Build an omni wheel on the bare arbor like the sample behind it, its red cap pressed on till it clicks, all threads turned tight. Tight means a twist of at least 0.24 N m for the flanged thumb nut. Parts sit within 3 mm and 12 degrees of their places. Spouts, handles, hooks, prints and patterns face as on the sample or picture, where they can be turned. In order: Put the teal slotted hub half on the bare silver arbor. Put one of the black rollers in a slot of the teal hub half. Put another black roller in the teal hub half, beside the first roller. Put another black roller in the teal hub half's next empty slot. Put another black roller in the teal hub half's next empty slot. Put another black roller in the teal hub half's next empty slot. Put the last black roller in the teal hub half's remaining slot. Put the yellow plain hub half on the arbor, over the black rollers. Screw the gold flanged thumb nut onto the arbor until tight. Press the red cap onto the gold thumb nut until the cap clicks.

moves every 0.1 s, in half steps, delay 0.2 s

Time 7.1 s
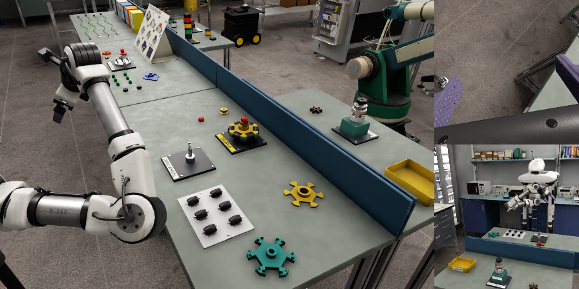C535 R395602443448570549524457587110e461617354

hold
B503503500
B509509500
B518518500
B526527500
B533534500
B537537500
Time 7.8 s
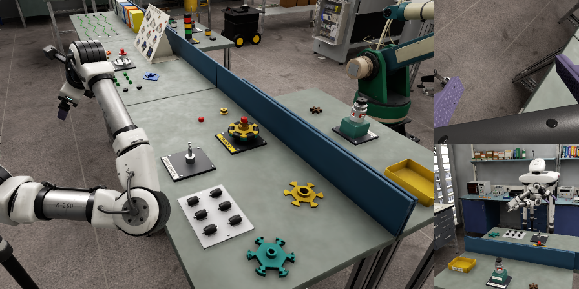C535 R397602449448570549524457587110e463617358

B539538500
B537537500
B533533500
B527527500
B519519500
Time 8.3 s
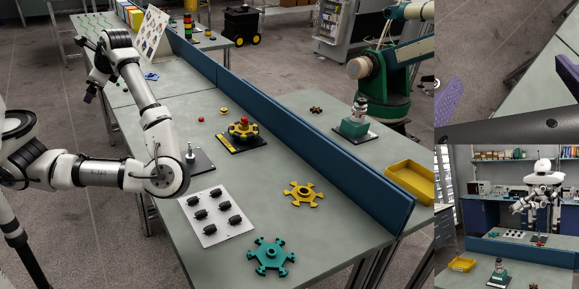C535 R406602475447570549524457587110e471617383

B509510500
hold
hold
hold
hold
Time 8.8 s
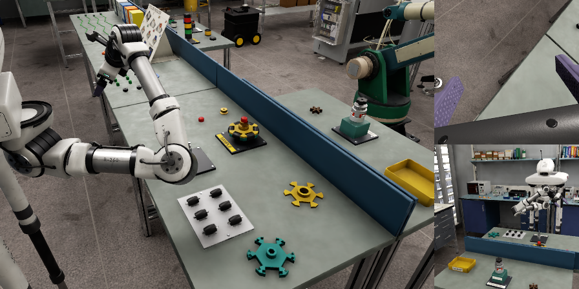C535 R409602484447570549524457587110e475617394

hold
hold
hold
R527506477486514504460
R556514450474530507460
R582520426462544509460
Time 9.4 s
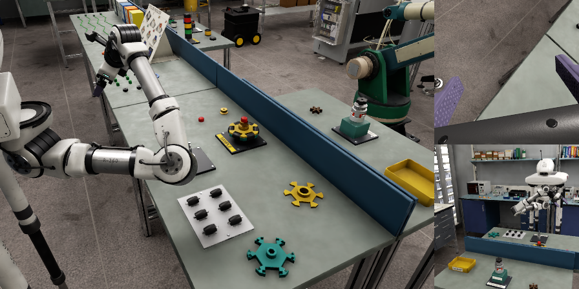C535 R409602483448570549524458587110e475617394

R593524415458552509500
R601526411456558509500
R603526409456560507460
R601528409458562505463
R601528409462564503500
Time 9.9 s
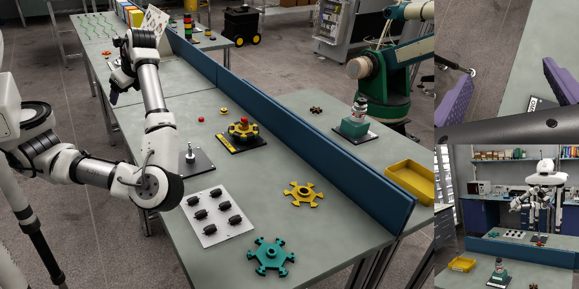C535 R431608464461582542563490577076e468615371

R603530409466566503500e431460410
R603528409468566501500e419434414
R603528409470568499500e420438426
R601530409472570497500
R603532409476570495500
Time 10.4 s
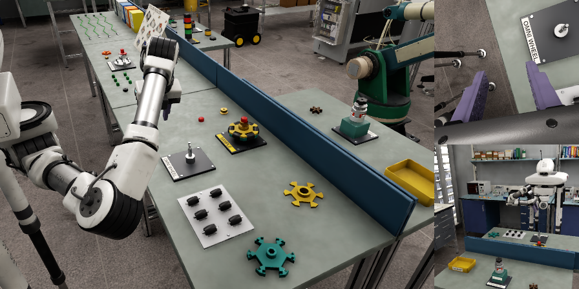C535 R457615441480593532595511530046e451605347

R603532409478570495500
R603532411482570493500
R603532411484572492500
R603534411488572488500
R601534411490572486500
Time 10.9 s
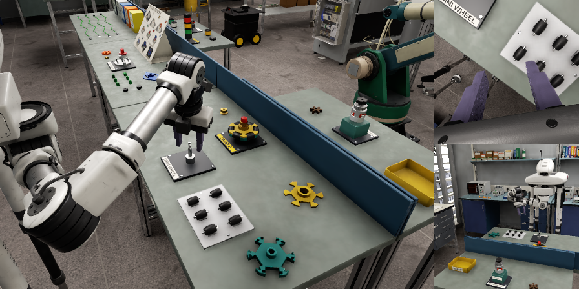C535 R483623418499598521594508467046e437598336

R601536413492570486500
R601538413496570484500
R601542413499570482500
R601544415501570480500
R598548417505568480500
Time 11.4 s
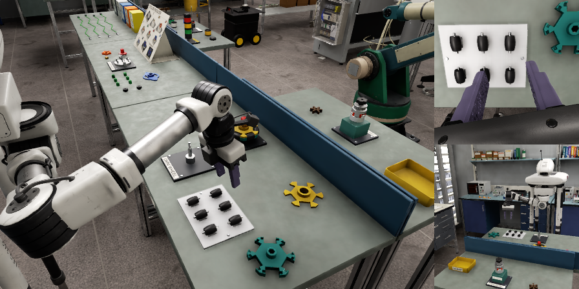C535 R508632395519598509557497418046e431596333

R596554419507564478500
R592562423509560478500
R584568430509554478500
R559568452506538484500
R535560475504522490500
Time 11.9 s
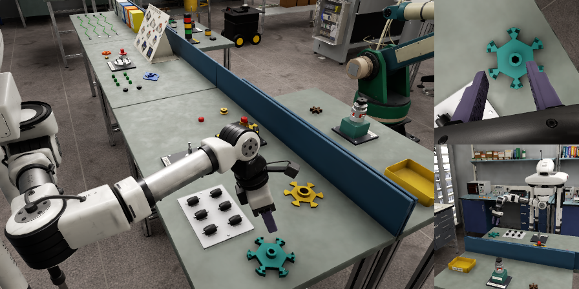C535 R532646373536593498502497400046e431601332

R516538494502508494500
hold
hold
hold
hold
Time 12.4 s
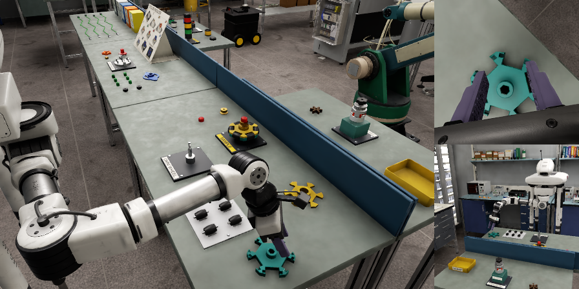C535 R538656368542591495488500401046e433608331

hold
R492516508
R482534515
R475546517
R478546515
R484542510
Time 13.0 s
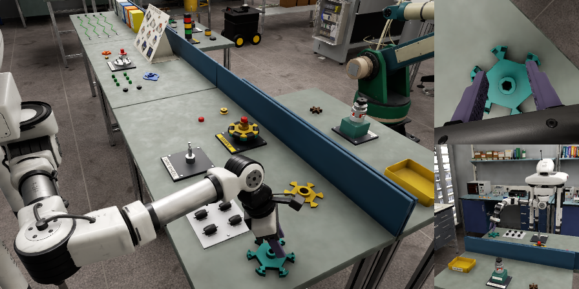C535 R536660371542591495488500401046e432610331

R492536504
R498522500
hold
hold
R500500500500500500460
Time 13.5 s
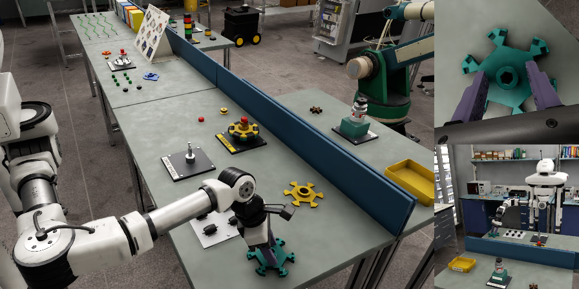C535 R533669372542591495488500401046e430614329

R500500500500500500460
R500500500500500500460
R500500502500500500460
hold
hold
hold
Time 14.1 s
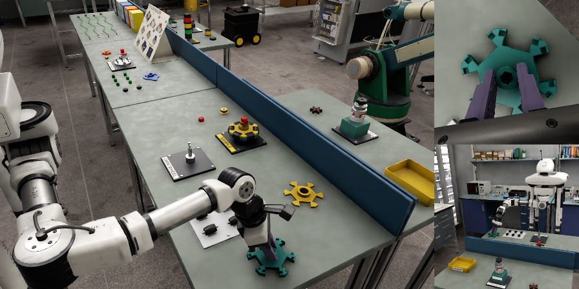C535 R533669372542591495488500401025e430614329

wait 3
R496468506e496492498
R489434518500498500500
R475412545500492500500
R458414573500488502500
R447426594500486502500
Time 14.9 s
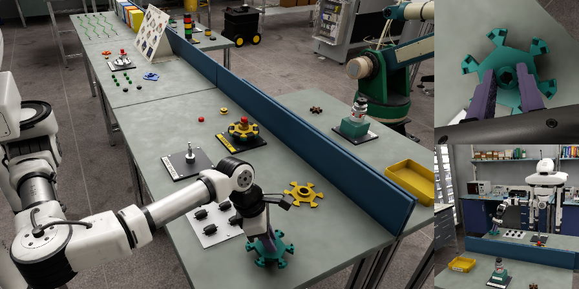C535 R531660375542591496489500401025e430612329

R441440604500484502500
R437452610500482502500
R435460614500482502500
R435468616502482502500
R433474616502482502500
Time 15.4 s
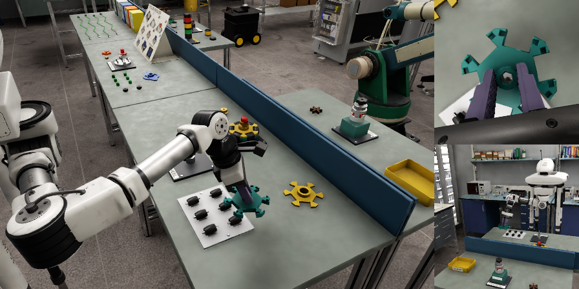C535 R517644399541591501503500400025e432601332

R433478616500480502500
R433480618500480500500
R435486618500482500500
R433490618500482500500
R433494618500482500500
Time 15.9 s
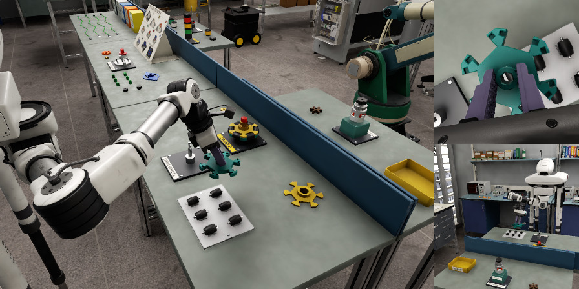C535 R500638429540591508519500402025e441594340

R433498618502480500500
R433506616502480500500
R435514610502482498500
R447526588500486498500e546498573
R464532561500490500500
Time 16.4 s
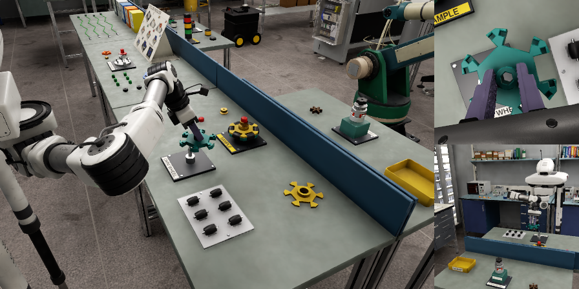C535 R482638458538591514535500406025e455588357

R483524530
hold
hold
hold
hold
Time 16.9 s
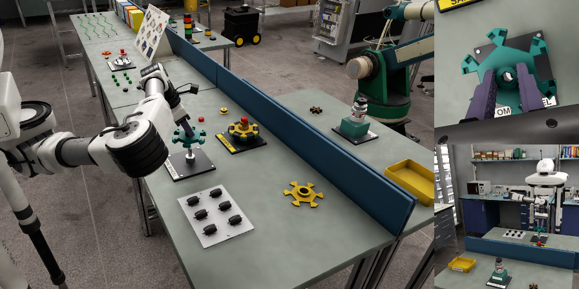C535 R476643469538591517540500408025e462588369

hold
R500508494500500498500
R500518490
R500526492
R500526498
R502530500
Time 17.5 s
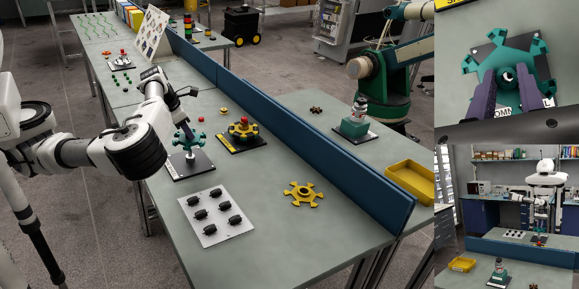C535 R476645468538591517540500408025e462588368

R500532500
R500530500
R500526500
R500526500
R502534500500502498500
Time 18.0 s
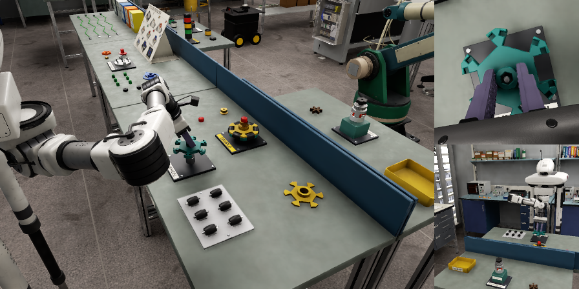C535 R476653468538591517540500409025e463592368

R502534500
R502526500
R502516500
hold
hold
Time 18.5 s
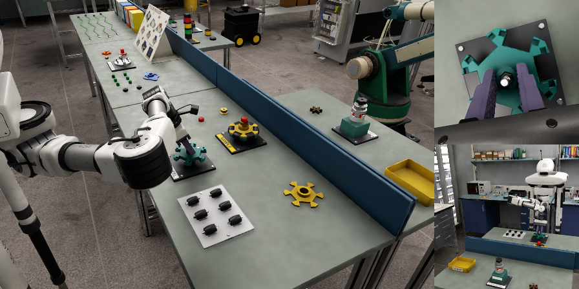C535 R475660468539591517540500408025e464595369

R504502500500500500511
hold
hold
hold
hold
hold
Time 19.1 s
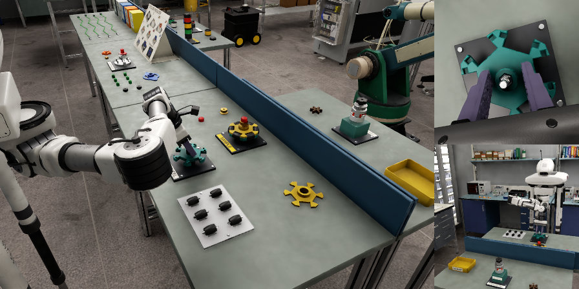C535 R476660468539591517540500408036e464595369

R500468500
R502436494500506502506
R513422472502528506500
R521434451504550510500
R530458437504562512500
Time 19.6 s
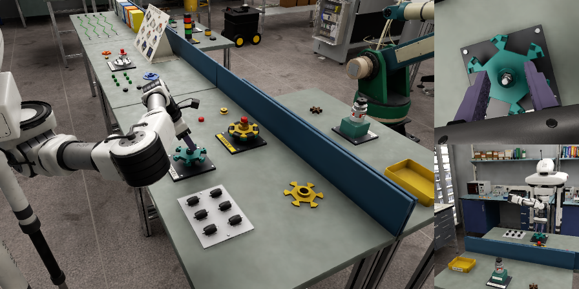C535 R476652467538591516537501407042e463592368

R532480435502566510500
R534498433500568508500
R532506433500570504500
R532514433500570502500
R532518433498568498500
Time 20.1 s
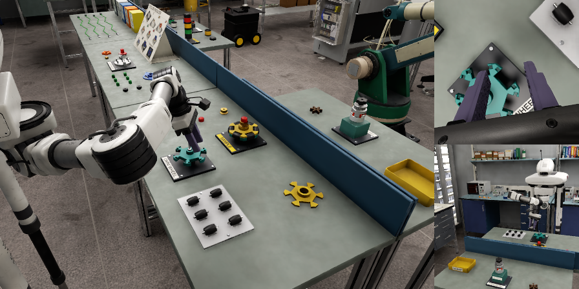C535 R484645451534594497482504402042e458586363

R532524433498568496500
R534530433496568492500
R534536433496566490500
R532544437496564488500
R524550449496552488500
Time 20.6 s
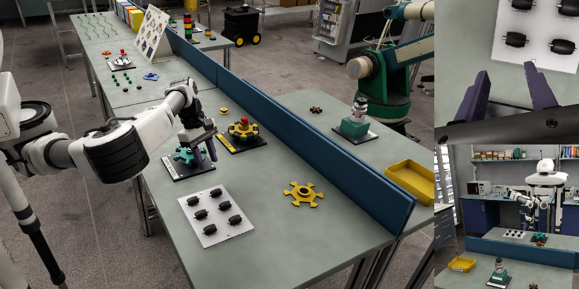C535 R493651434529593476429504430042e455584360

R517552464496536490500e510524500
R509534482498518494500
hold
hold
R500500500
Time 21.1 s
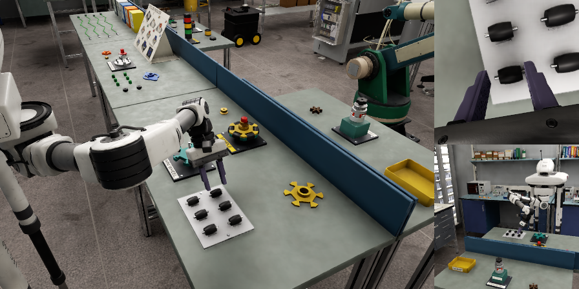C535 R498662424526590465410509458042e457588360

R500502500
R500512500
R498522500500498500500
R500528500
R500526500
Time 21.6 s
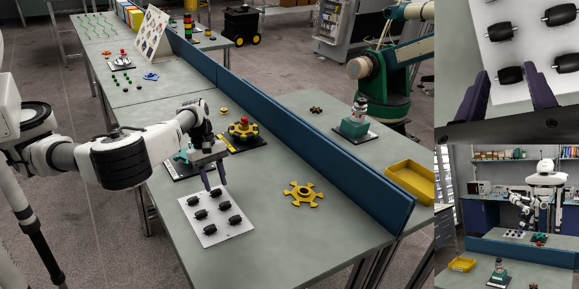C535 R497663424526590466410510457042e457588360

R500516500
hold
hold
R500500500500500500460
hold
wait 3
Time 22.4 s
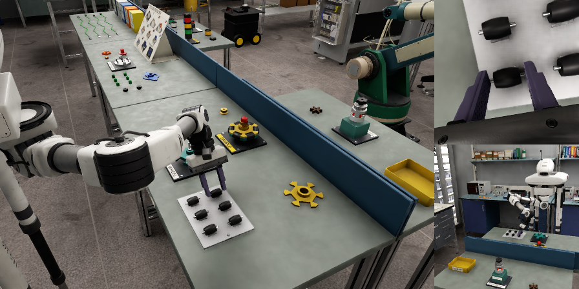C535 R497667424526590466410510457042e458591360

hold
hold
hold
R494468510
R487438526500498502500
R468428559498498504500
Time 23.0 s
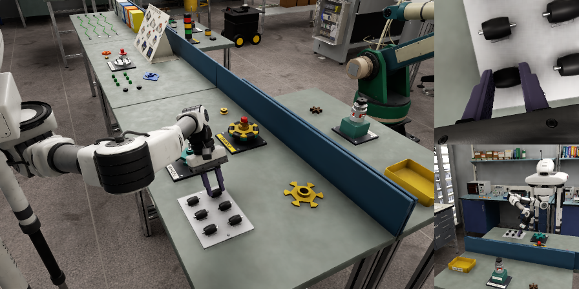C535 R497667424526590466410510457030e458591360

R451440591496500508500
R441460612496500510500
R441480614496500510500
R449506595496500508500
R464520569
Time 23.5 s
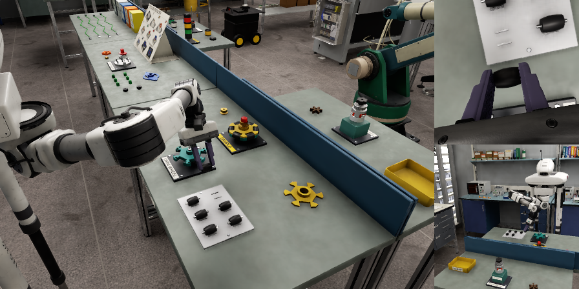C535 R489653440523591464410505456030e462584374

R481520535500500502500
hold
hold
R500500500
hold
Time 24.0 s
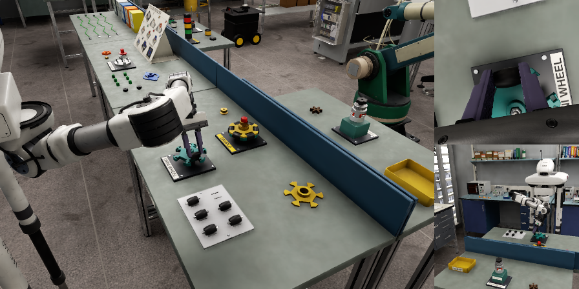C535 R480656455519590462410500456030e468585389

R500506498
R502512496
R502518496
R502520500e506516498
R500518500
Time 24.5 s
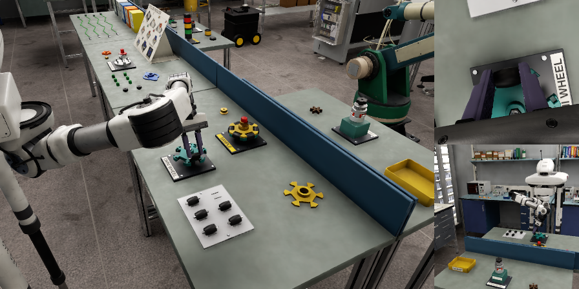C535 R480657455519591462410500456030e468585389

R500516500
R500508500
hold
hold
R500500500500500500510
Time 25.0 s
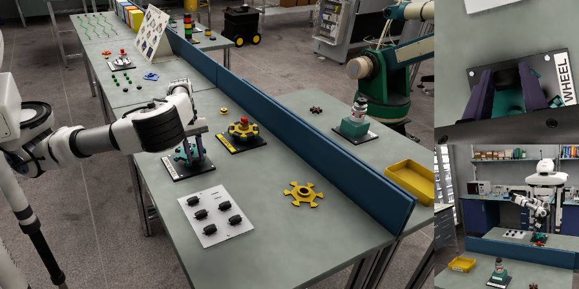C535 R481661455519591462410500456030e469588389

R500500500500500500506
hold
hold
hold
hold
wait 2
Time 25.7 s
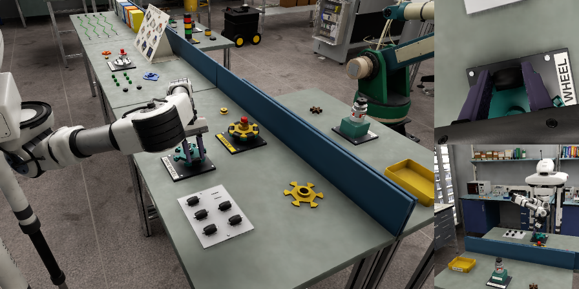C535 R481661455519591462410501456036e469588389

hold
R506476486
R517454466502500498505
R536454429502500496500
R553474398502500496500
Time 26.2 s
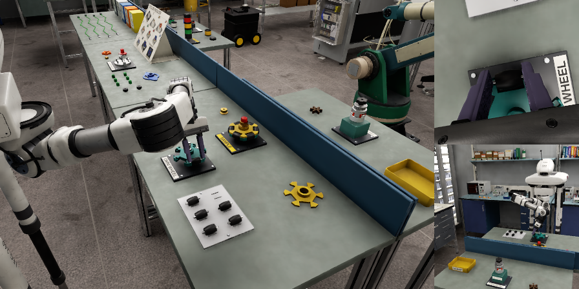C535 R482658453519591462410501456036e469587388

R563492382502502494500
R564504380502502494500
R564516380502500494500e451516407
R559528386502500494500
R547540411502500494500
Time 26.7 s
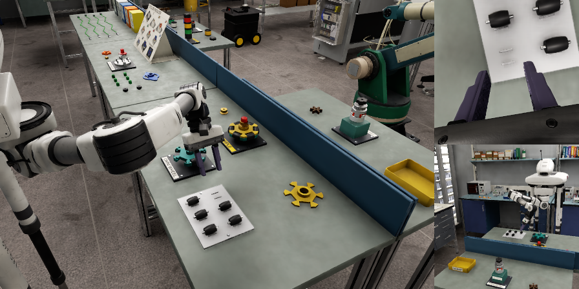C535 R495654427523591464410506457041e458583365

R530542443
R515530472
hold
hold
hold
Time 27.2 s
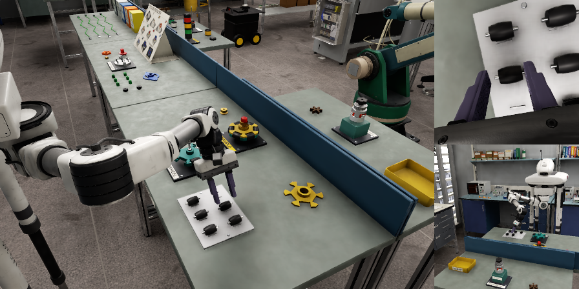C535 R504662411526590466411509456041e450589352

R500510502500500498500
R498522502500500496500
R498528500
R500526500
R500516500
hold
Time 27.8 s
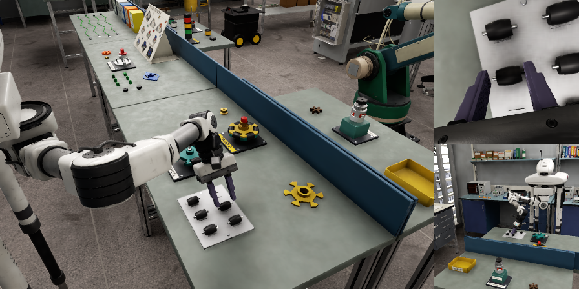C535 R504665411527590466411511456041e451591351

hold
R500500500500500500460
hold
hold
hold
hold
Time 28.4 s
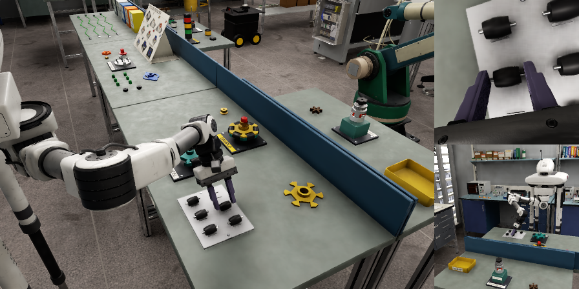C535 R504667411527590466411511456041e451592351

hold
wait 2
R498470512500496502500
R493440528500486502500
R482426564502466506500
R471436595502448508500
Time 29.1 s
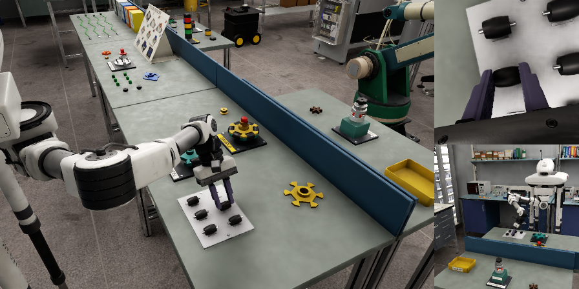C535 R504666412527590466411510456030e451591352

R469450615500438508500
R466464619498436508500e535498549
R466478621496434506500e547528551
R466488621496434502500e548534555
R466500621496434500500
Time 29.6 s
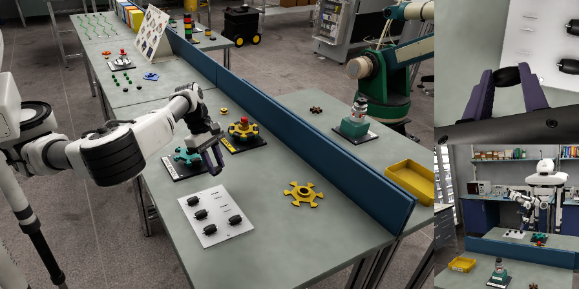C535 R497651434534592479437505422030e455585360

R467512615494438498500
R473530589494452498500
R484538558498468496500
R493528526500484498500
R498512508
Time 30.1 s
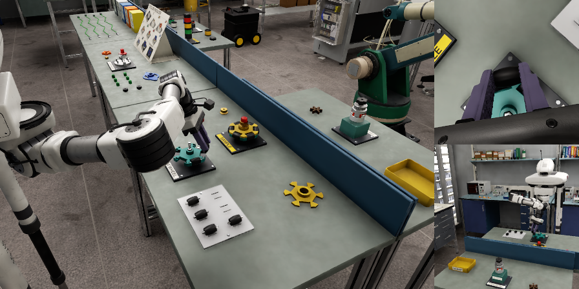C535 R489652463541591495486500401030e466590376

hold
R500500500
R500500500
R500506500
R498512498500498500500
R498518500
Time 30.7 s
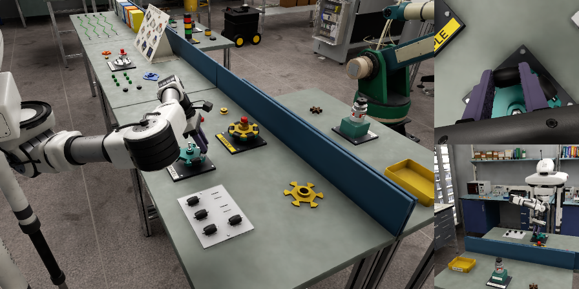C535 R488655467542591498493501400030e467592378

R500520500
R500518500
R500514500
R500508500
hold
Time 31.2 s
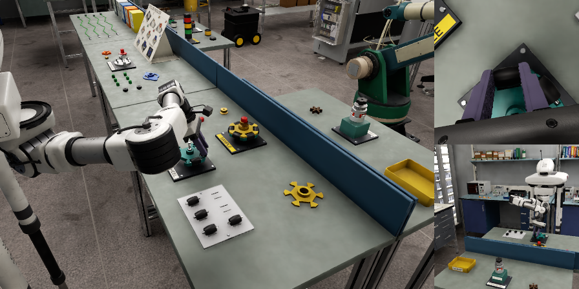C535 R488660466542591498494501400030e468593378

hold
hold
R500500500500500500510
R500500500500500500506
hold
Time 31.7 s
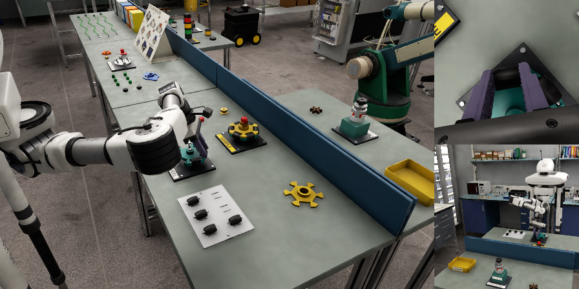C535 R488661466542591498494501400030e468594378

hold
hold
hold
hold
hold
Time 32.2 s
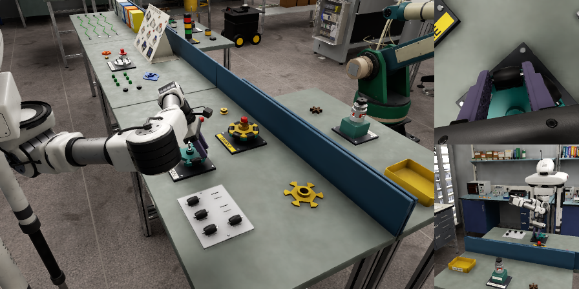C535 R488661466542591498494501400036e468594378

hold
R504476488502506500500
R509456470502514502505
R522454433504530504500
R533468399504544504500
R540482379504552504500
R540492377504554502500
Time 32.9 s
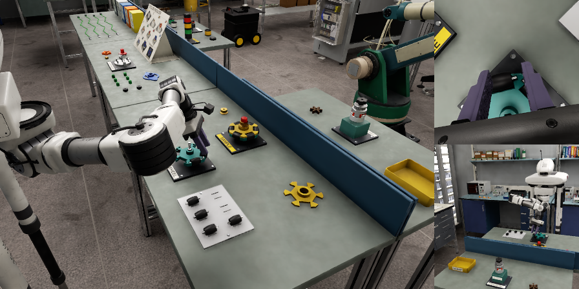C535 R490654460541591495484502401041e465591373

R542498377504556500500
R542502375502556498500
R542508375500556496500
R540514377500556496500e463512453
R540524381498554494500
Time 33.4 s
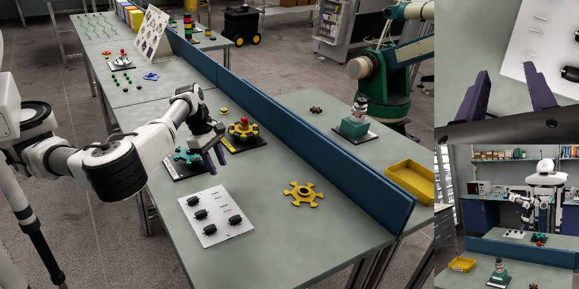C535 R500652429534592481440505420041e453590354

R537532387498550492500
R529538413498538494500
R518540444498524496500
R509528474498510496500
hold
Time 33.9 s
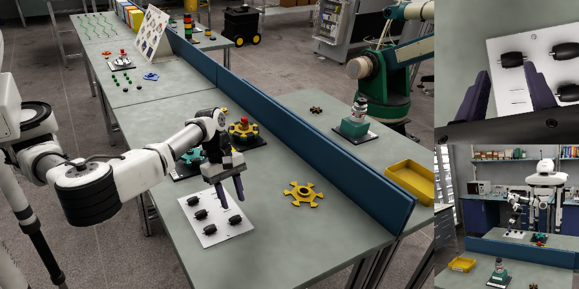C535 R510658401526591467412509453041e446594345

hold
hold
R500510502
R500522502502498500500
R498528502
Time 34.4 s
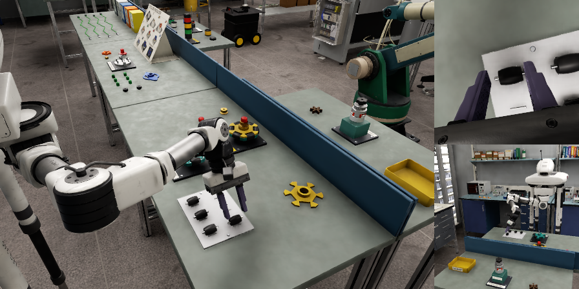C535 R511662397526590466410510457041e445596344

R498524500
R500514500
hold
hold
R500500500500500500460
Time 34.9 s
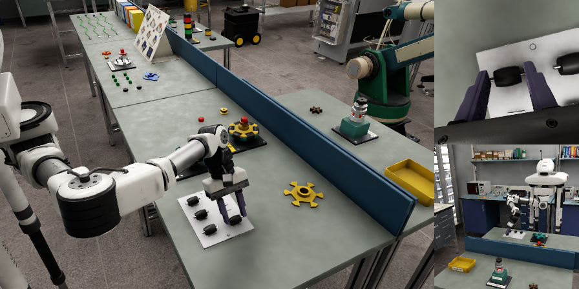C535 R511667398527590467411510457041e446598343

hold
hold
hold
hold
hold
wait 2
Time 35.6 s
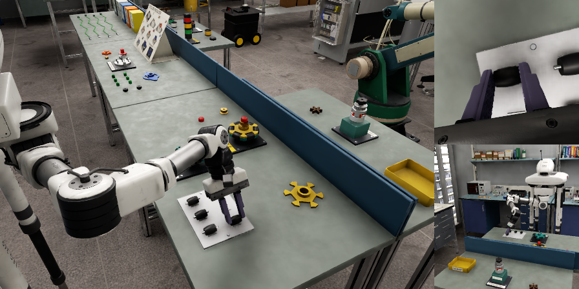C535 R511667398527590467411510457030e446598343

R496472512500492502500
R491444526502482506500
R480432553502462512500
R472440577503444518500
R469452591503434518500
R469462593505432518500
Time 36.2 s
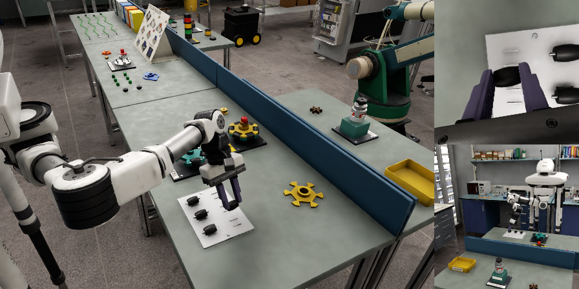C535 R508657405527592472420506441030e445594344

R467472595506430514500
R467476593506430510500
R467480593506430508500
R467484593506430506500
R469488593506428502500
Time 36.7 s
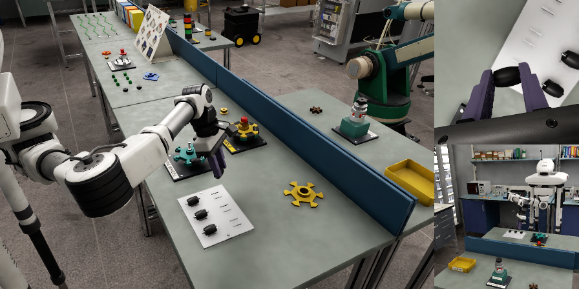C535 R500648428526596492468501405030e449592349

R469490593506428498500
R467492593506430496500
R467496593506430494500e531530529
R467502593506430490500
R467510591506430488500
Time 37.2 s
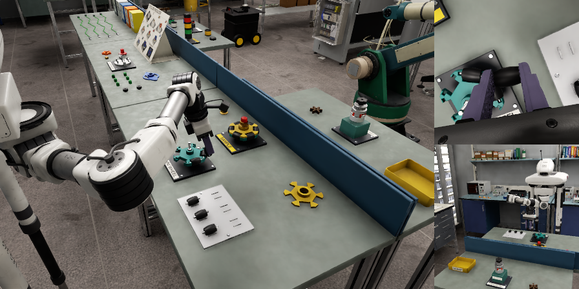C535 R491645452525596513530505405030e456596356

R467520591506432484500
R469530585507436482500
R478542565506452486500
R487546542504470492500
R493532518502486496500
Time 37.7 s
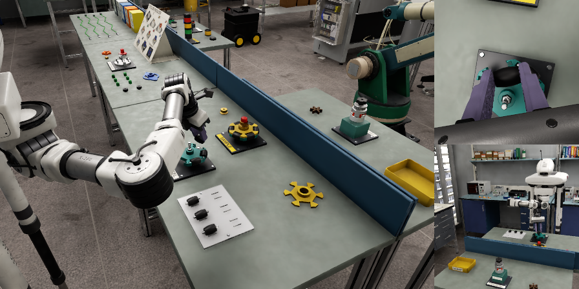C535 R483650475524592532578502438030e464604365

R498514504
hold
hold
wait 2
R498504500500502500500
R498510498
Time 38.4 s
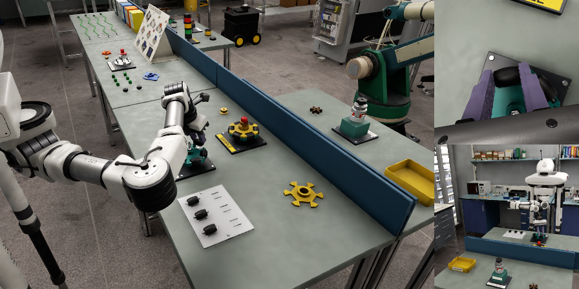C535 R482655478523591536584500445030e466608367

R498516500500502500500
R500520500
R500518500
R500514500
R500508500
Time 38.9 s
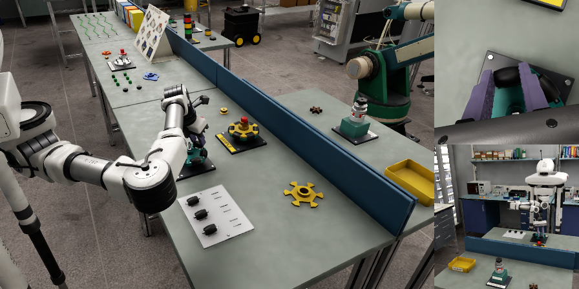C535 R482658478523591535583500444030e466609367

hold
hold
hold
R500500500500500500510
R500500500500500500506
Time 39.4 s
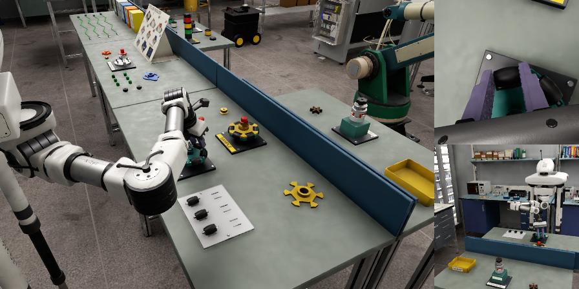C535 R482660478523591535583501444030e466610367

hold
hold
hold
hold
hold
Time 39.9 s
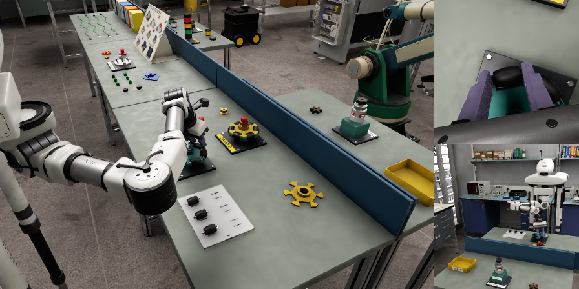C535 R482660478523591535583501444036e466610367

R500468496500504502500
R500438488500512504505
R499426466498532510500
R498436446496552516500
R498454432493564518500
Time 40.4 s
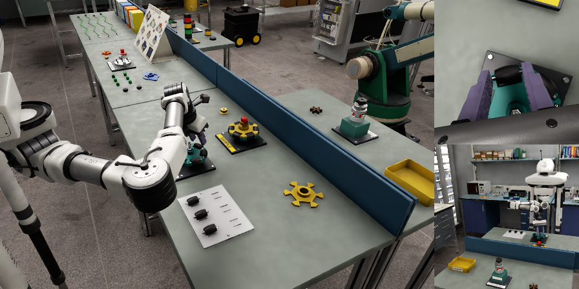C535 R482654477523591534581501441036e465607367

R498474430492568516500
R498490430492570514500
R498496430494572512500
R498502428494572508500
R498506428492572504500e479476479
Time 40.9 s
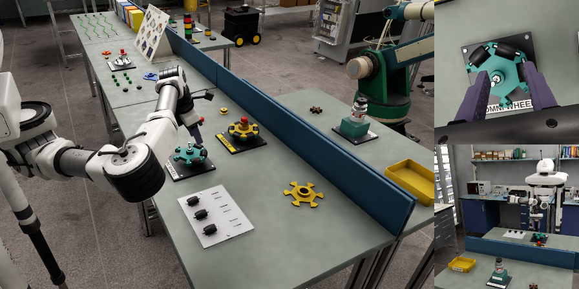C535 R481644461524596516539506408041e460596362

R498510430492570502500
R498514430492570498500
R498516428494572494500
R498520428494572492500
R500524428492570490500
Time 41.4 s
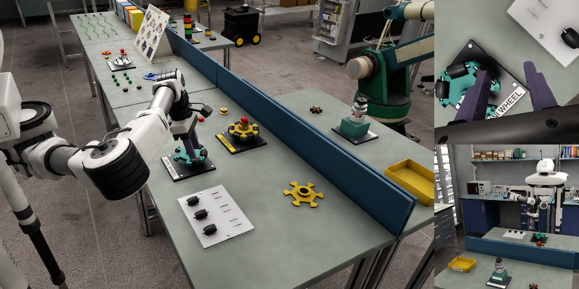C535 R481646443525597495477501403041e454589356

R500528430492570488500
R498536430492568484500
R498542432495566482500e488498488
R500548444494552484500e496508490
R499550462496536488500e504516496
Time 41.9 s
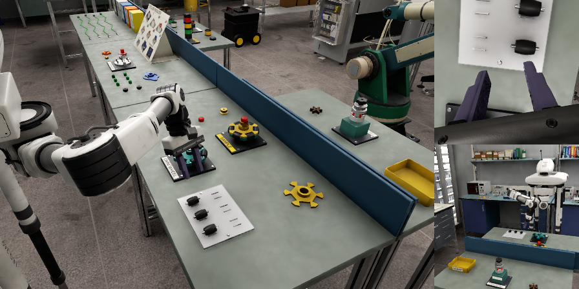C535 R481653425525593474425502434041e449584352

R501534482498518492500
hold
hold
hold
R498510498500498498500
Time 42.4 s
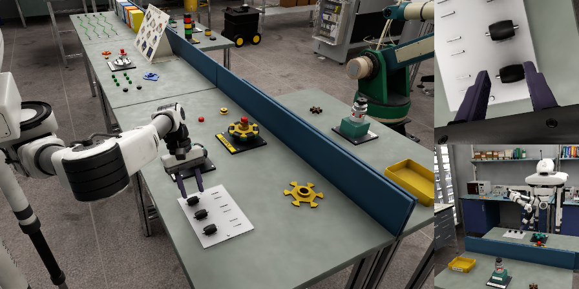C535 R481662416525590465410509458041e449586351

R496522496
R496528496500498498500
R500524498
R500516500
hold
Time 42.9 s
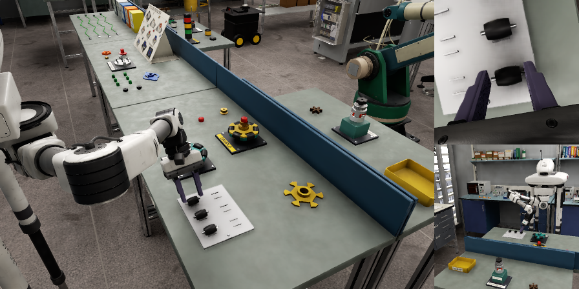C535 R480666416527590466410510457041e449587351

hold
R500498500500500500460
hold
hold
hold
hold
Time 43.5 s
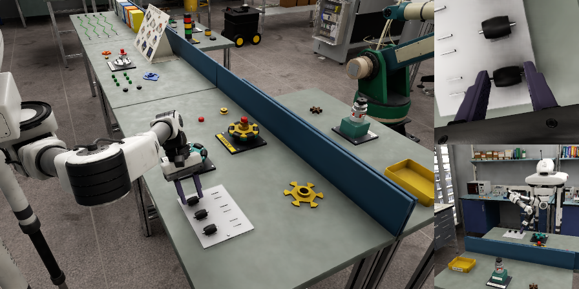C535 R480667416527590466410510457041e449588351

hold
hold
hold
R498472508500488506500
R495444520500474512500
R493432538501452524500
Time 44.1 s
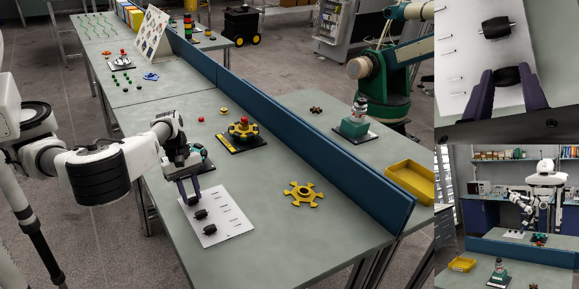C535 R480667416527590466410510457030e449588351

R490440552501434532500
R490450558501422534500
R490458560503418532500
R488464560505416530500
R488468560507414528500
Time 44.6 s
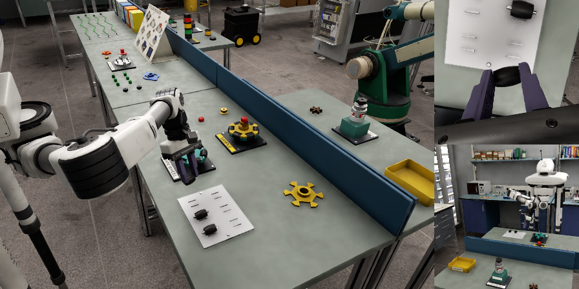C535 R478653425521595476438494422030e448585352

R490472560509414524500e528538515
R490476560511414520500
R490478560514414516500
R488480560514414512500
R488484560516414510500
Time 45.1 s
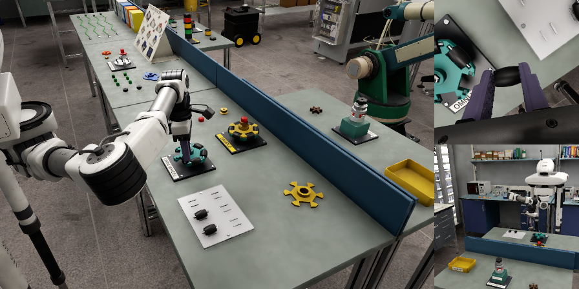C535 R476645441509599494510493401030e455592355

R488486560518414509500
R490490560522414505500
R490492560522414503500
R490496560524414499500
R490502560526414497500
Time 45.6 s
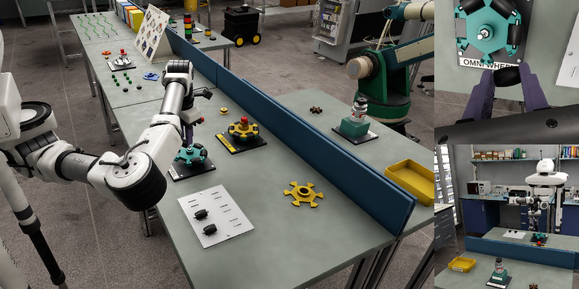C535 R473641456499599512575509435030e462602362

R488510558528416493500
R490518558530418489500
R490538558530420487500
R490556554528428487500
R493566538522450489500
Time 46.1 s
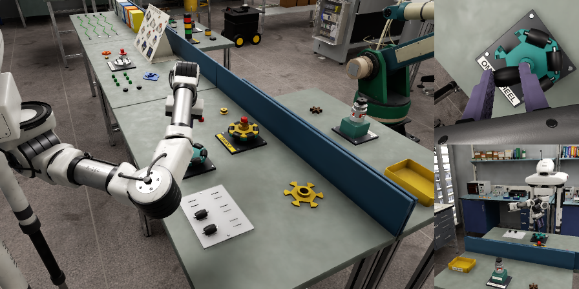C535 R470642471488595529599511506030e467617370

R497560518512474492500
R500538504504490496500
hold
R500500500
hold
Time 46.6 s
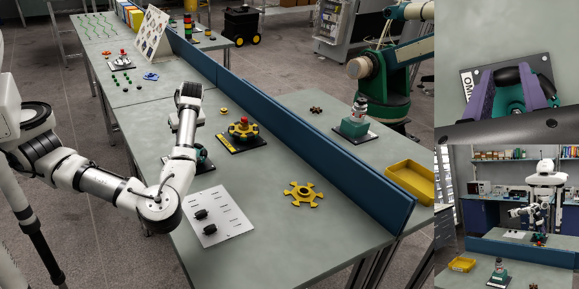C535 R469655479482591538590499544030e467632373

hold
hold
R500506498500500502500
R500512498
R500518498502500502500
R500518498e494520498
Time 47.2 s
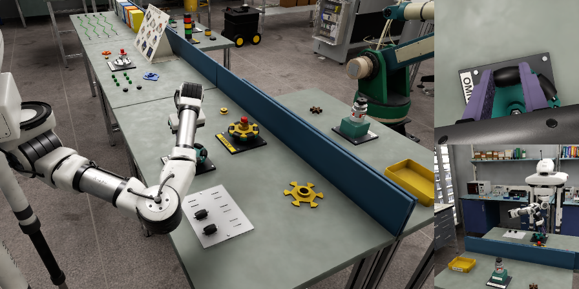C535 R468655479482591538590500544030e467632373

R500518498
R500514500
R502508500
hold
R500500500
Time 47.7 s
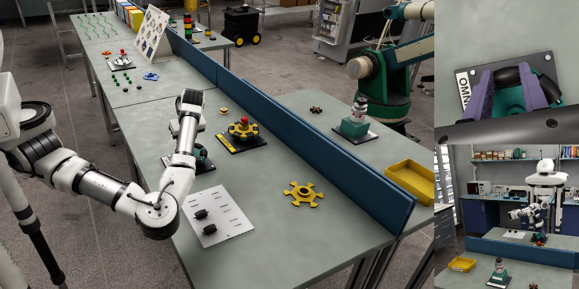C535 R468660479481590539590500544030e466636372

hold
R500500500498500500510
R500500500498500500506
R500500500500500500500
hold
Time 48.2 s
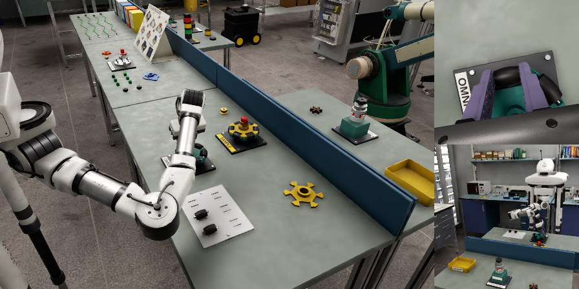C535 R469660479481590538590500544030e466636372

hold
hold
hold
hold
hold
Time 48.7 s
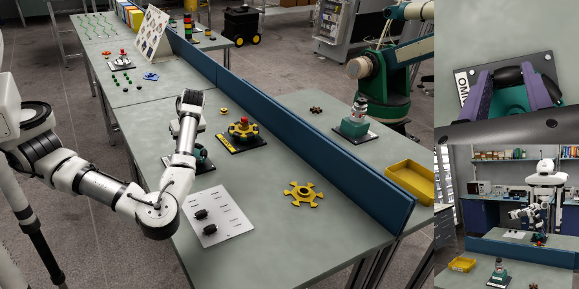C535 R469660479481590538590500544036e466636372

R500468498498504502500
R502436490496510504505
R507420470486534508500
R512428446474560511500
R516446432470576513500
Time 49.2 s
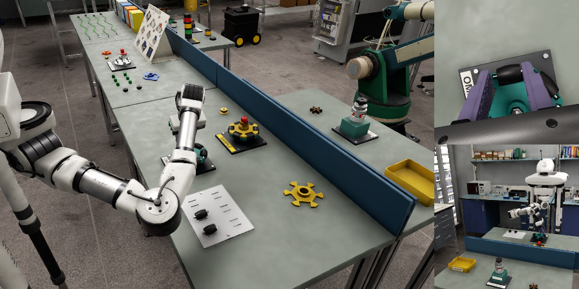C535 R469654478481591538591502541036e467632372

R516466430470580511500
R518484429472582509500
R518492429472584505500e475446459
R516498428474584503500e473452461
R516502428476584499500e471454463
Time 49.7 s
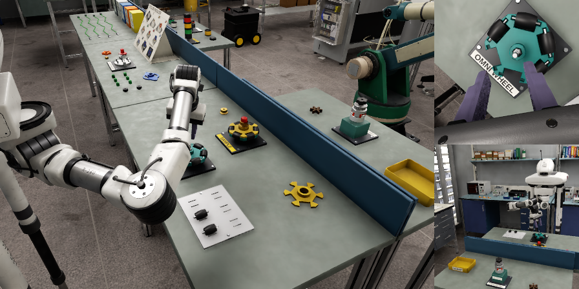C535 R473642462491597524597514479041e464613364

R518506429480586497500
R518508429482586493500
R518510429482586491500
R516514428484586490500
R516516428486586486500
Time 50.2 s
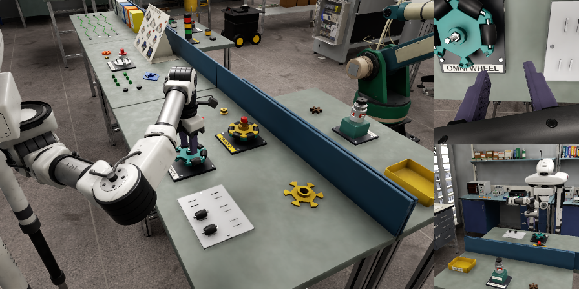C535 R477643444503600507555504416041e456602354

R518518429489586482500e465472471
R518520429491584478500
R518524429493584476500
R518528429495584474500
R516530428497584470500
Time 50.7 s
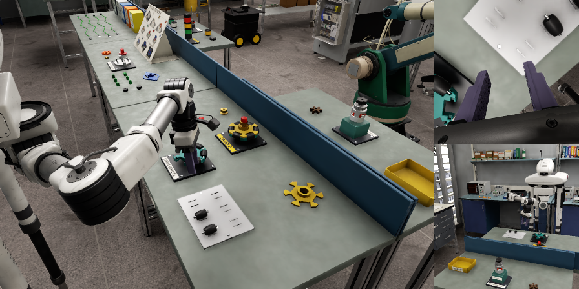C535 R482647426515598489482491402041e447593346

R516536428499582466500e473500477
R516540432499576466500
R514546444501562472500
R509544460501544478500
R505530478500524488500
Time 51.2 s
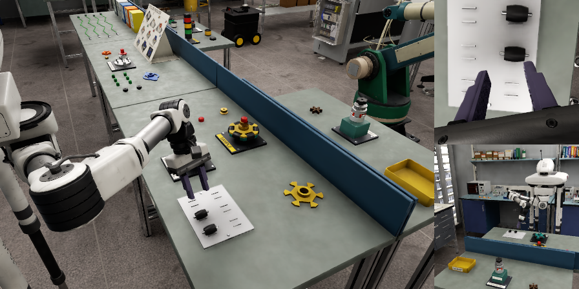C535 R486656408526592472421504439041e439591340

hold
hold
hold
R500510502
R498522502500500502500
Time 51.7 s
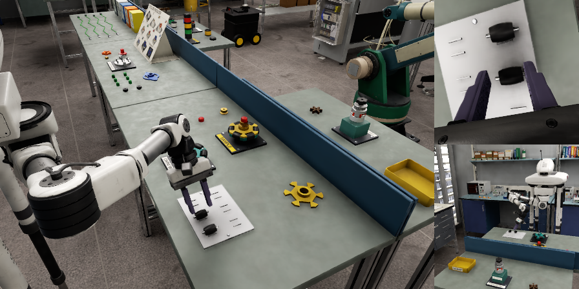C535 R487662402529590467411512457041e439593339

R498528502
R500524500
R500516500
R500506500
hold
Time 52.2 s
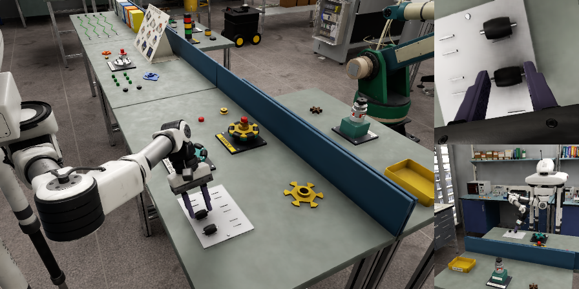C535 R487667403528590467411512456041e440595339

R500498500500500500460
hold
R500500500
hold
hold
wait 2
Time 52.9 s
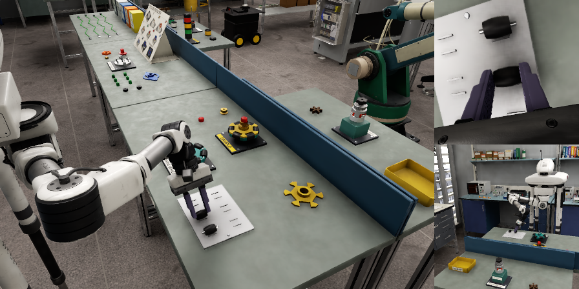C535 R487667403528590467411512456030e440596339

hold
R498472510500496502500
R491444526500488502500
R480428559500474504500
R469432589500460506500
R463442611500450508500
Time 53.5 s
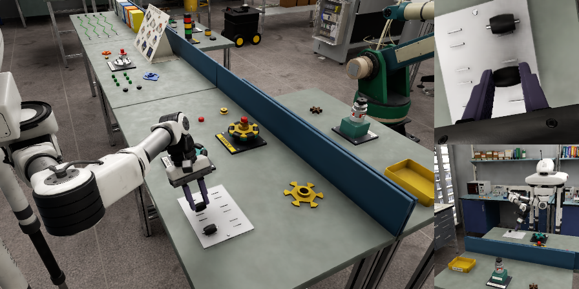C535 R486660406529590468413511452030e440593340

R459454617500446508500
R456468623498444506500
R456476625498442504500
R456486625496442502500
R458496625496442500500
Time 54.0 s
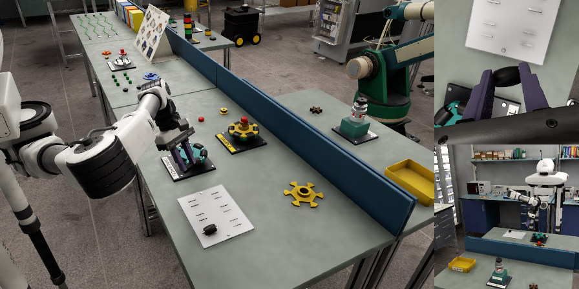C535 R476648434535592481443505418030e450586353

R458512621494444498500e557506602
R461528613496448498500e549512599
R472544581496462498500
R485548546498478498500
R495532518
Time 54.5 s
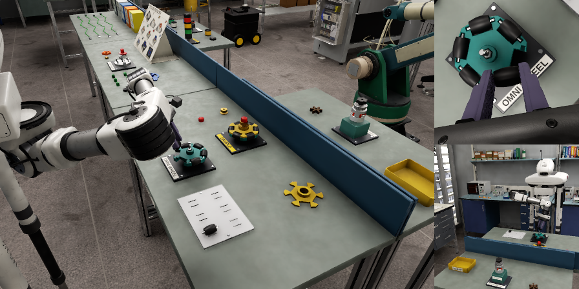C535 R465650464542591496488501401030e465585378

R500512506
R500500500
R500500498500500500500
R500502498
R500506498
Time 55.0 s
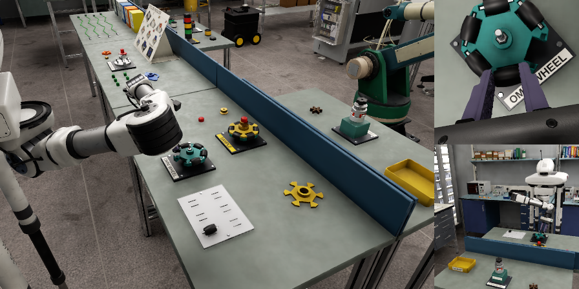C535 R464655468542591498494501400030e468587385

R498512496502502500500
R500516496
R500518498
R500518500
R500516500
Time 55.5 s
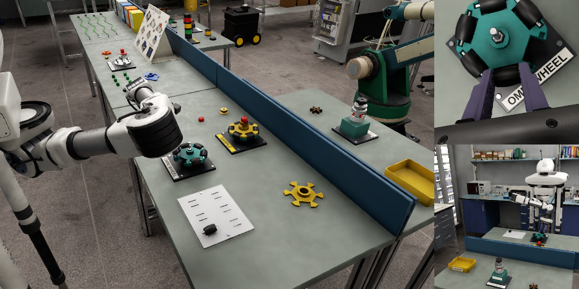C535 R464658467542591498493501400030e468588384

hold
R500502500
hold
hold
hold
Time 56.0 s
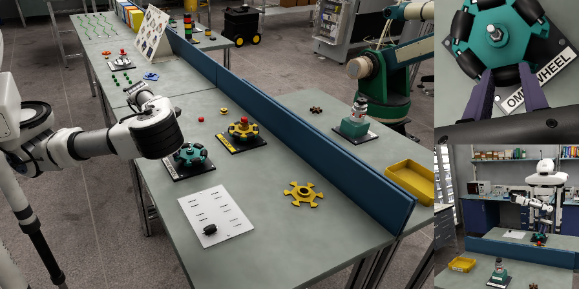C535 R464660467542591498493501400030e468589385

R500500500500500500510
R500500500500500500506
hold
hold
hold
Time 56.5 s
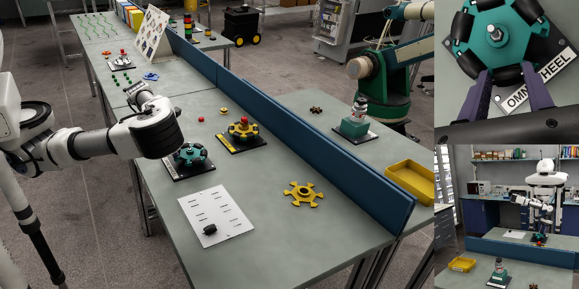C535 R464660467542591498493501400040e468589385

hold
hold
hold
hold
R500470496500502500500
R504438484500506500505
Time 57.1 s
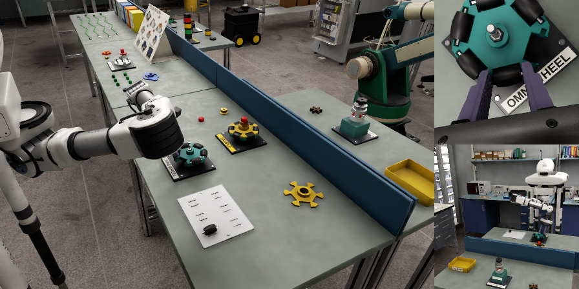C535 R464660467542591498493501400036e468589385

R519424451502518502500
R533434415504532504500
R543456387506542504500
R546476377506546502500
R548494373504548500500e437514398
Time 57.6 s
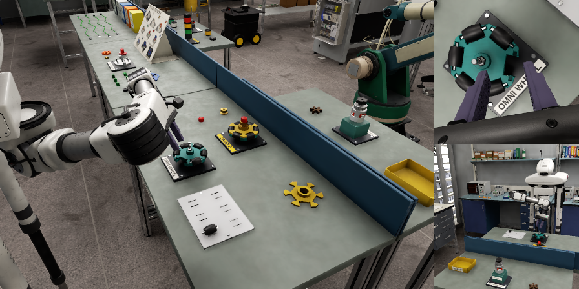C535 R468646455540591494477503403041e462584374

R548504373502548500500e437518408
R550514375502548498500e436520418
R548518375502548496500e436518428
R548526375500548494500e440522436
R546532375500548494500e443520448
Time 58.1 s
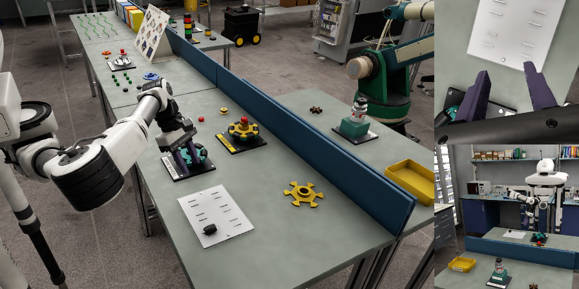C535 R481646424535592481440507421041e446587348

R546542379500546494500
R541548389500542494500
R532554417498532494500
R522552447498520494500
R509534476
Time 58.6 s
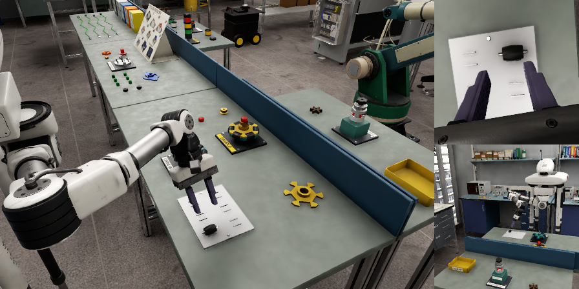C535 R492656394529591469414511450041e432593334

R502512492
R500500500500500500500
hold
R500502502
R500510502498502502500
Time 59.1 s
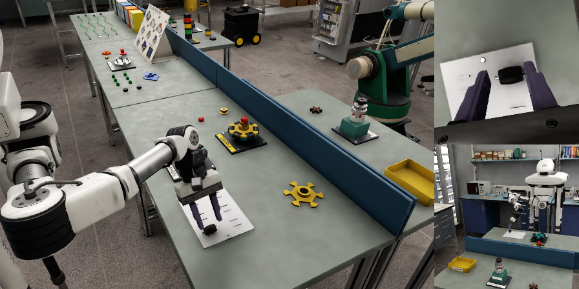C535 R494662389529590467411512456041e430596332

R500520500498504502500
R500526500
R500524500
R500514500
R500506500
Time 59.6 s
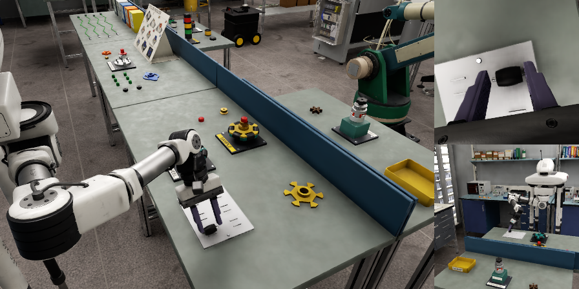C535 R494666389527590466410511457041e432598333

hold
R500500500500500502460
hold
R500498500500500500500
hold
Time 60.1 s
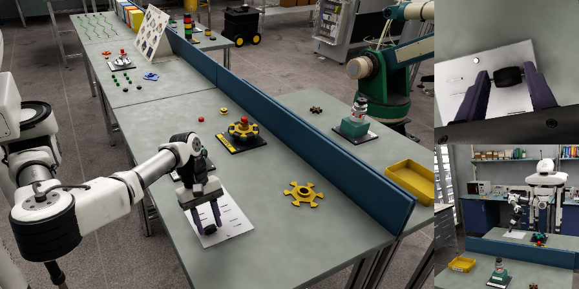C535 R494667389527590466410510457041e432599333

R500500500
hold
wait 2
R496472510500492504500
R491446524502480508500
R485438548504462512500
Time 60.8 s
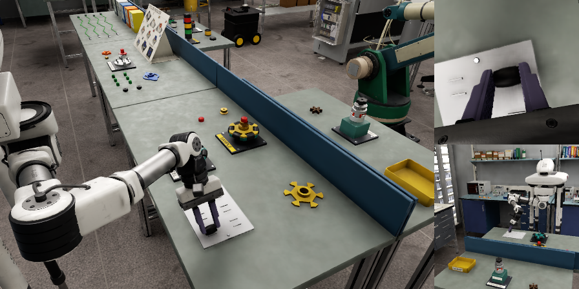C535 R494667389527590466410511457030e432599333

R476448565506446516500
R474460577505434518500
R472470579505432518500
R472478579506432514500
R472482579506432510500
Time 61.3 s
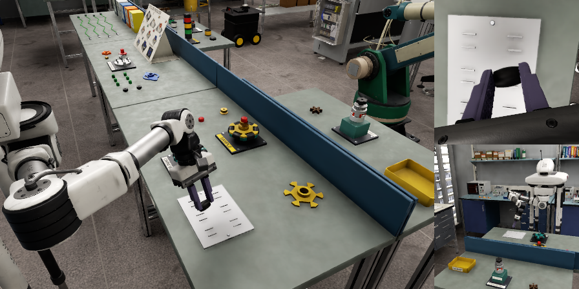C535 R489654402527594478431503428030e432593334

R472486579506430508500
R474488577506430506500
R474490577506430502500
R472492577506430498500
R472494579506430496500
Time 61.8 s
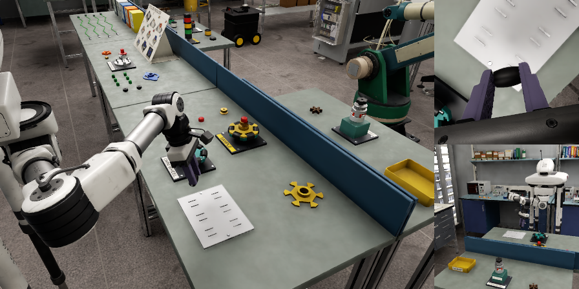C535 R482650422526597498485502401030e438596337

R472498579506432494500e533532521
R474502577506432492500e535536525
R472504577506432488500
R474510577506432484500
R474520573506436484500
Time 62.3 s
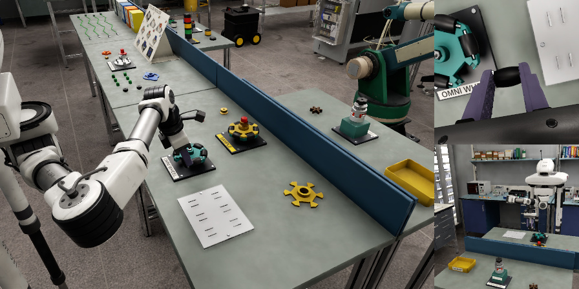C535 R475649441524595518544506411030e446603342

R480532557504450486500
R485536540504466490500
R491524520502482494500
R496510506
hold
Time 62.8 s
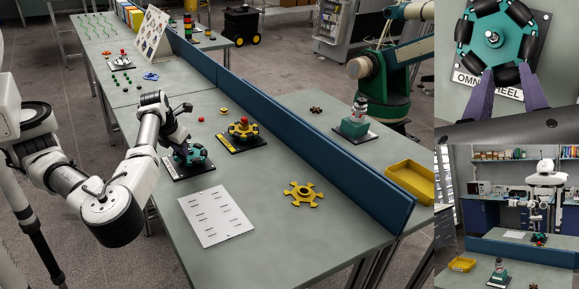C535 R469654458523591534582501442030e453611348

hold
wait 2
R502500500
hold
R502500498
hold
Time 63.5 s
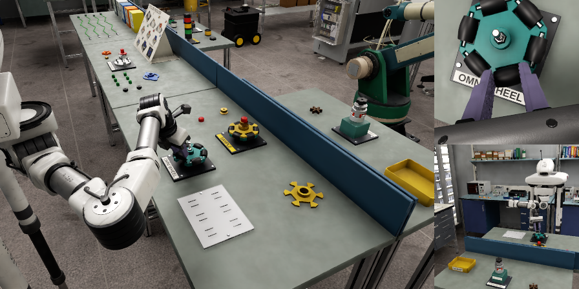C535 R468655458523591535583501444030e453611348

hold
hold
R500510502502498500500
R498520502502496500500
R498524500
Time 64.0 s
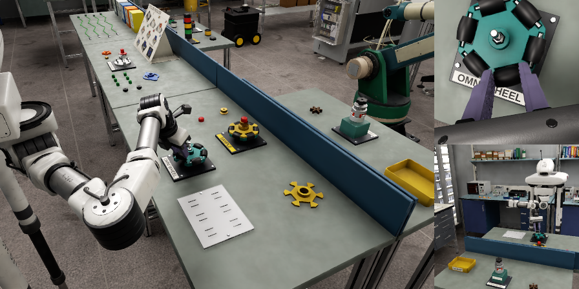C535 R469655458523591535583501444030e453611348

R500520500
R500512500
hold
hold
R500500500500500500510
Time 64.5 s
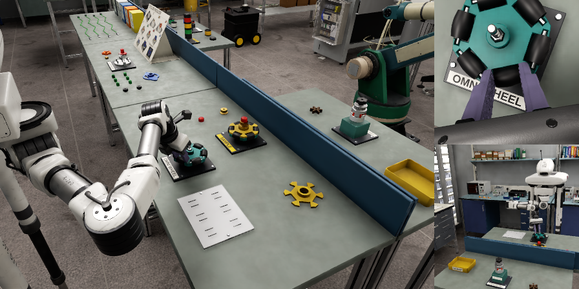C535 R469660458522590536584501446030e452615347

R500500500500500500506
hold
hold
hold
hold
hold
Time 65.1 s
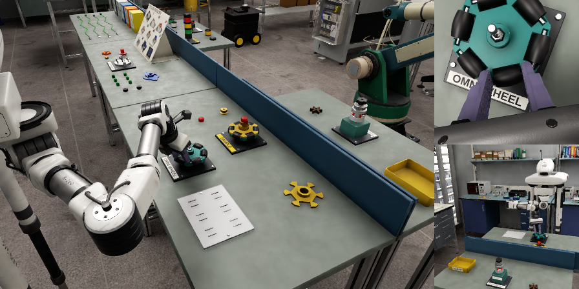C535 R468660458522590536584501446036e452615347

hold
hold
R506468498500502500500
R520436495500506500524
R557426482498516502500
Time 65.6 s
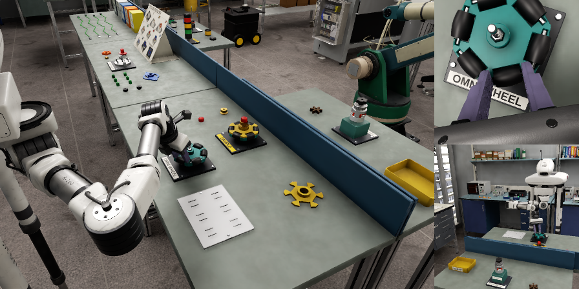C535 R468660458522590536584501446036e452615347

R593438471496526504500
R619458461496532504500
R629474458498536502500
R631490456498538500500
R633498456498538500500
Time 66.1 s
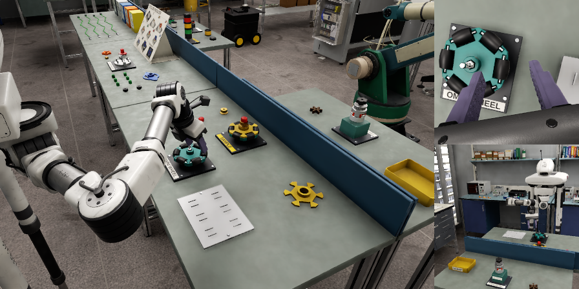C535 R486645453526592530574501433060e452606348

R633506456498538500500
R633512456498538498500
R631518456498538496500
R631522458498536494500
R629526458500536494500
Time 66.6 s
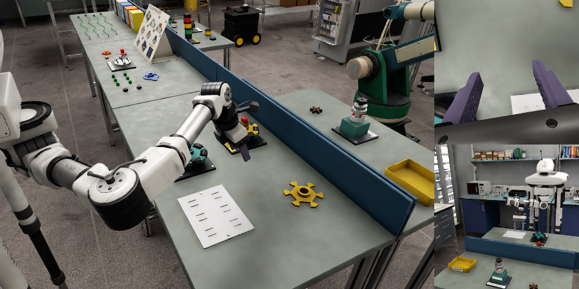C535 R519645442533592519548501413060e456604353

R627534458500536494500
R625544458500536494500
R617550461500534492500
R589556471500526492500
R557554482500516494500
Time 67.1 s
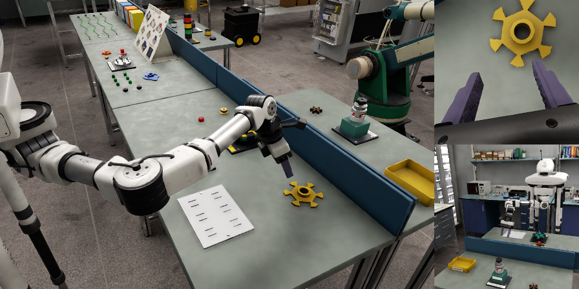C535 R552652432540591507519500402060e464606364

R528536491
R510516496500502498500
hold
hold
hold
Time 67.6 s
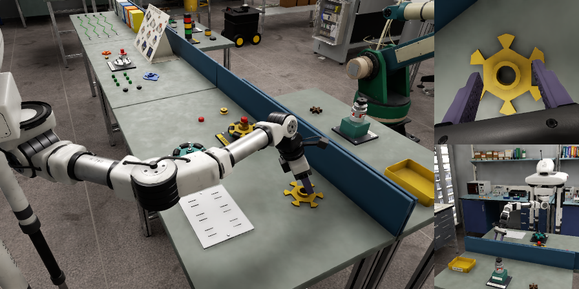C535 R566662427543590502506500400060e468612371

hold
R500500502
hold
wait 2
R500518504
R498534506502500500500
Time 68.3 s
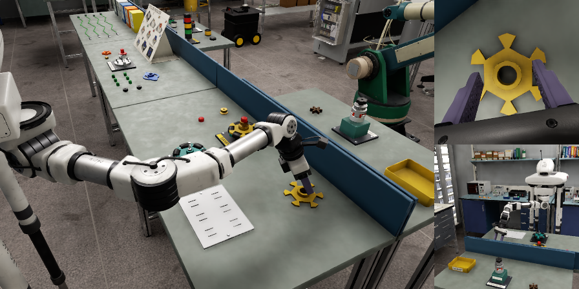C535 R566663427544590502506500400060e468612371

R498542504
R500534500
R500520500
hold
hold
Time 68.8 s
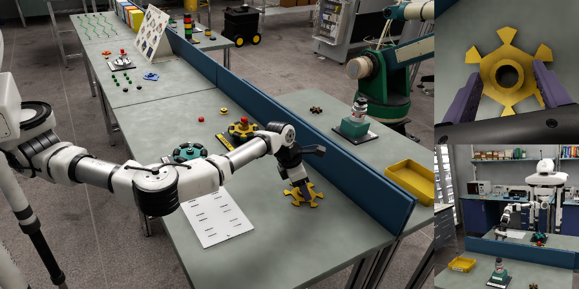C535 R565670428544590503506501400060e468615371

R500500500500500500460
R500500500500500500460
R500500500500500500460
R500500500500500500460
R500500500500500500460
R500500500500500500490
R500500500500500500490
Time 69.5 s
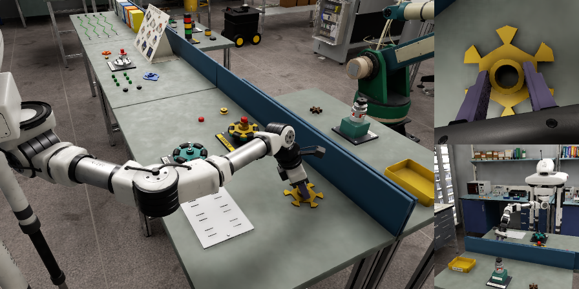C535 R565670428544590503506501400039e468616371

R500500500500500500490
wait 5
R494468504500498500500
R482434509500496500500
R453412521500492500500
R425414534500486502500e481462467
R403426543500482502500
R393440549500478502500
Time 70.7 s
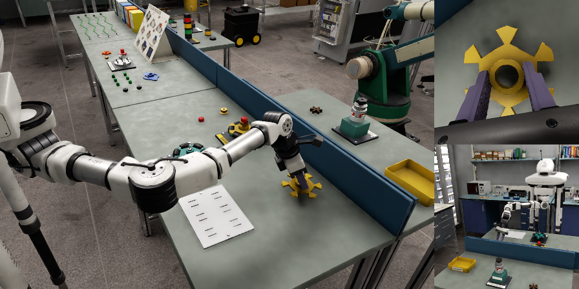C535 R561660430544590505509501400039e467610369

R384456553500476504500
R382462555500476504500
R378470554500476502500
R378476554500476502500
R376482556500476502500
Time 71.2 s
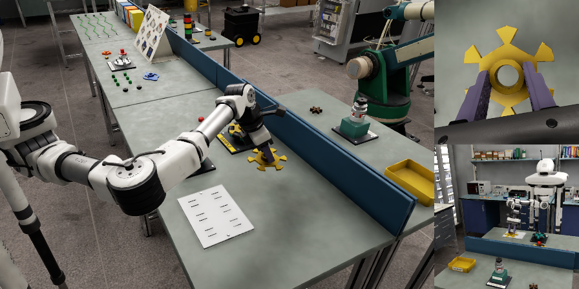C535 R534645442541590512527501404039e461603360

R376486556500476502500
R376490556502476500500
R376496556502476500500
R376504556502476500500
R380512555500476500500
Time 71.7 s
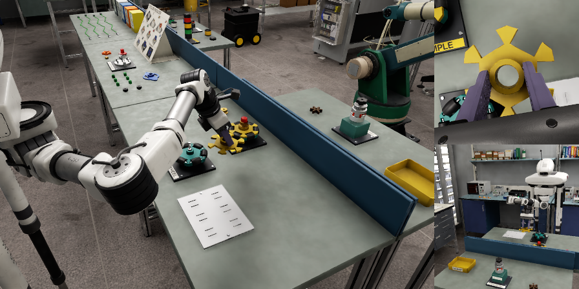C535 R503640456538590520546501411039e458599357

R405522543502482500500
R435530532502486500500
R467524517
R488510506
R498500500500500500500
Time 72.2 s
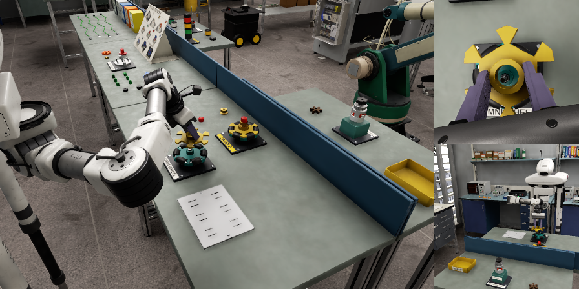C535 R477644467535590528561501421039e460598361

hold
hold
hold
R500520500e504518500
R500538500
R500546500
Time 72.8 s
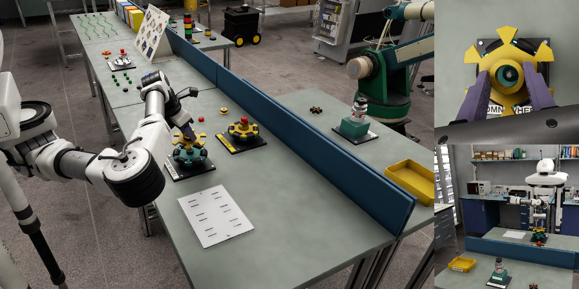C535 R475645468534590528562501421039e461599361

R500542500
R500534500
R500526500
R500522500
R500520500
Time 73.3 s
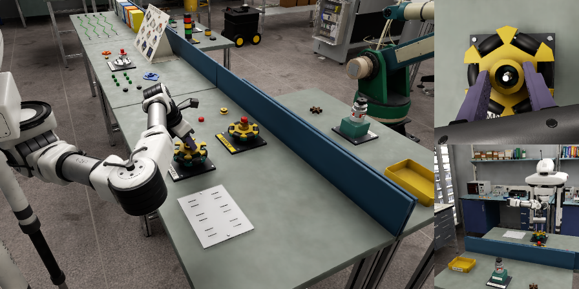C535 R475655468534590528562501421039e462604361

R500512500
hold
R500502500498500500500
hold
R500502500498500500510
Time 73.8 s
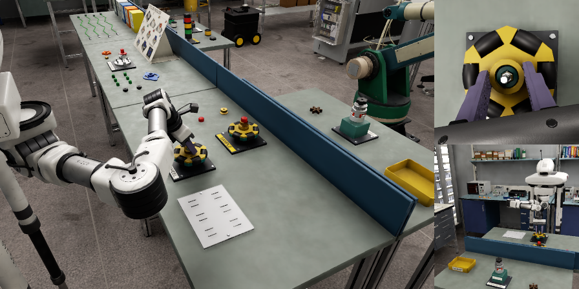C535 R475658468535589529562501421039e462606361

hold
hold
R502502500500500502500
hold
hold
hold
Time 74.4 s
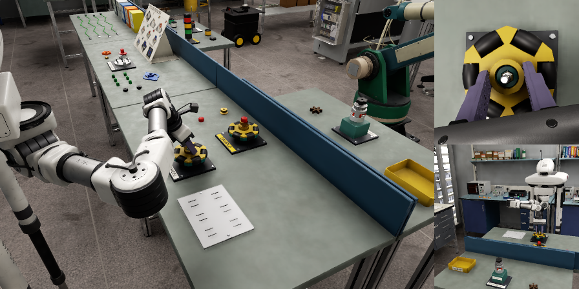C535 R475658468534590528562501421039e462606361

R500502500
hold
hold
hold
R500466502
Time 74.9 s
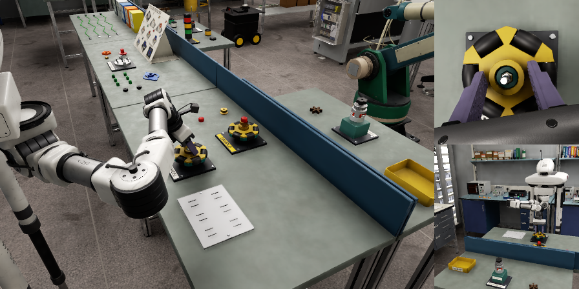C535 R475658468534590528562501421049e462606361

R504432504
R514420514
R519434523
R517460519
R508484508
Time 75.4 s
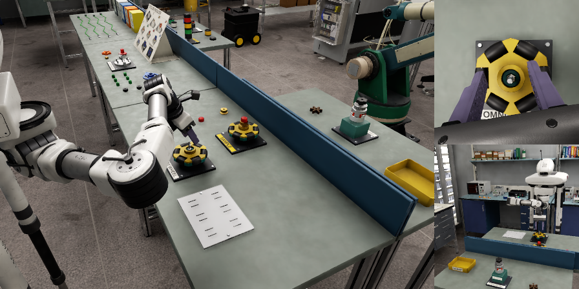C535 R477646470534590528562501421049e462601363

hold
hold
hold
hold
hold
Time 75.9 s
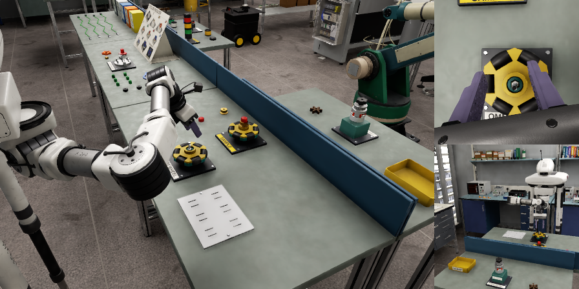C535 R479643471534590528562501421049e463598365

hold
B501504500
B503510500
B505519500
B507526500
B509532500
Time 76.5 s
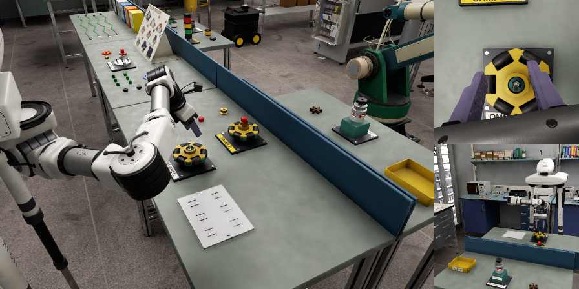C535 R478643473534590528562501421049e463598367

B511536500
R500500500 B512539500
B512542500
B512543500
B512542500
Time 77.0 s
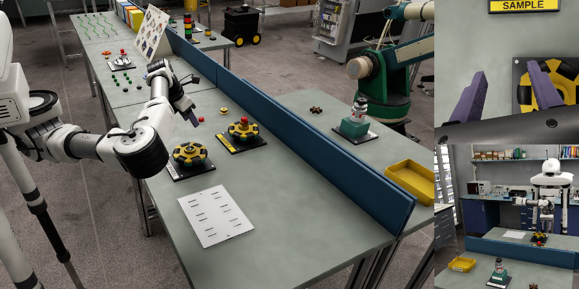C535 R475643489534590528562501421049e460598383

B512539500
B510536500
B509532500
B507526500
B506519500
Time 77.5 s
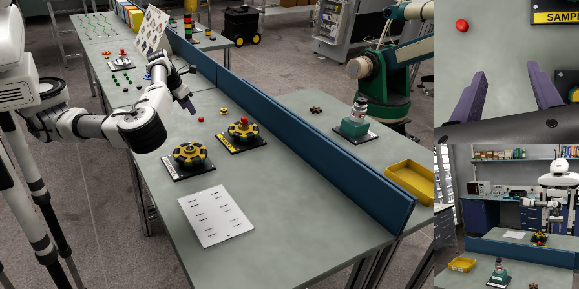C535 R472643511534590528562501421049e456598405

B504512500
hold
hold
hold
hold
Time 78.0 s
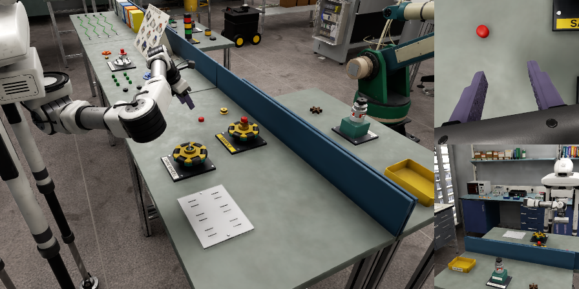C535 R470643520534590528562501421049e454598414

hold
hold
hold
R504474506498496500500
R512452514494488500500
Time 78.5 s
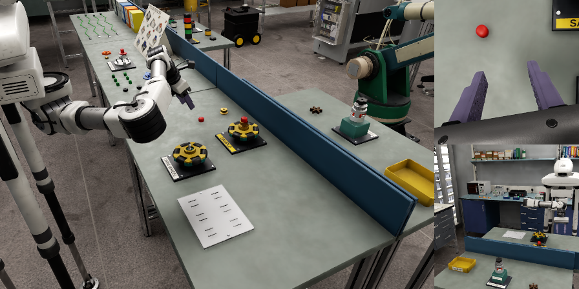C535 R470643520534590528562501421049e454598414

R529456535484470500500
R544478553474454501500
R554498564470444503500
R556508566472442503500
R556516564474440503500
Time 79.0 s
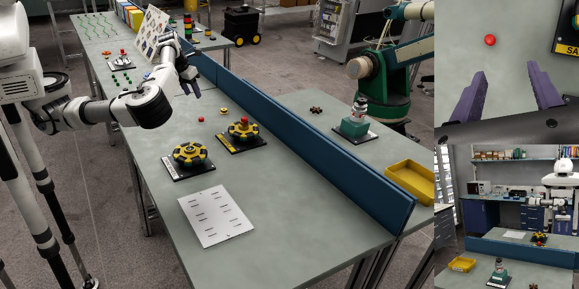C535 R477636528528593523579492439049e458593423

R554522564474440505500
R556528564476440507500
R554534564480438507500
R556544564482438509500
R556554564484438510500
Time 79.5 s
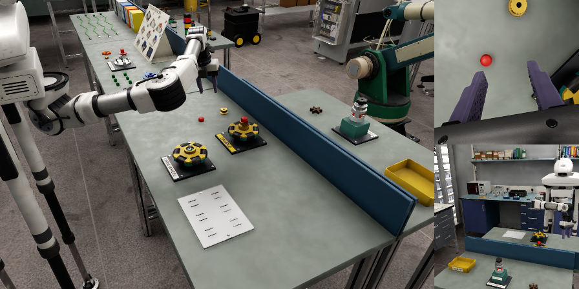C535 R491641544513599511599488489049e464595448

R552572560486442510500
R546586553488450510500
R531584535492466506500
R517570519496482502500
R508540504
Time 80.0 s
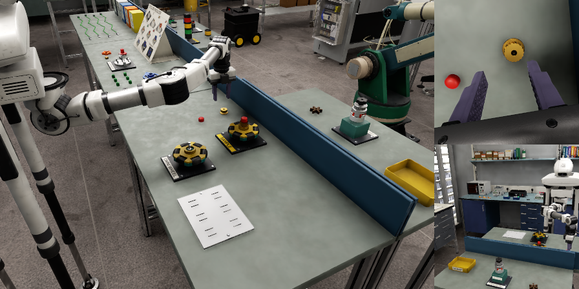C535 R504658559500600501592499538049e465604475

hold
R500502500
hold
R500504500
R502516498502500500500
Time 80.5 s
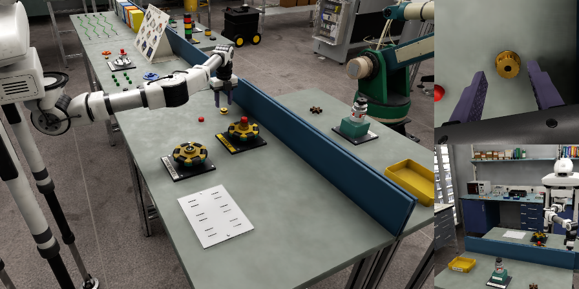C535 R505665560500600500590500543049e464609480

R504530498
R504536498
R502532500
R500518500
hold
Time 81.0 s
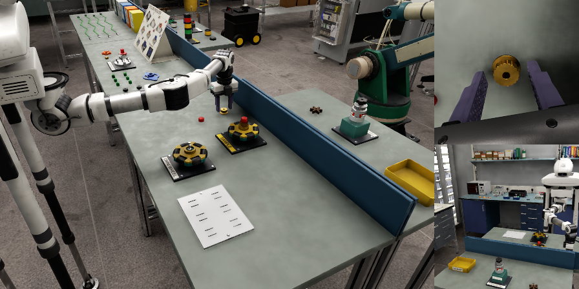C535 R506671560500600501590500543049e464612479

hold
R500500500502500500460
R500500500502500500460
R500500500500500500460
R500500500500500500460
hold
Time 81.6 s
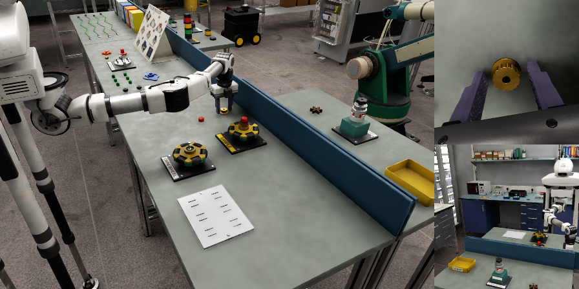C535 R506672560500600502590499543042e465613478

hold
hold
hold
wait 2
R496468494500496500500
R493436482500490500500
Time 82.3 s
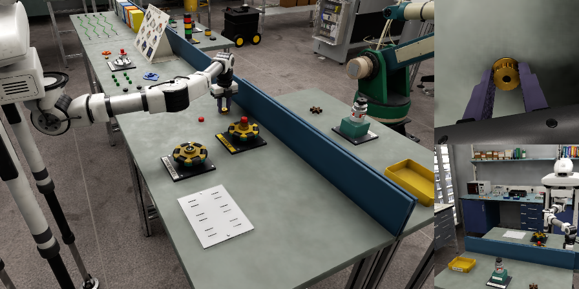C535 R506672560500600502590499543029e465613478

R483412451500474500500
R474416421500458500500
R467426399500446500500
R461440387498440500500
R459454381498436500500
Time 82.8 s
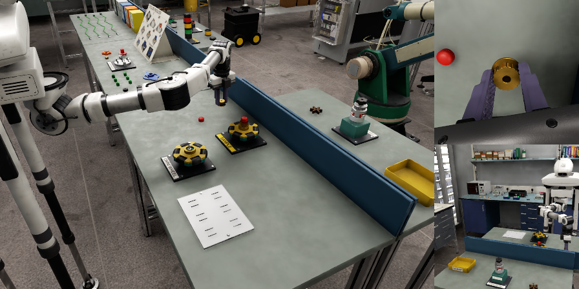C535 R502656549501600502579498561029e466605468

R458464377498434502500
R458470375498434502500e478502375
R458474373498434502500e470502379
R458480373500432500500e454482375
R458486371500432502500e445482380
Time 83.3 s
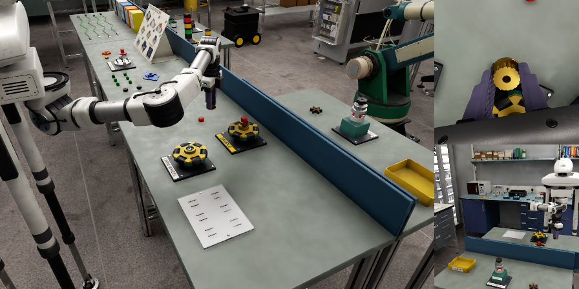C535 R492645518501600502535498594029e464601436

R458490371498432500500e437488384
R458496373498432500500e427488388
R456504373500432500500e421502394
R458512379500434502500e421526400
R467526401500448502500e434538422
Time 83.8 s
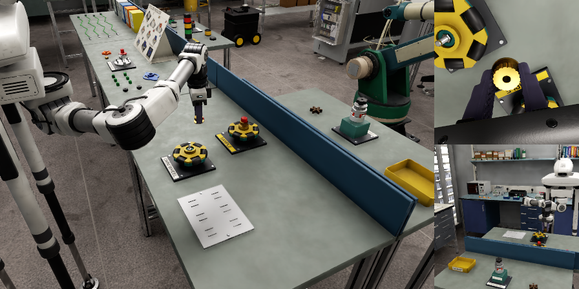C535 R481642486501600501476499597029e449598405

R478532431498464502500
R489524464498480502500
R496510488
hold
R500500500
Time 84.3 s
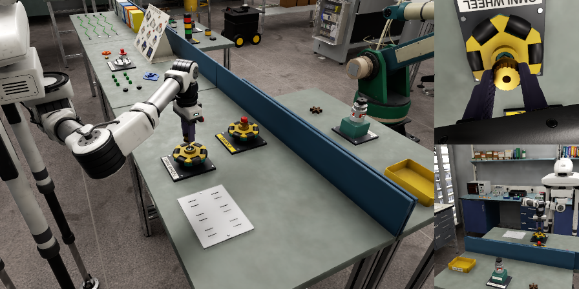C535 R475647468500600501445499583029e435604388

hold
R502504500500500498500
R504510500
R504512498498502498500
R502512498
R500516500
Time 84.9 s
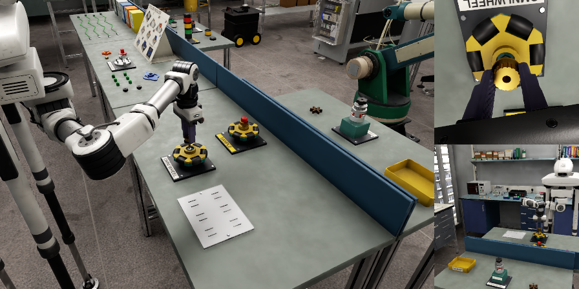C535 R475649468500600501445500583029e435605388

R500524500
R502528500
R502522500
R502514500
hold
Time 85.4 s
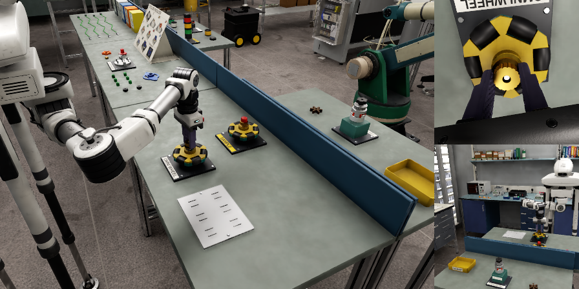C535 R475654467501600500445500584029e435607388

R502504500
hold
R502504500500508500500
R502504500500546500500
R502504500500588498500
R502504500500614498500
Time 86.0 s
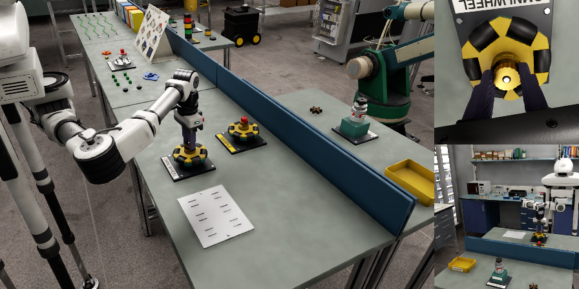C535 R475654467500600500447500585029e435608387

R502504500500620500500
R502504500500620500500
R502504500500620498500
R504504500500620498500
R504504500500620500500
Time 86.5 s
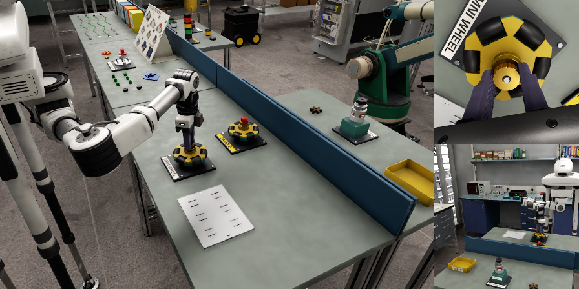C535 R475654467500600500533500594029e433602387

R504502500500620498500
R504502500500620498500
R504502500500620500500
R504502500500620498500e494472506
R504502500500620498500
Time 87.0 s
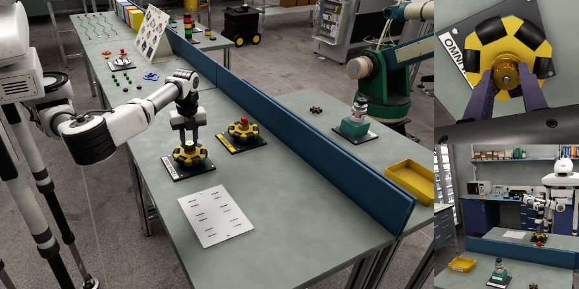C535 R475655467500600501598500519029e431595388

R504502500500620500500
R504502500500620498500e498486504
R504502500500620498500e502502500
R504502500500620500500
R504502500500620500500e500494502
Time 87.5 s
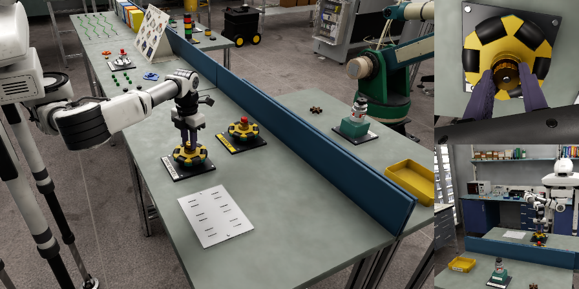C535 R475655467500600500566500425029e430588389

R504502500500620500500e500502500
R504502500500620500500
R504502500500620500500e502504500
R504502500500620500500e502506498
R504502500500620498500e500500500
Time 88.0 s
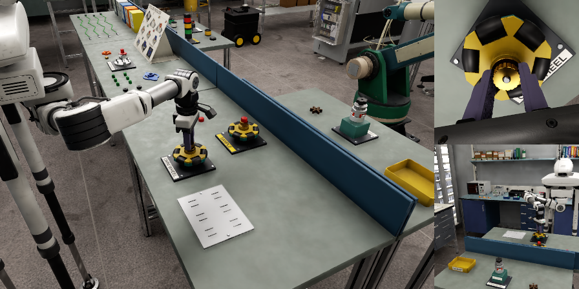C535 R475655467500600500469500405029e430587389

R504502500500612500510e502506498
R504502500500574500508
hold
hold
hold
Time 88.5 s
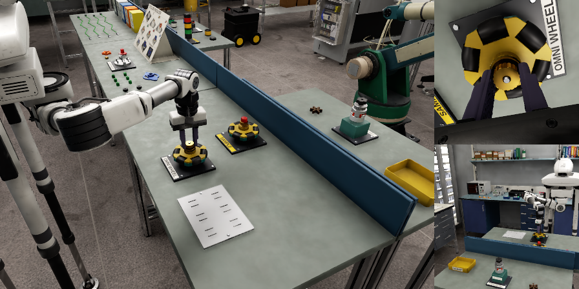C535 R475655467500600500405500468029e430588389

hold
R500500500500454500500
R500500500500408500500e508536492
R500500500500384500500
R498500500500382500500
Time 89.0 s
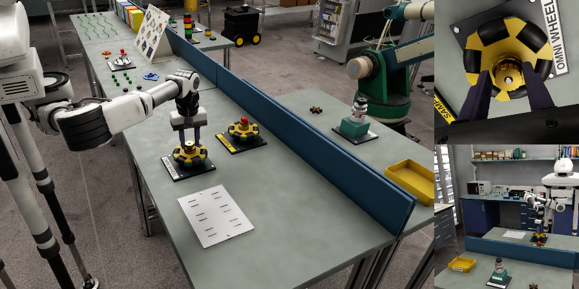C535 R475655467500600500408500460037e430589389

R498500502500382500500
R498500500500382500500
R500502500500382500500
R500500500500382500500
R500500500500382500500
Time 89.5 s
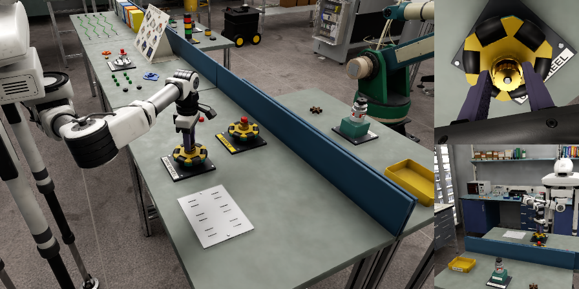C535 R475655468500600501487501401037e432598388

R500500500500382500500
R500502500500382500500
R500500500500382500500
R500500500500382500500
R500500500500382500500
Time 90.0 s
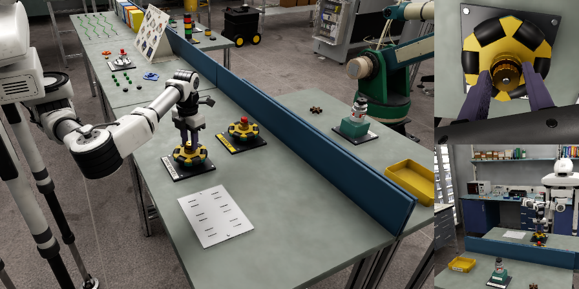C535 R475655467500600501579500438037e434605387

R500502500500382500500
R500500500500382500500e500492502
R500500500500380500500
R500498500500382500500
R500500500500382500500
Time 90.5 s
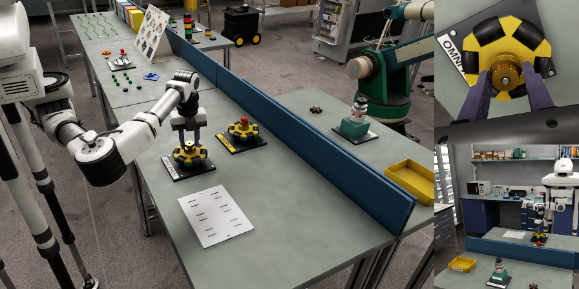C535 R475655468500600501593500536037e435608387

R500500500500382500500e500506498
R500502500500382500500e496478500
R500500500500382500500
R500500500500382500500
R500500500500388500500
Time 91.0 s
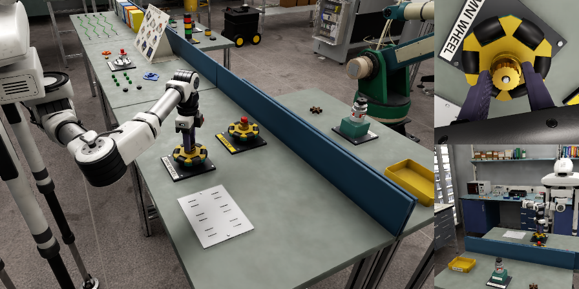C535 R475655468500600500516499599037e435608387

R500500500500428500500
R500500500500470500500
hold
R500500500500500500463
hold
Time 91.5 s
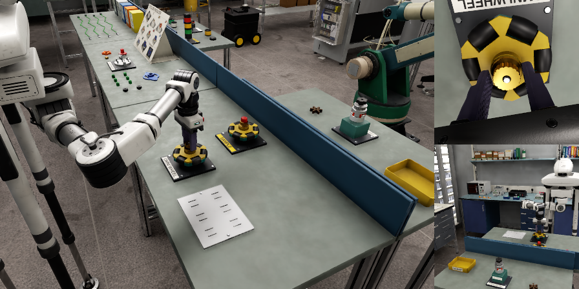C535 R475655467501600501445500584037e435610387

hold
hold
hold
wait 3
R500500500500546500500
R500500500500592500500
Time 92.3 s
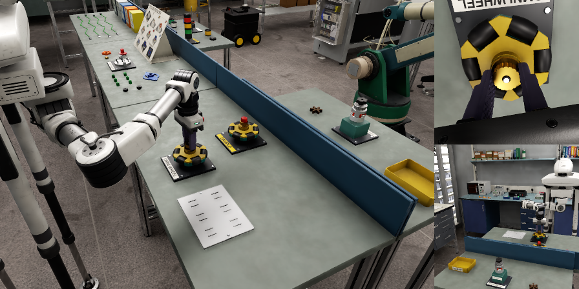C535 R475655468500600501445500584029e435610388

R500500500500616500500
R500500500500618500500
R500500500500618500500
R500500500500618500500
R500500500500618500500
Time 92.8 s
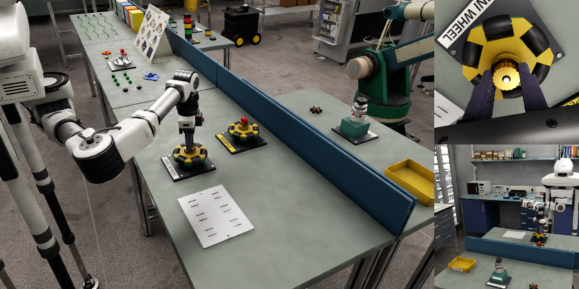C535 R475655467501600501514499599029e434606387

R502500502500620500500
R502500502500620500500
R502500502500618500500
R502498502500618500500
R502498502500618500500
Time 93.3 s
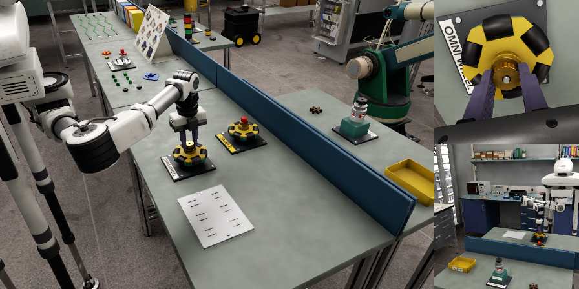C535 R475655467501600500593499538029e432599387

R504498502500618500500
R504498502500618500500
R504498502502618498500
R506498502502620498500e494470508
R506498502500620500500e504500502
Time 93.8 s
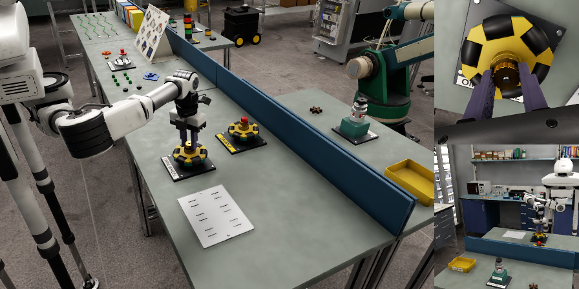C535 R475655467500600500580500440029e431591389

R506498502500618498500e504506500
R506498502502618498500e500498502
R506498500500618498500e500500500
R506498500500618498500e500498500
R506498500500618498500e500504498
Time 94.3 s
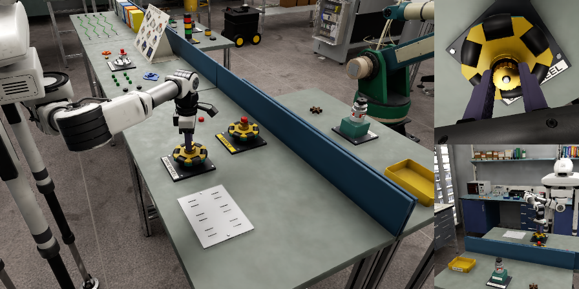C535 R474655467500600500489500401029e430588389

R506498500500620498500e500504498
R506498500500612498510
R506496500500572498509
R504496498500530498500
hold
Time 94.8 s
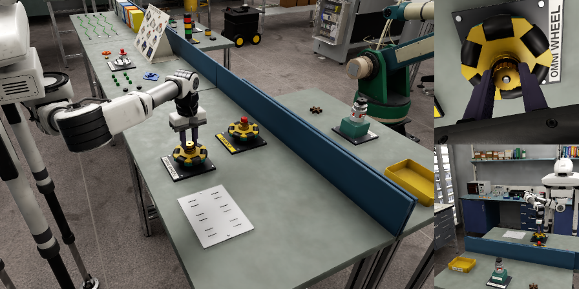C535 R475655468500600501409500458029e430588389

hold
hold
hold
hold
R500502500500454500500
R500502500500408500500
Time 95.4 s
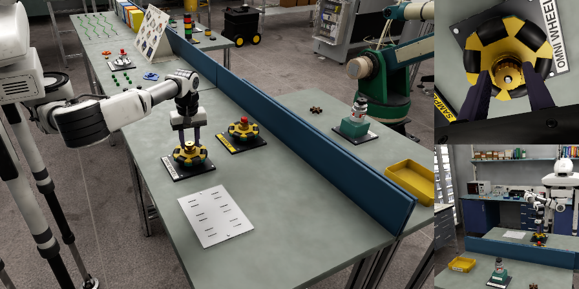C535 R475655467501600501404501470038e429586389

R500500500498384500500
R500500500498382500500e512540494
R500500502500380500500
R500502500500382500500
R500500500500382500500
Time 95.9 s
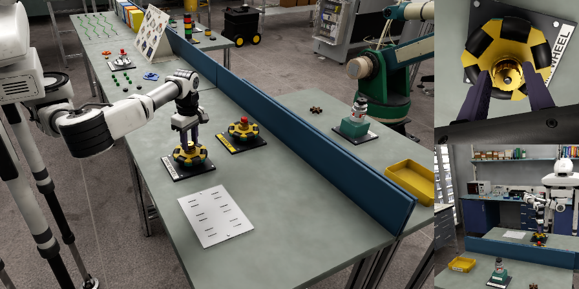C535 R475655467501600500447500415038e431593388

R500500500500382500500
R500500500500382500500
R500500500500382500500
R500500500500380500500
R500500500500382500500
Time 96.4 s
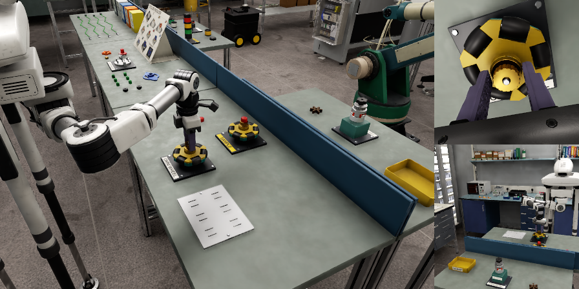C535 R475655467501600501547500412038e433601387

R500500500500382500500
R500502500500382500500
R500502500500382500500
R500500500500382500500
R500498500500382500500e498494498
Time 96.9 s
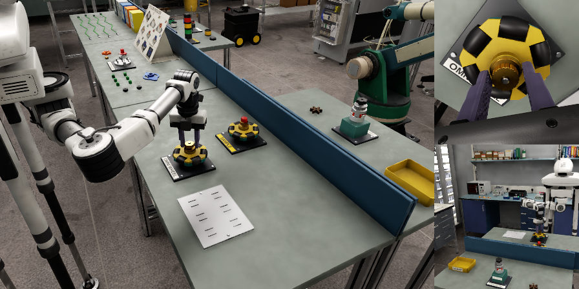C535 R475655467500600501600500496038e434607387

R500500500500382500500e498488500
R500500500500382500500
R500500500500380500500
R500500500500380500500e502510500
R500500500500382500500e496484498
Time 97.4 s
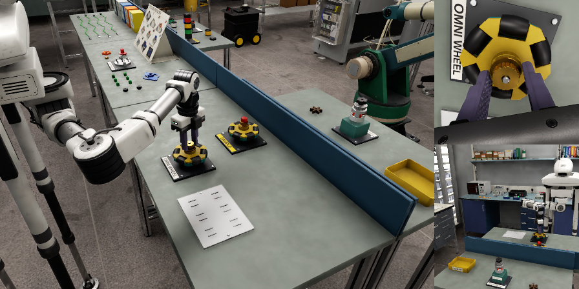C535 R475655467500600501555499584038e435608387

R500500500500382500500
R500500500500390500500
R500500500500428500500
R500500500500470500500
hold
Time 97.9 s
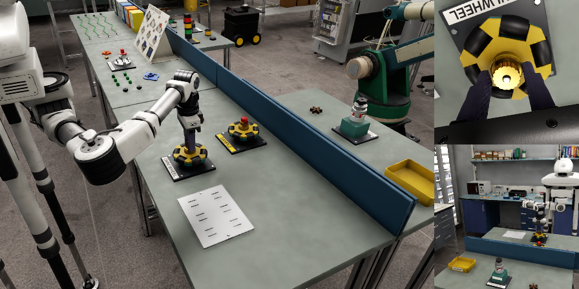C535 R475655467500600500457500590038e435609387

R500500500500500500463
hold
hold
hold
hold
hold
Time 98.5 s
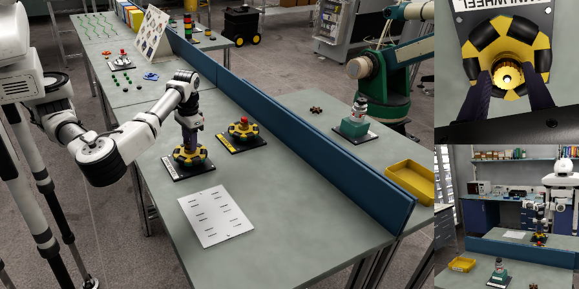C535 R475655467500600500445500584033e435610387

hold
hold
R500500500500546500500
R500500500500594500500
R500500500500618500500
R500500500500618500500
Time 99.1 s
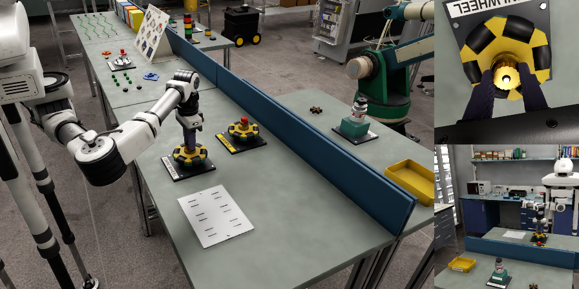C535 R475655468500600501463499593029e435609387

R500500500500618500500
R500500500500618500500
R500500500500618500500
R502500502500618500500
R502500502500618500500
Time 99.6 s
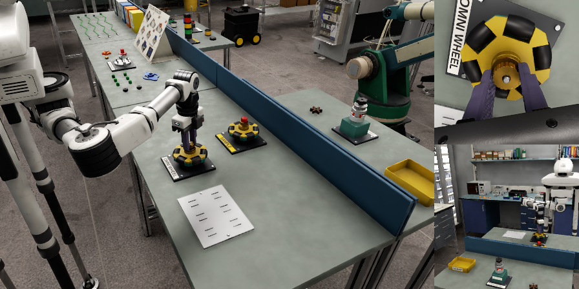C535 R475655467500600501561499579029e433603387

R502500502500618500500
R502498502500618500500
R504498502500618500500
R504498502500618500500
R504498502500618500500
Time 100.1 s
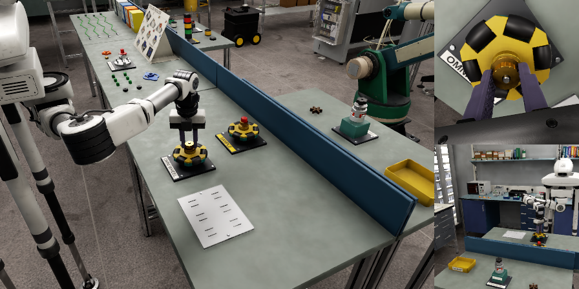C535 R475655467501600500599500488029e431595388

R504498502500620500500
R504498502500620500500e502494504
R506498502500618500500
R506498502502618500500e500496502
R506498502502618498500e502506500
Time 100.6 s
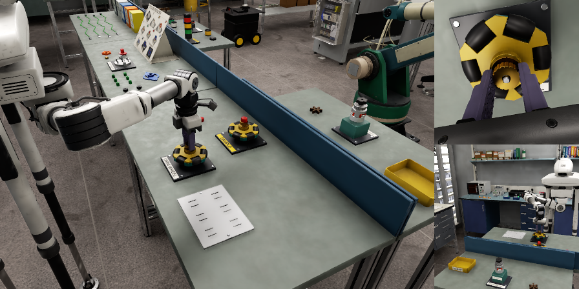C535 R474655467500600500539500408029e430588389

R506498502502620498500
R506498500502618498500e502506500
R506498500500618498500e502508498
R506498500500618498500
R506498500500612498510e500506496
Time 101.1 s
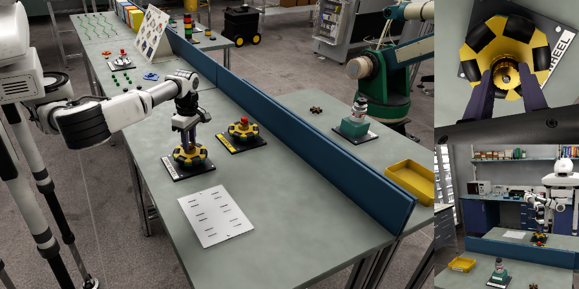C535 R474655468500600500441500419029e430587389

R506498498500574498508e504520494
hold
R504498498
R504498498500500498500
hold
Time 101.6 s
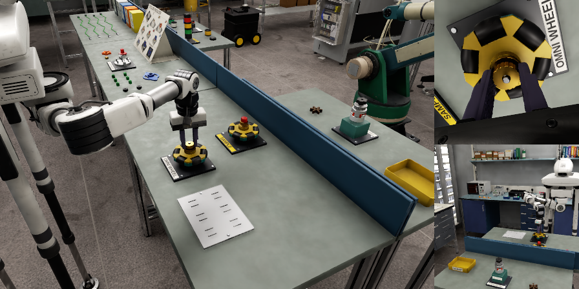C535 R475655468500600500404500470035e431590389

hold
hold
R500500500500454500500
R500500500500408500500
R500500500500382500500
R500500500498382500500
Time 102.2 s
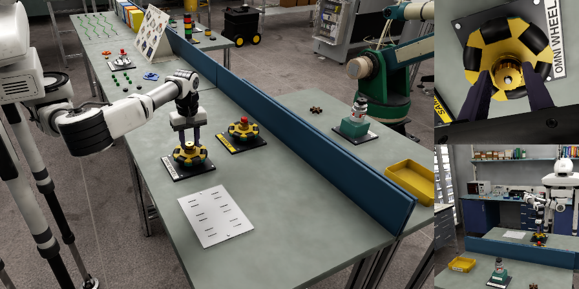C535 R475655467501600501412501452037e431591388

R500500502500382500500
R500500500500382500500
R500500500500382500500
R500500500500382500500
R500502500500380500500
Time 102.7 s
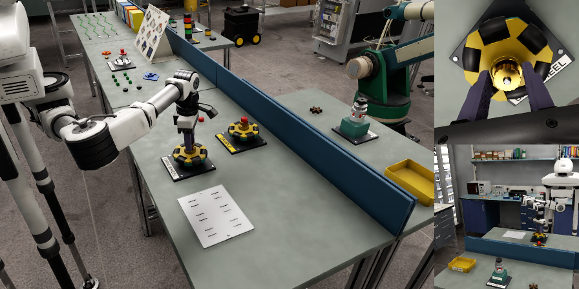C535 R475655467501600501497501400037e432598387

R500502500500380500500
R500500500500382500500e508528502
R500500500500382500500
R498500500500382500500
R498500500500382500500
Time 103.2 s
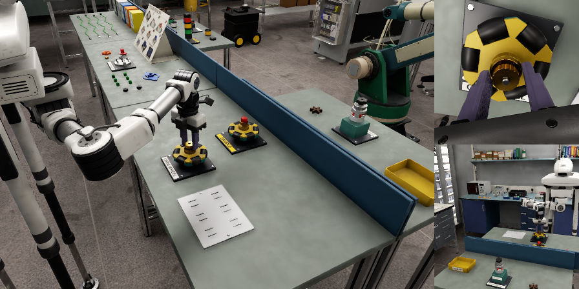C535 R475655468500600501585500447037e434605387

R500500500500382498500e498500498
R502500500500382500500e498486500
R500500500500382500500
R500500500500382500500
R500500500500382500500
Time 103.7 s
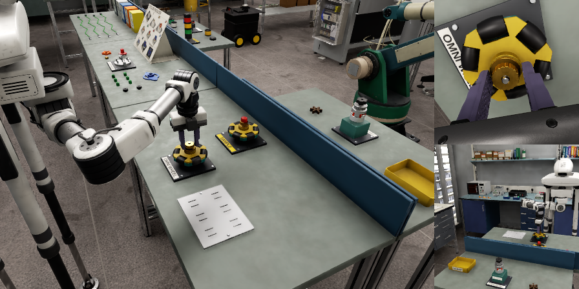C535 R475655467500600500589499546037e434607387

R500500500500382500500e498486500
R500500500500382500500
R500500500500382500500e498494498
R500500500500380500500
R500500500500388500500
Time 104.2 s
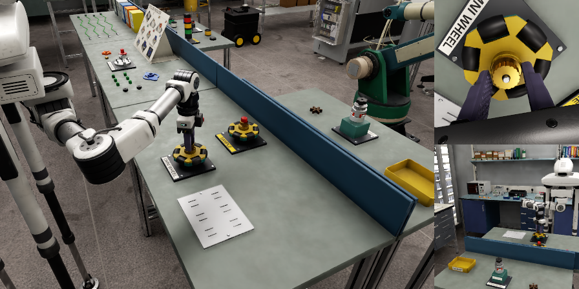C535 R475655467500600501506499600037e434608387

R500500500500428500500
R500500500500472500500
hold
R500500500500500500463
hold
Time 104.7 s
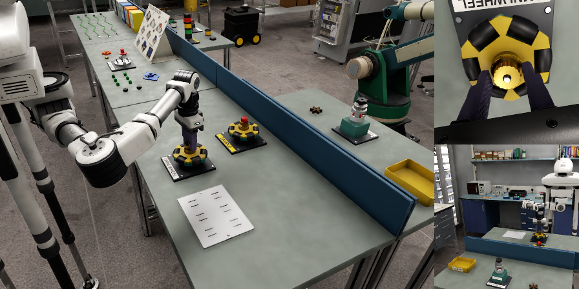C535 R475655467500600501445500584037e435610387

hold
hold
hold
hold
R500500498498546500500
R500500498498592500500
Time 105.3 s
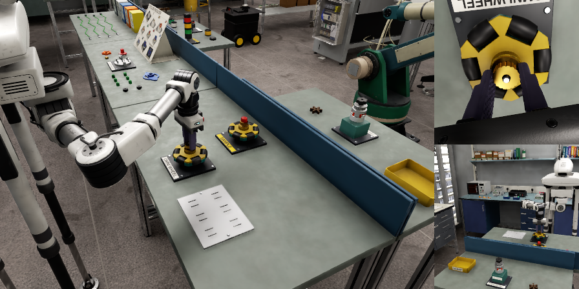C535 R475655468500600501445499584029e435610387

R500500500498616500500
R500500500498618500500
R500500500500618500500
R500500500500618500500
R500500500500618500500
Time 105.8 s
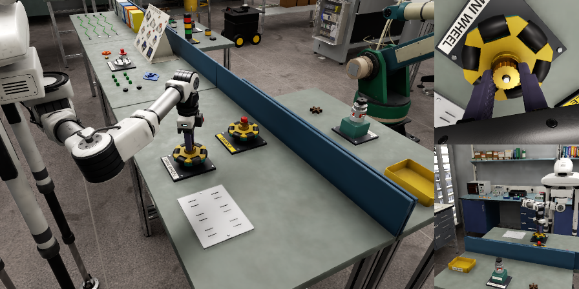C535 R475655467501600501524499597029e434606387

R500500502500620500500
R502498502500620500500e498478504
R502498502500618500500
R502498502500618500500
R502498502500618500500
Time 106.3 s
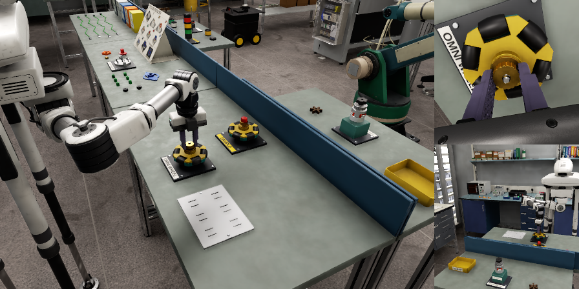C535 R475655467501600501596499528029e432600387

R504498502500618500500
R504498502500618500500
R504498502502620500500
R506498502502620500500
R506498502502618500500e496476506
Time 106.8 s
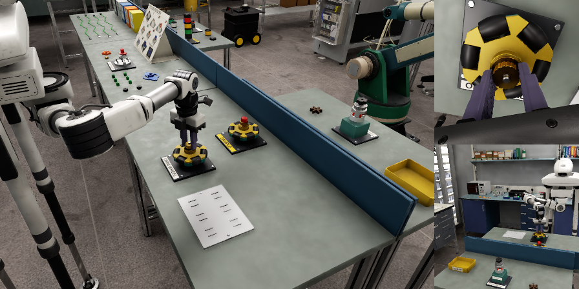C535 R475655467501600500573500432029e431592388

R506498502502618498500e502504500
R506498502502618498500
R506498502502620498500e500502500
R506498500502620498500e500506498
R506496500502620498500
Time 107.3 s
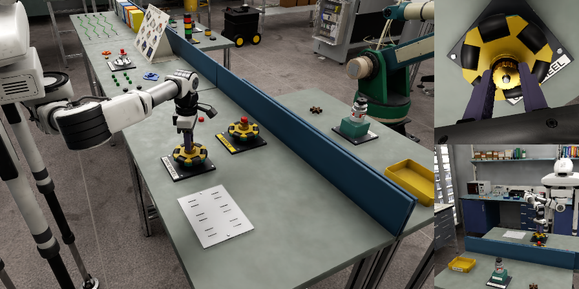C535 R474655467500600500479500402029e430587389

R506498500502620498500e500506498
R504498500500616498500e502508498
R502498502500578500500
R504498502500536500500
hold
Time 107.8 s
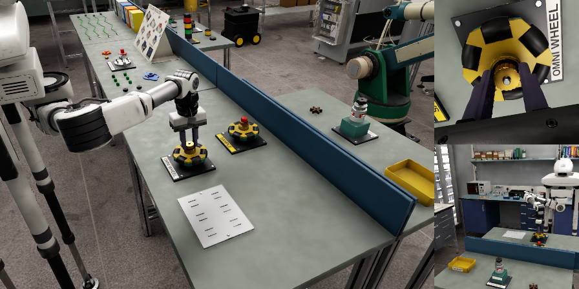C535 R475655467500600500407500463029e430589389

hold
R504498502502506498514
hold
hold
hold
R502498500500502500500
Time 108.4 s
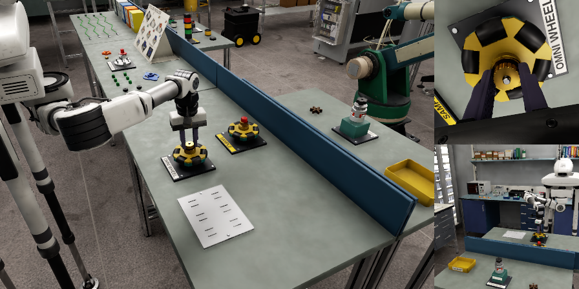C535 R475655467500600500405500469029e430588389

hold
R500500500
hold
hold
R500474506500498500500
R499450520500496500500
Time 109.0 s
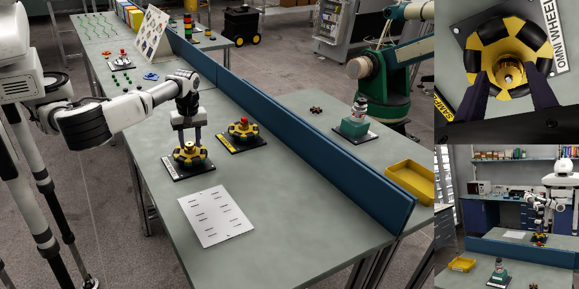C535 R475655468500600500404501470043e430588389

R504448558500488500500e539496535
R507466594500478500500e574520560
R511486618500472500500e588520581
R510498622500472500500e581506594
R510504624500472500500e573502602
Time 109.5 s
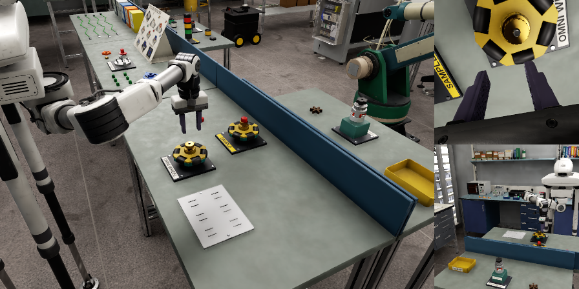C535 R476646481500600500408501460043e437587396

R510510624500472500500e565504604
R510516622500474500500e559510608
R510522620500474500500e551516608
R511530618500474500500e545524609
R511538616502474498500
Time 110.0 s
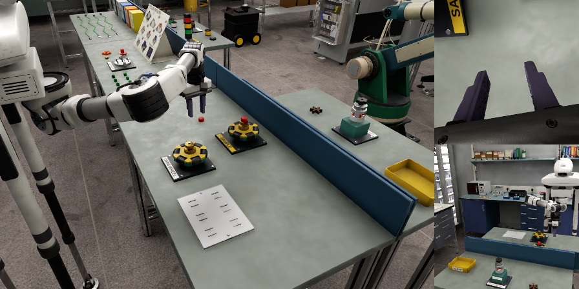C535 R479648512500600500420500439043e456589422

R509552608502476498500
R509560596502478498500
R506562566500484500500
R505556536
R504536512
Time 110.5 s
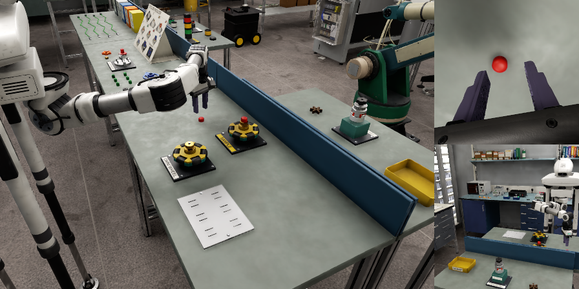C535 R481660540500600500435500424043e465596449

R502514502502500498500
hold
hold
hold
hold
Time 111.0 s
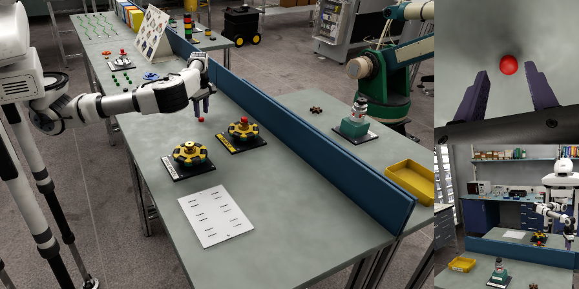C535 R481666542500600500437500423043e466600453

R498512498
R498526496
R498534496
R500528498
R500516500
hold
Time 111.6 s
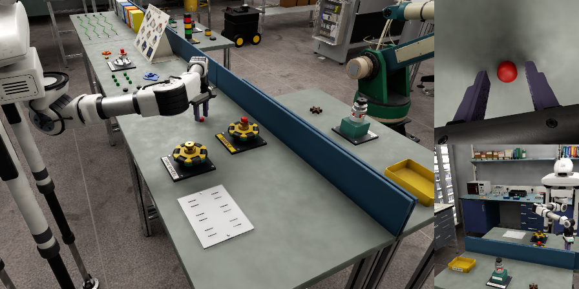C535 R481671542500600500437500423043e466602453

hold
R500500500500500500460
R500500500500500500460
R500500500500500500460
hold
R500500500500500500463
hold
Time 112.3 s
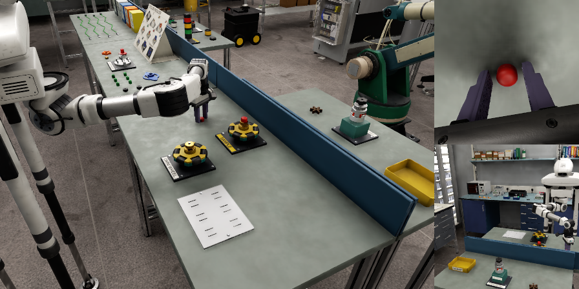C535 R481672542500600500437500423030e466603453

hold
hold
R498472496
R498442486
R495420460500506500500
R494418432500510502500
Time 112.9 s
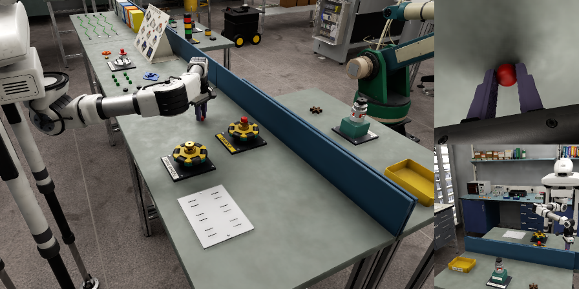C535 R481669541500600500437500423023e466602453

R493426410500512502500
R491440396500514502500
R489454388500516500500e465478395
R489462384498518500500
R489470382498518502500
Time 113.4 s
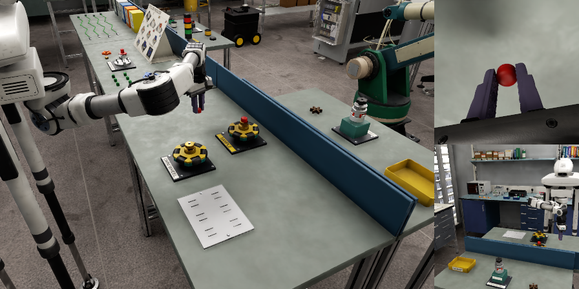C535 R479651521500600501430501429023e461592435

R490476380500516502500
R490484378500516502500
R490490378498518500500
R490498380498518500500
R491506386500516500500e426514416
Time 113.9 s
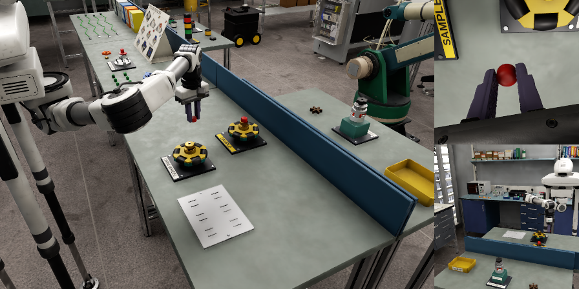C535 R477644491500600501420501440023e448588408

R493520408500512502500e442524434
R496528436498508502500e461522457
R499520470498504500500
R500508490
hold
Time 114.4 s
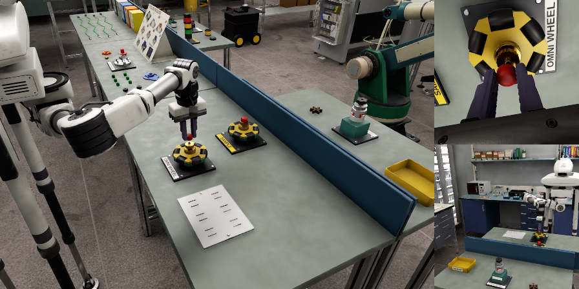C535 R475648468500600500414500450023e432592389

hold
R500504500500502500500
R500508498
R500510498
R502510498
R502510500
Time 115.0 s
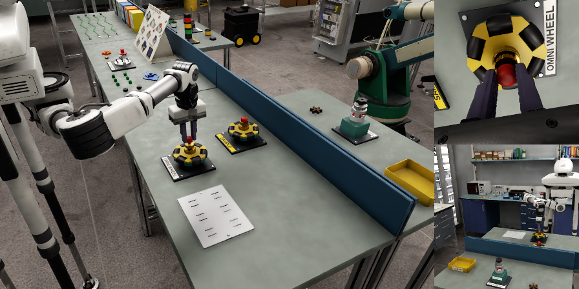C535 R475649467500600500413500451023e431592388

R500510500
R500512500
R500518500
R500524500
R500530500
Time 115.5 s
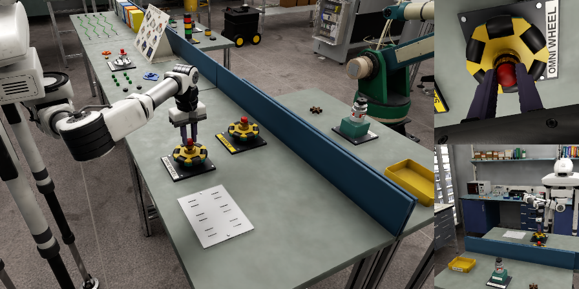C535 R475651467501600500413501451023e431593388

R500532500
R500530500500500502500
hold
hold
R500514500
R500500500
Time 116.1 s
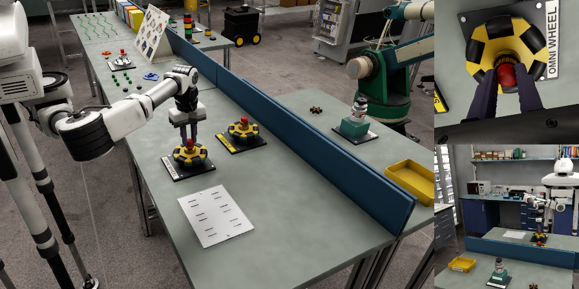C535 R475651467501600500413501451023e431593388

R500496500
hold
hold
R500496500500500500521
hold
hold
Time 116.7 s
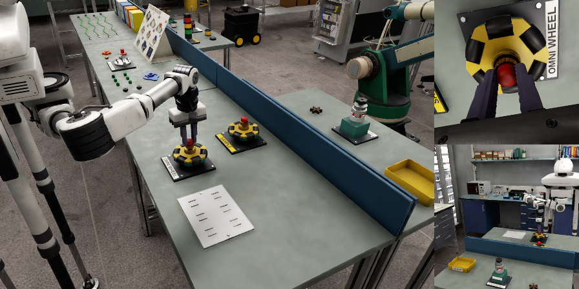C535 R475651467501600500413501451023e431593388

hold
R500500500500500502500
hold
hold
hold
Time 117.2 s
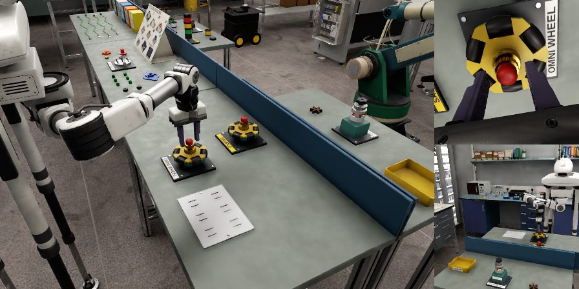C535 R475650467500600500413500451044e431593388

R498466500
R490430500
R464404499
R440402496e462460489
R434416494
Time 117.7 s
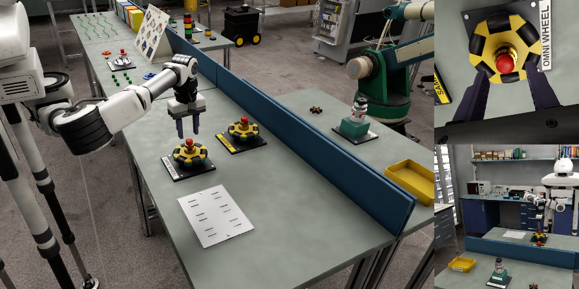C535 R474641467500600500413500451044e430589389

R444440494
R466468497
hold
hold
hold
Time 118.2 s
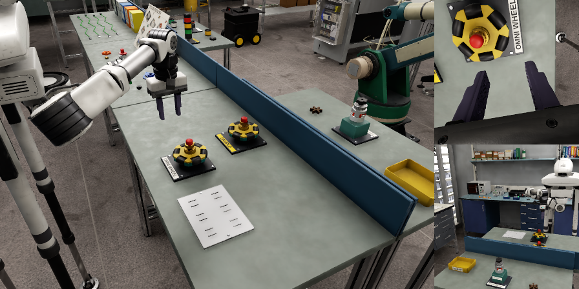C535 R461625466501600500413500451044e421581386

hold
hold
hold
hold
hold
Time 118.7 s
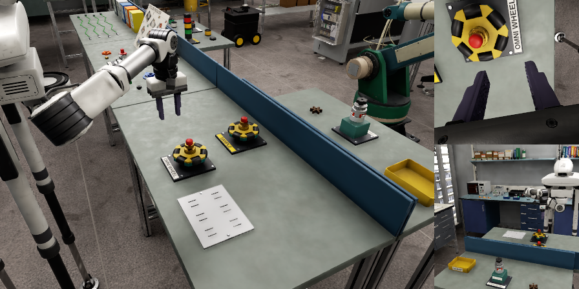C535 R461625466500600500413500451044e421581386

hold
hold
hold
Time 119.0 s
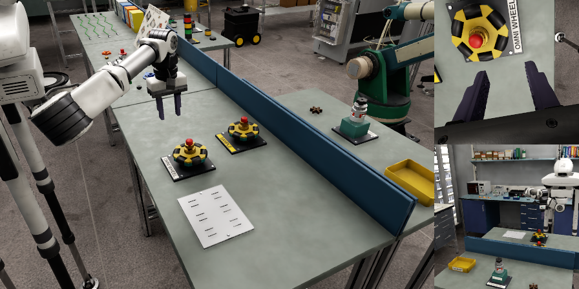C535 R461625466500600500413500451044e422581386

hold
hold
hold
hold
hold
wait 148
done
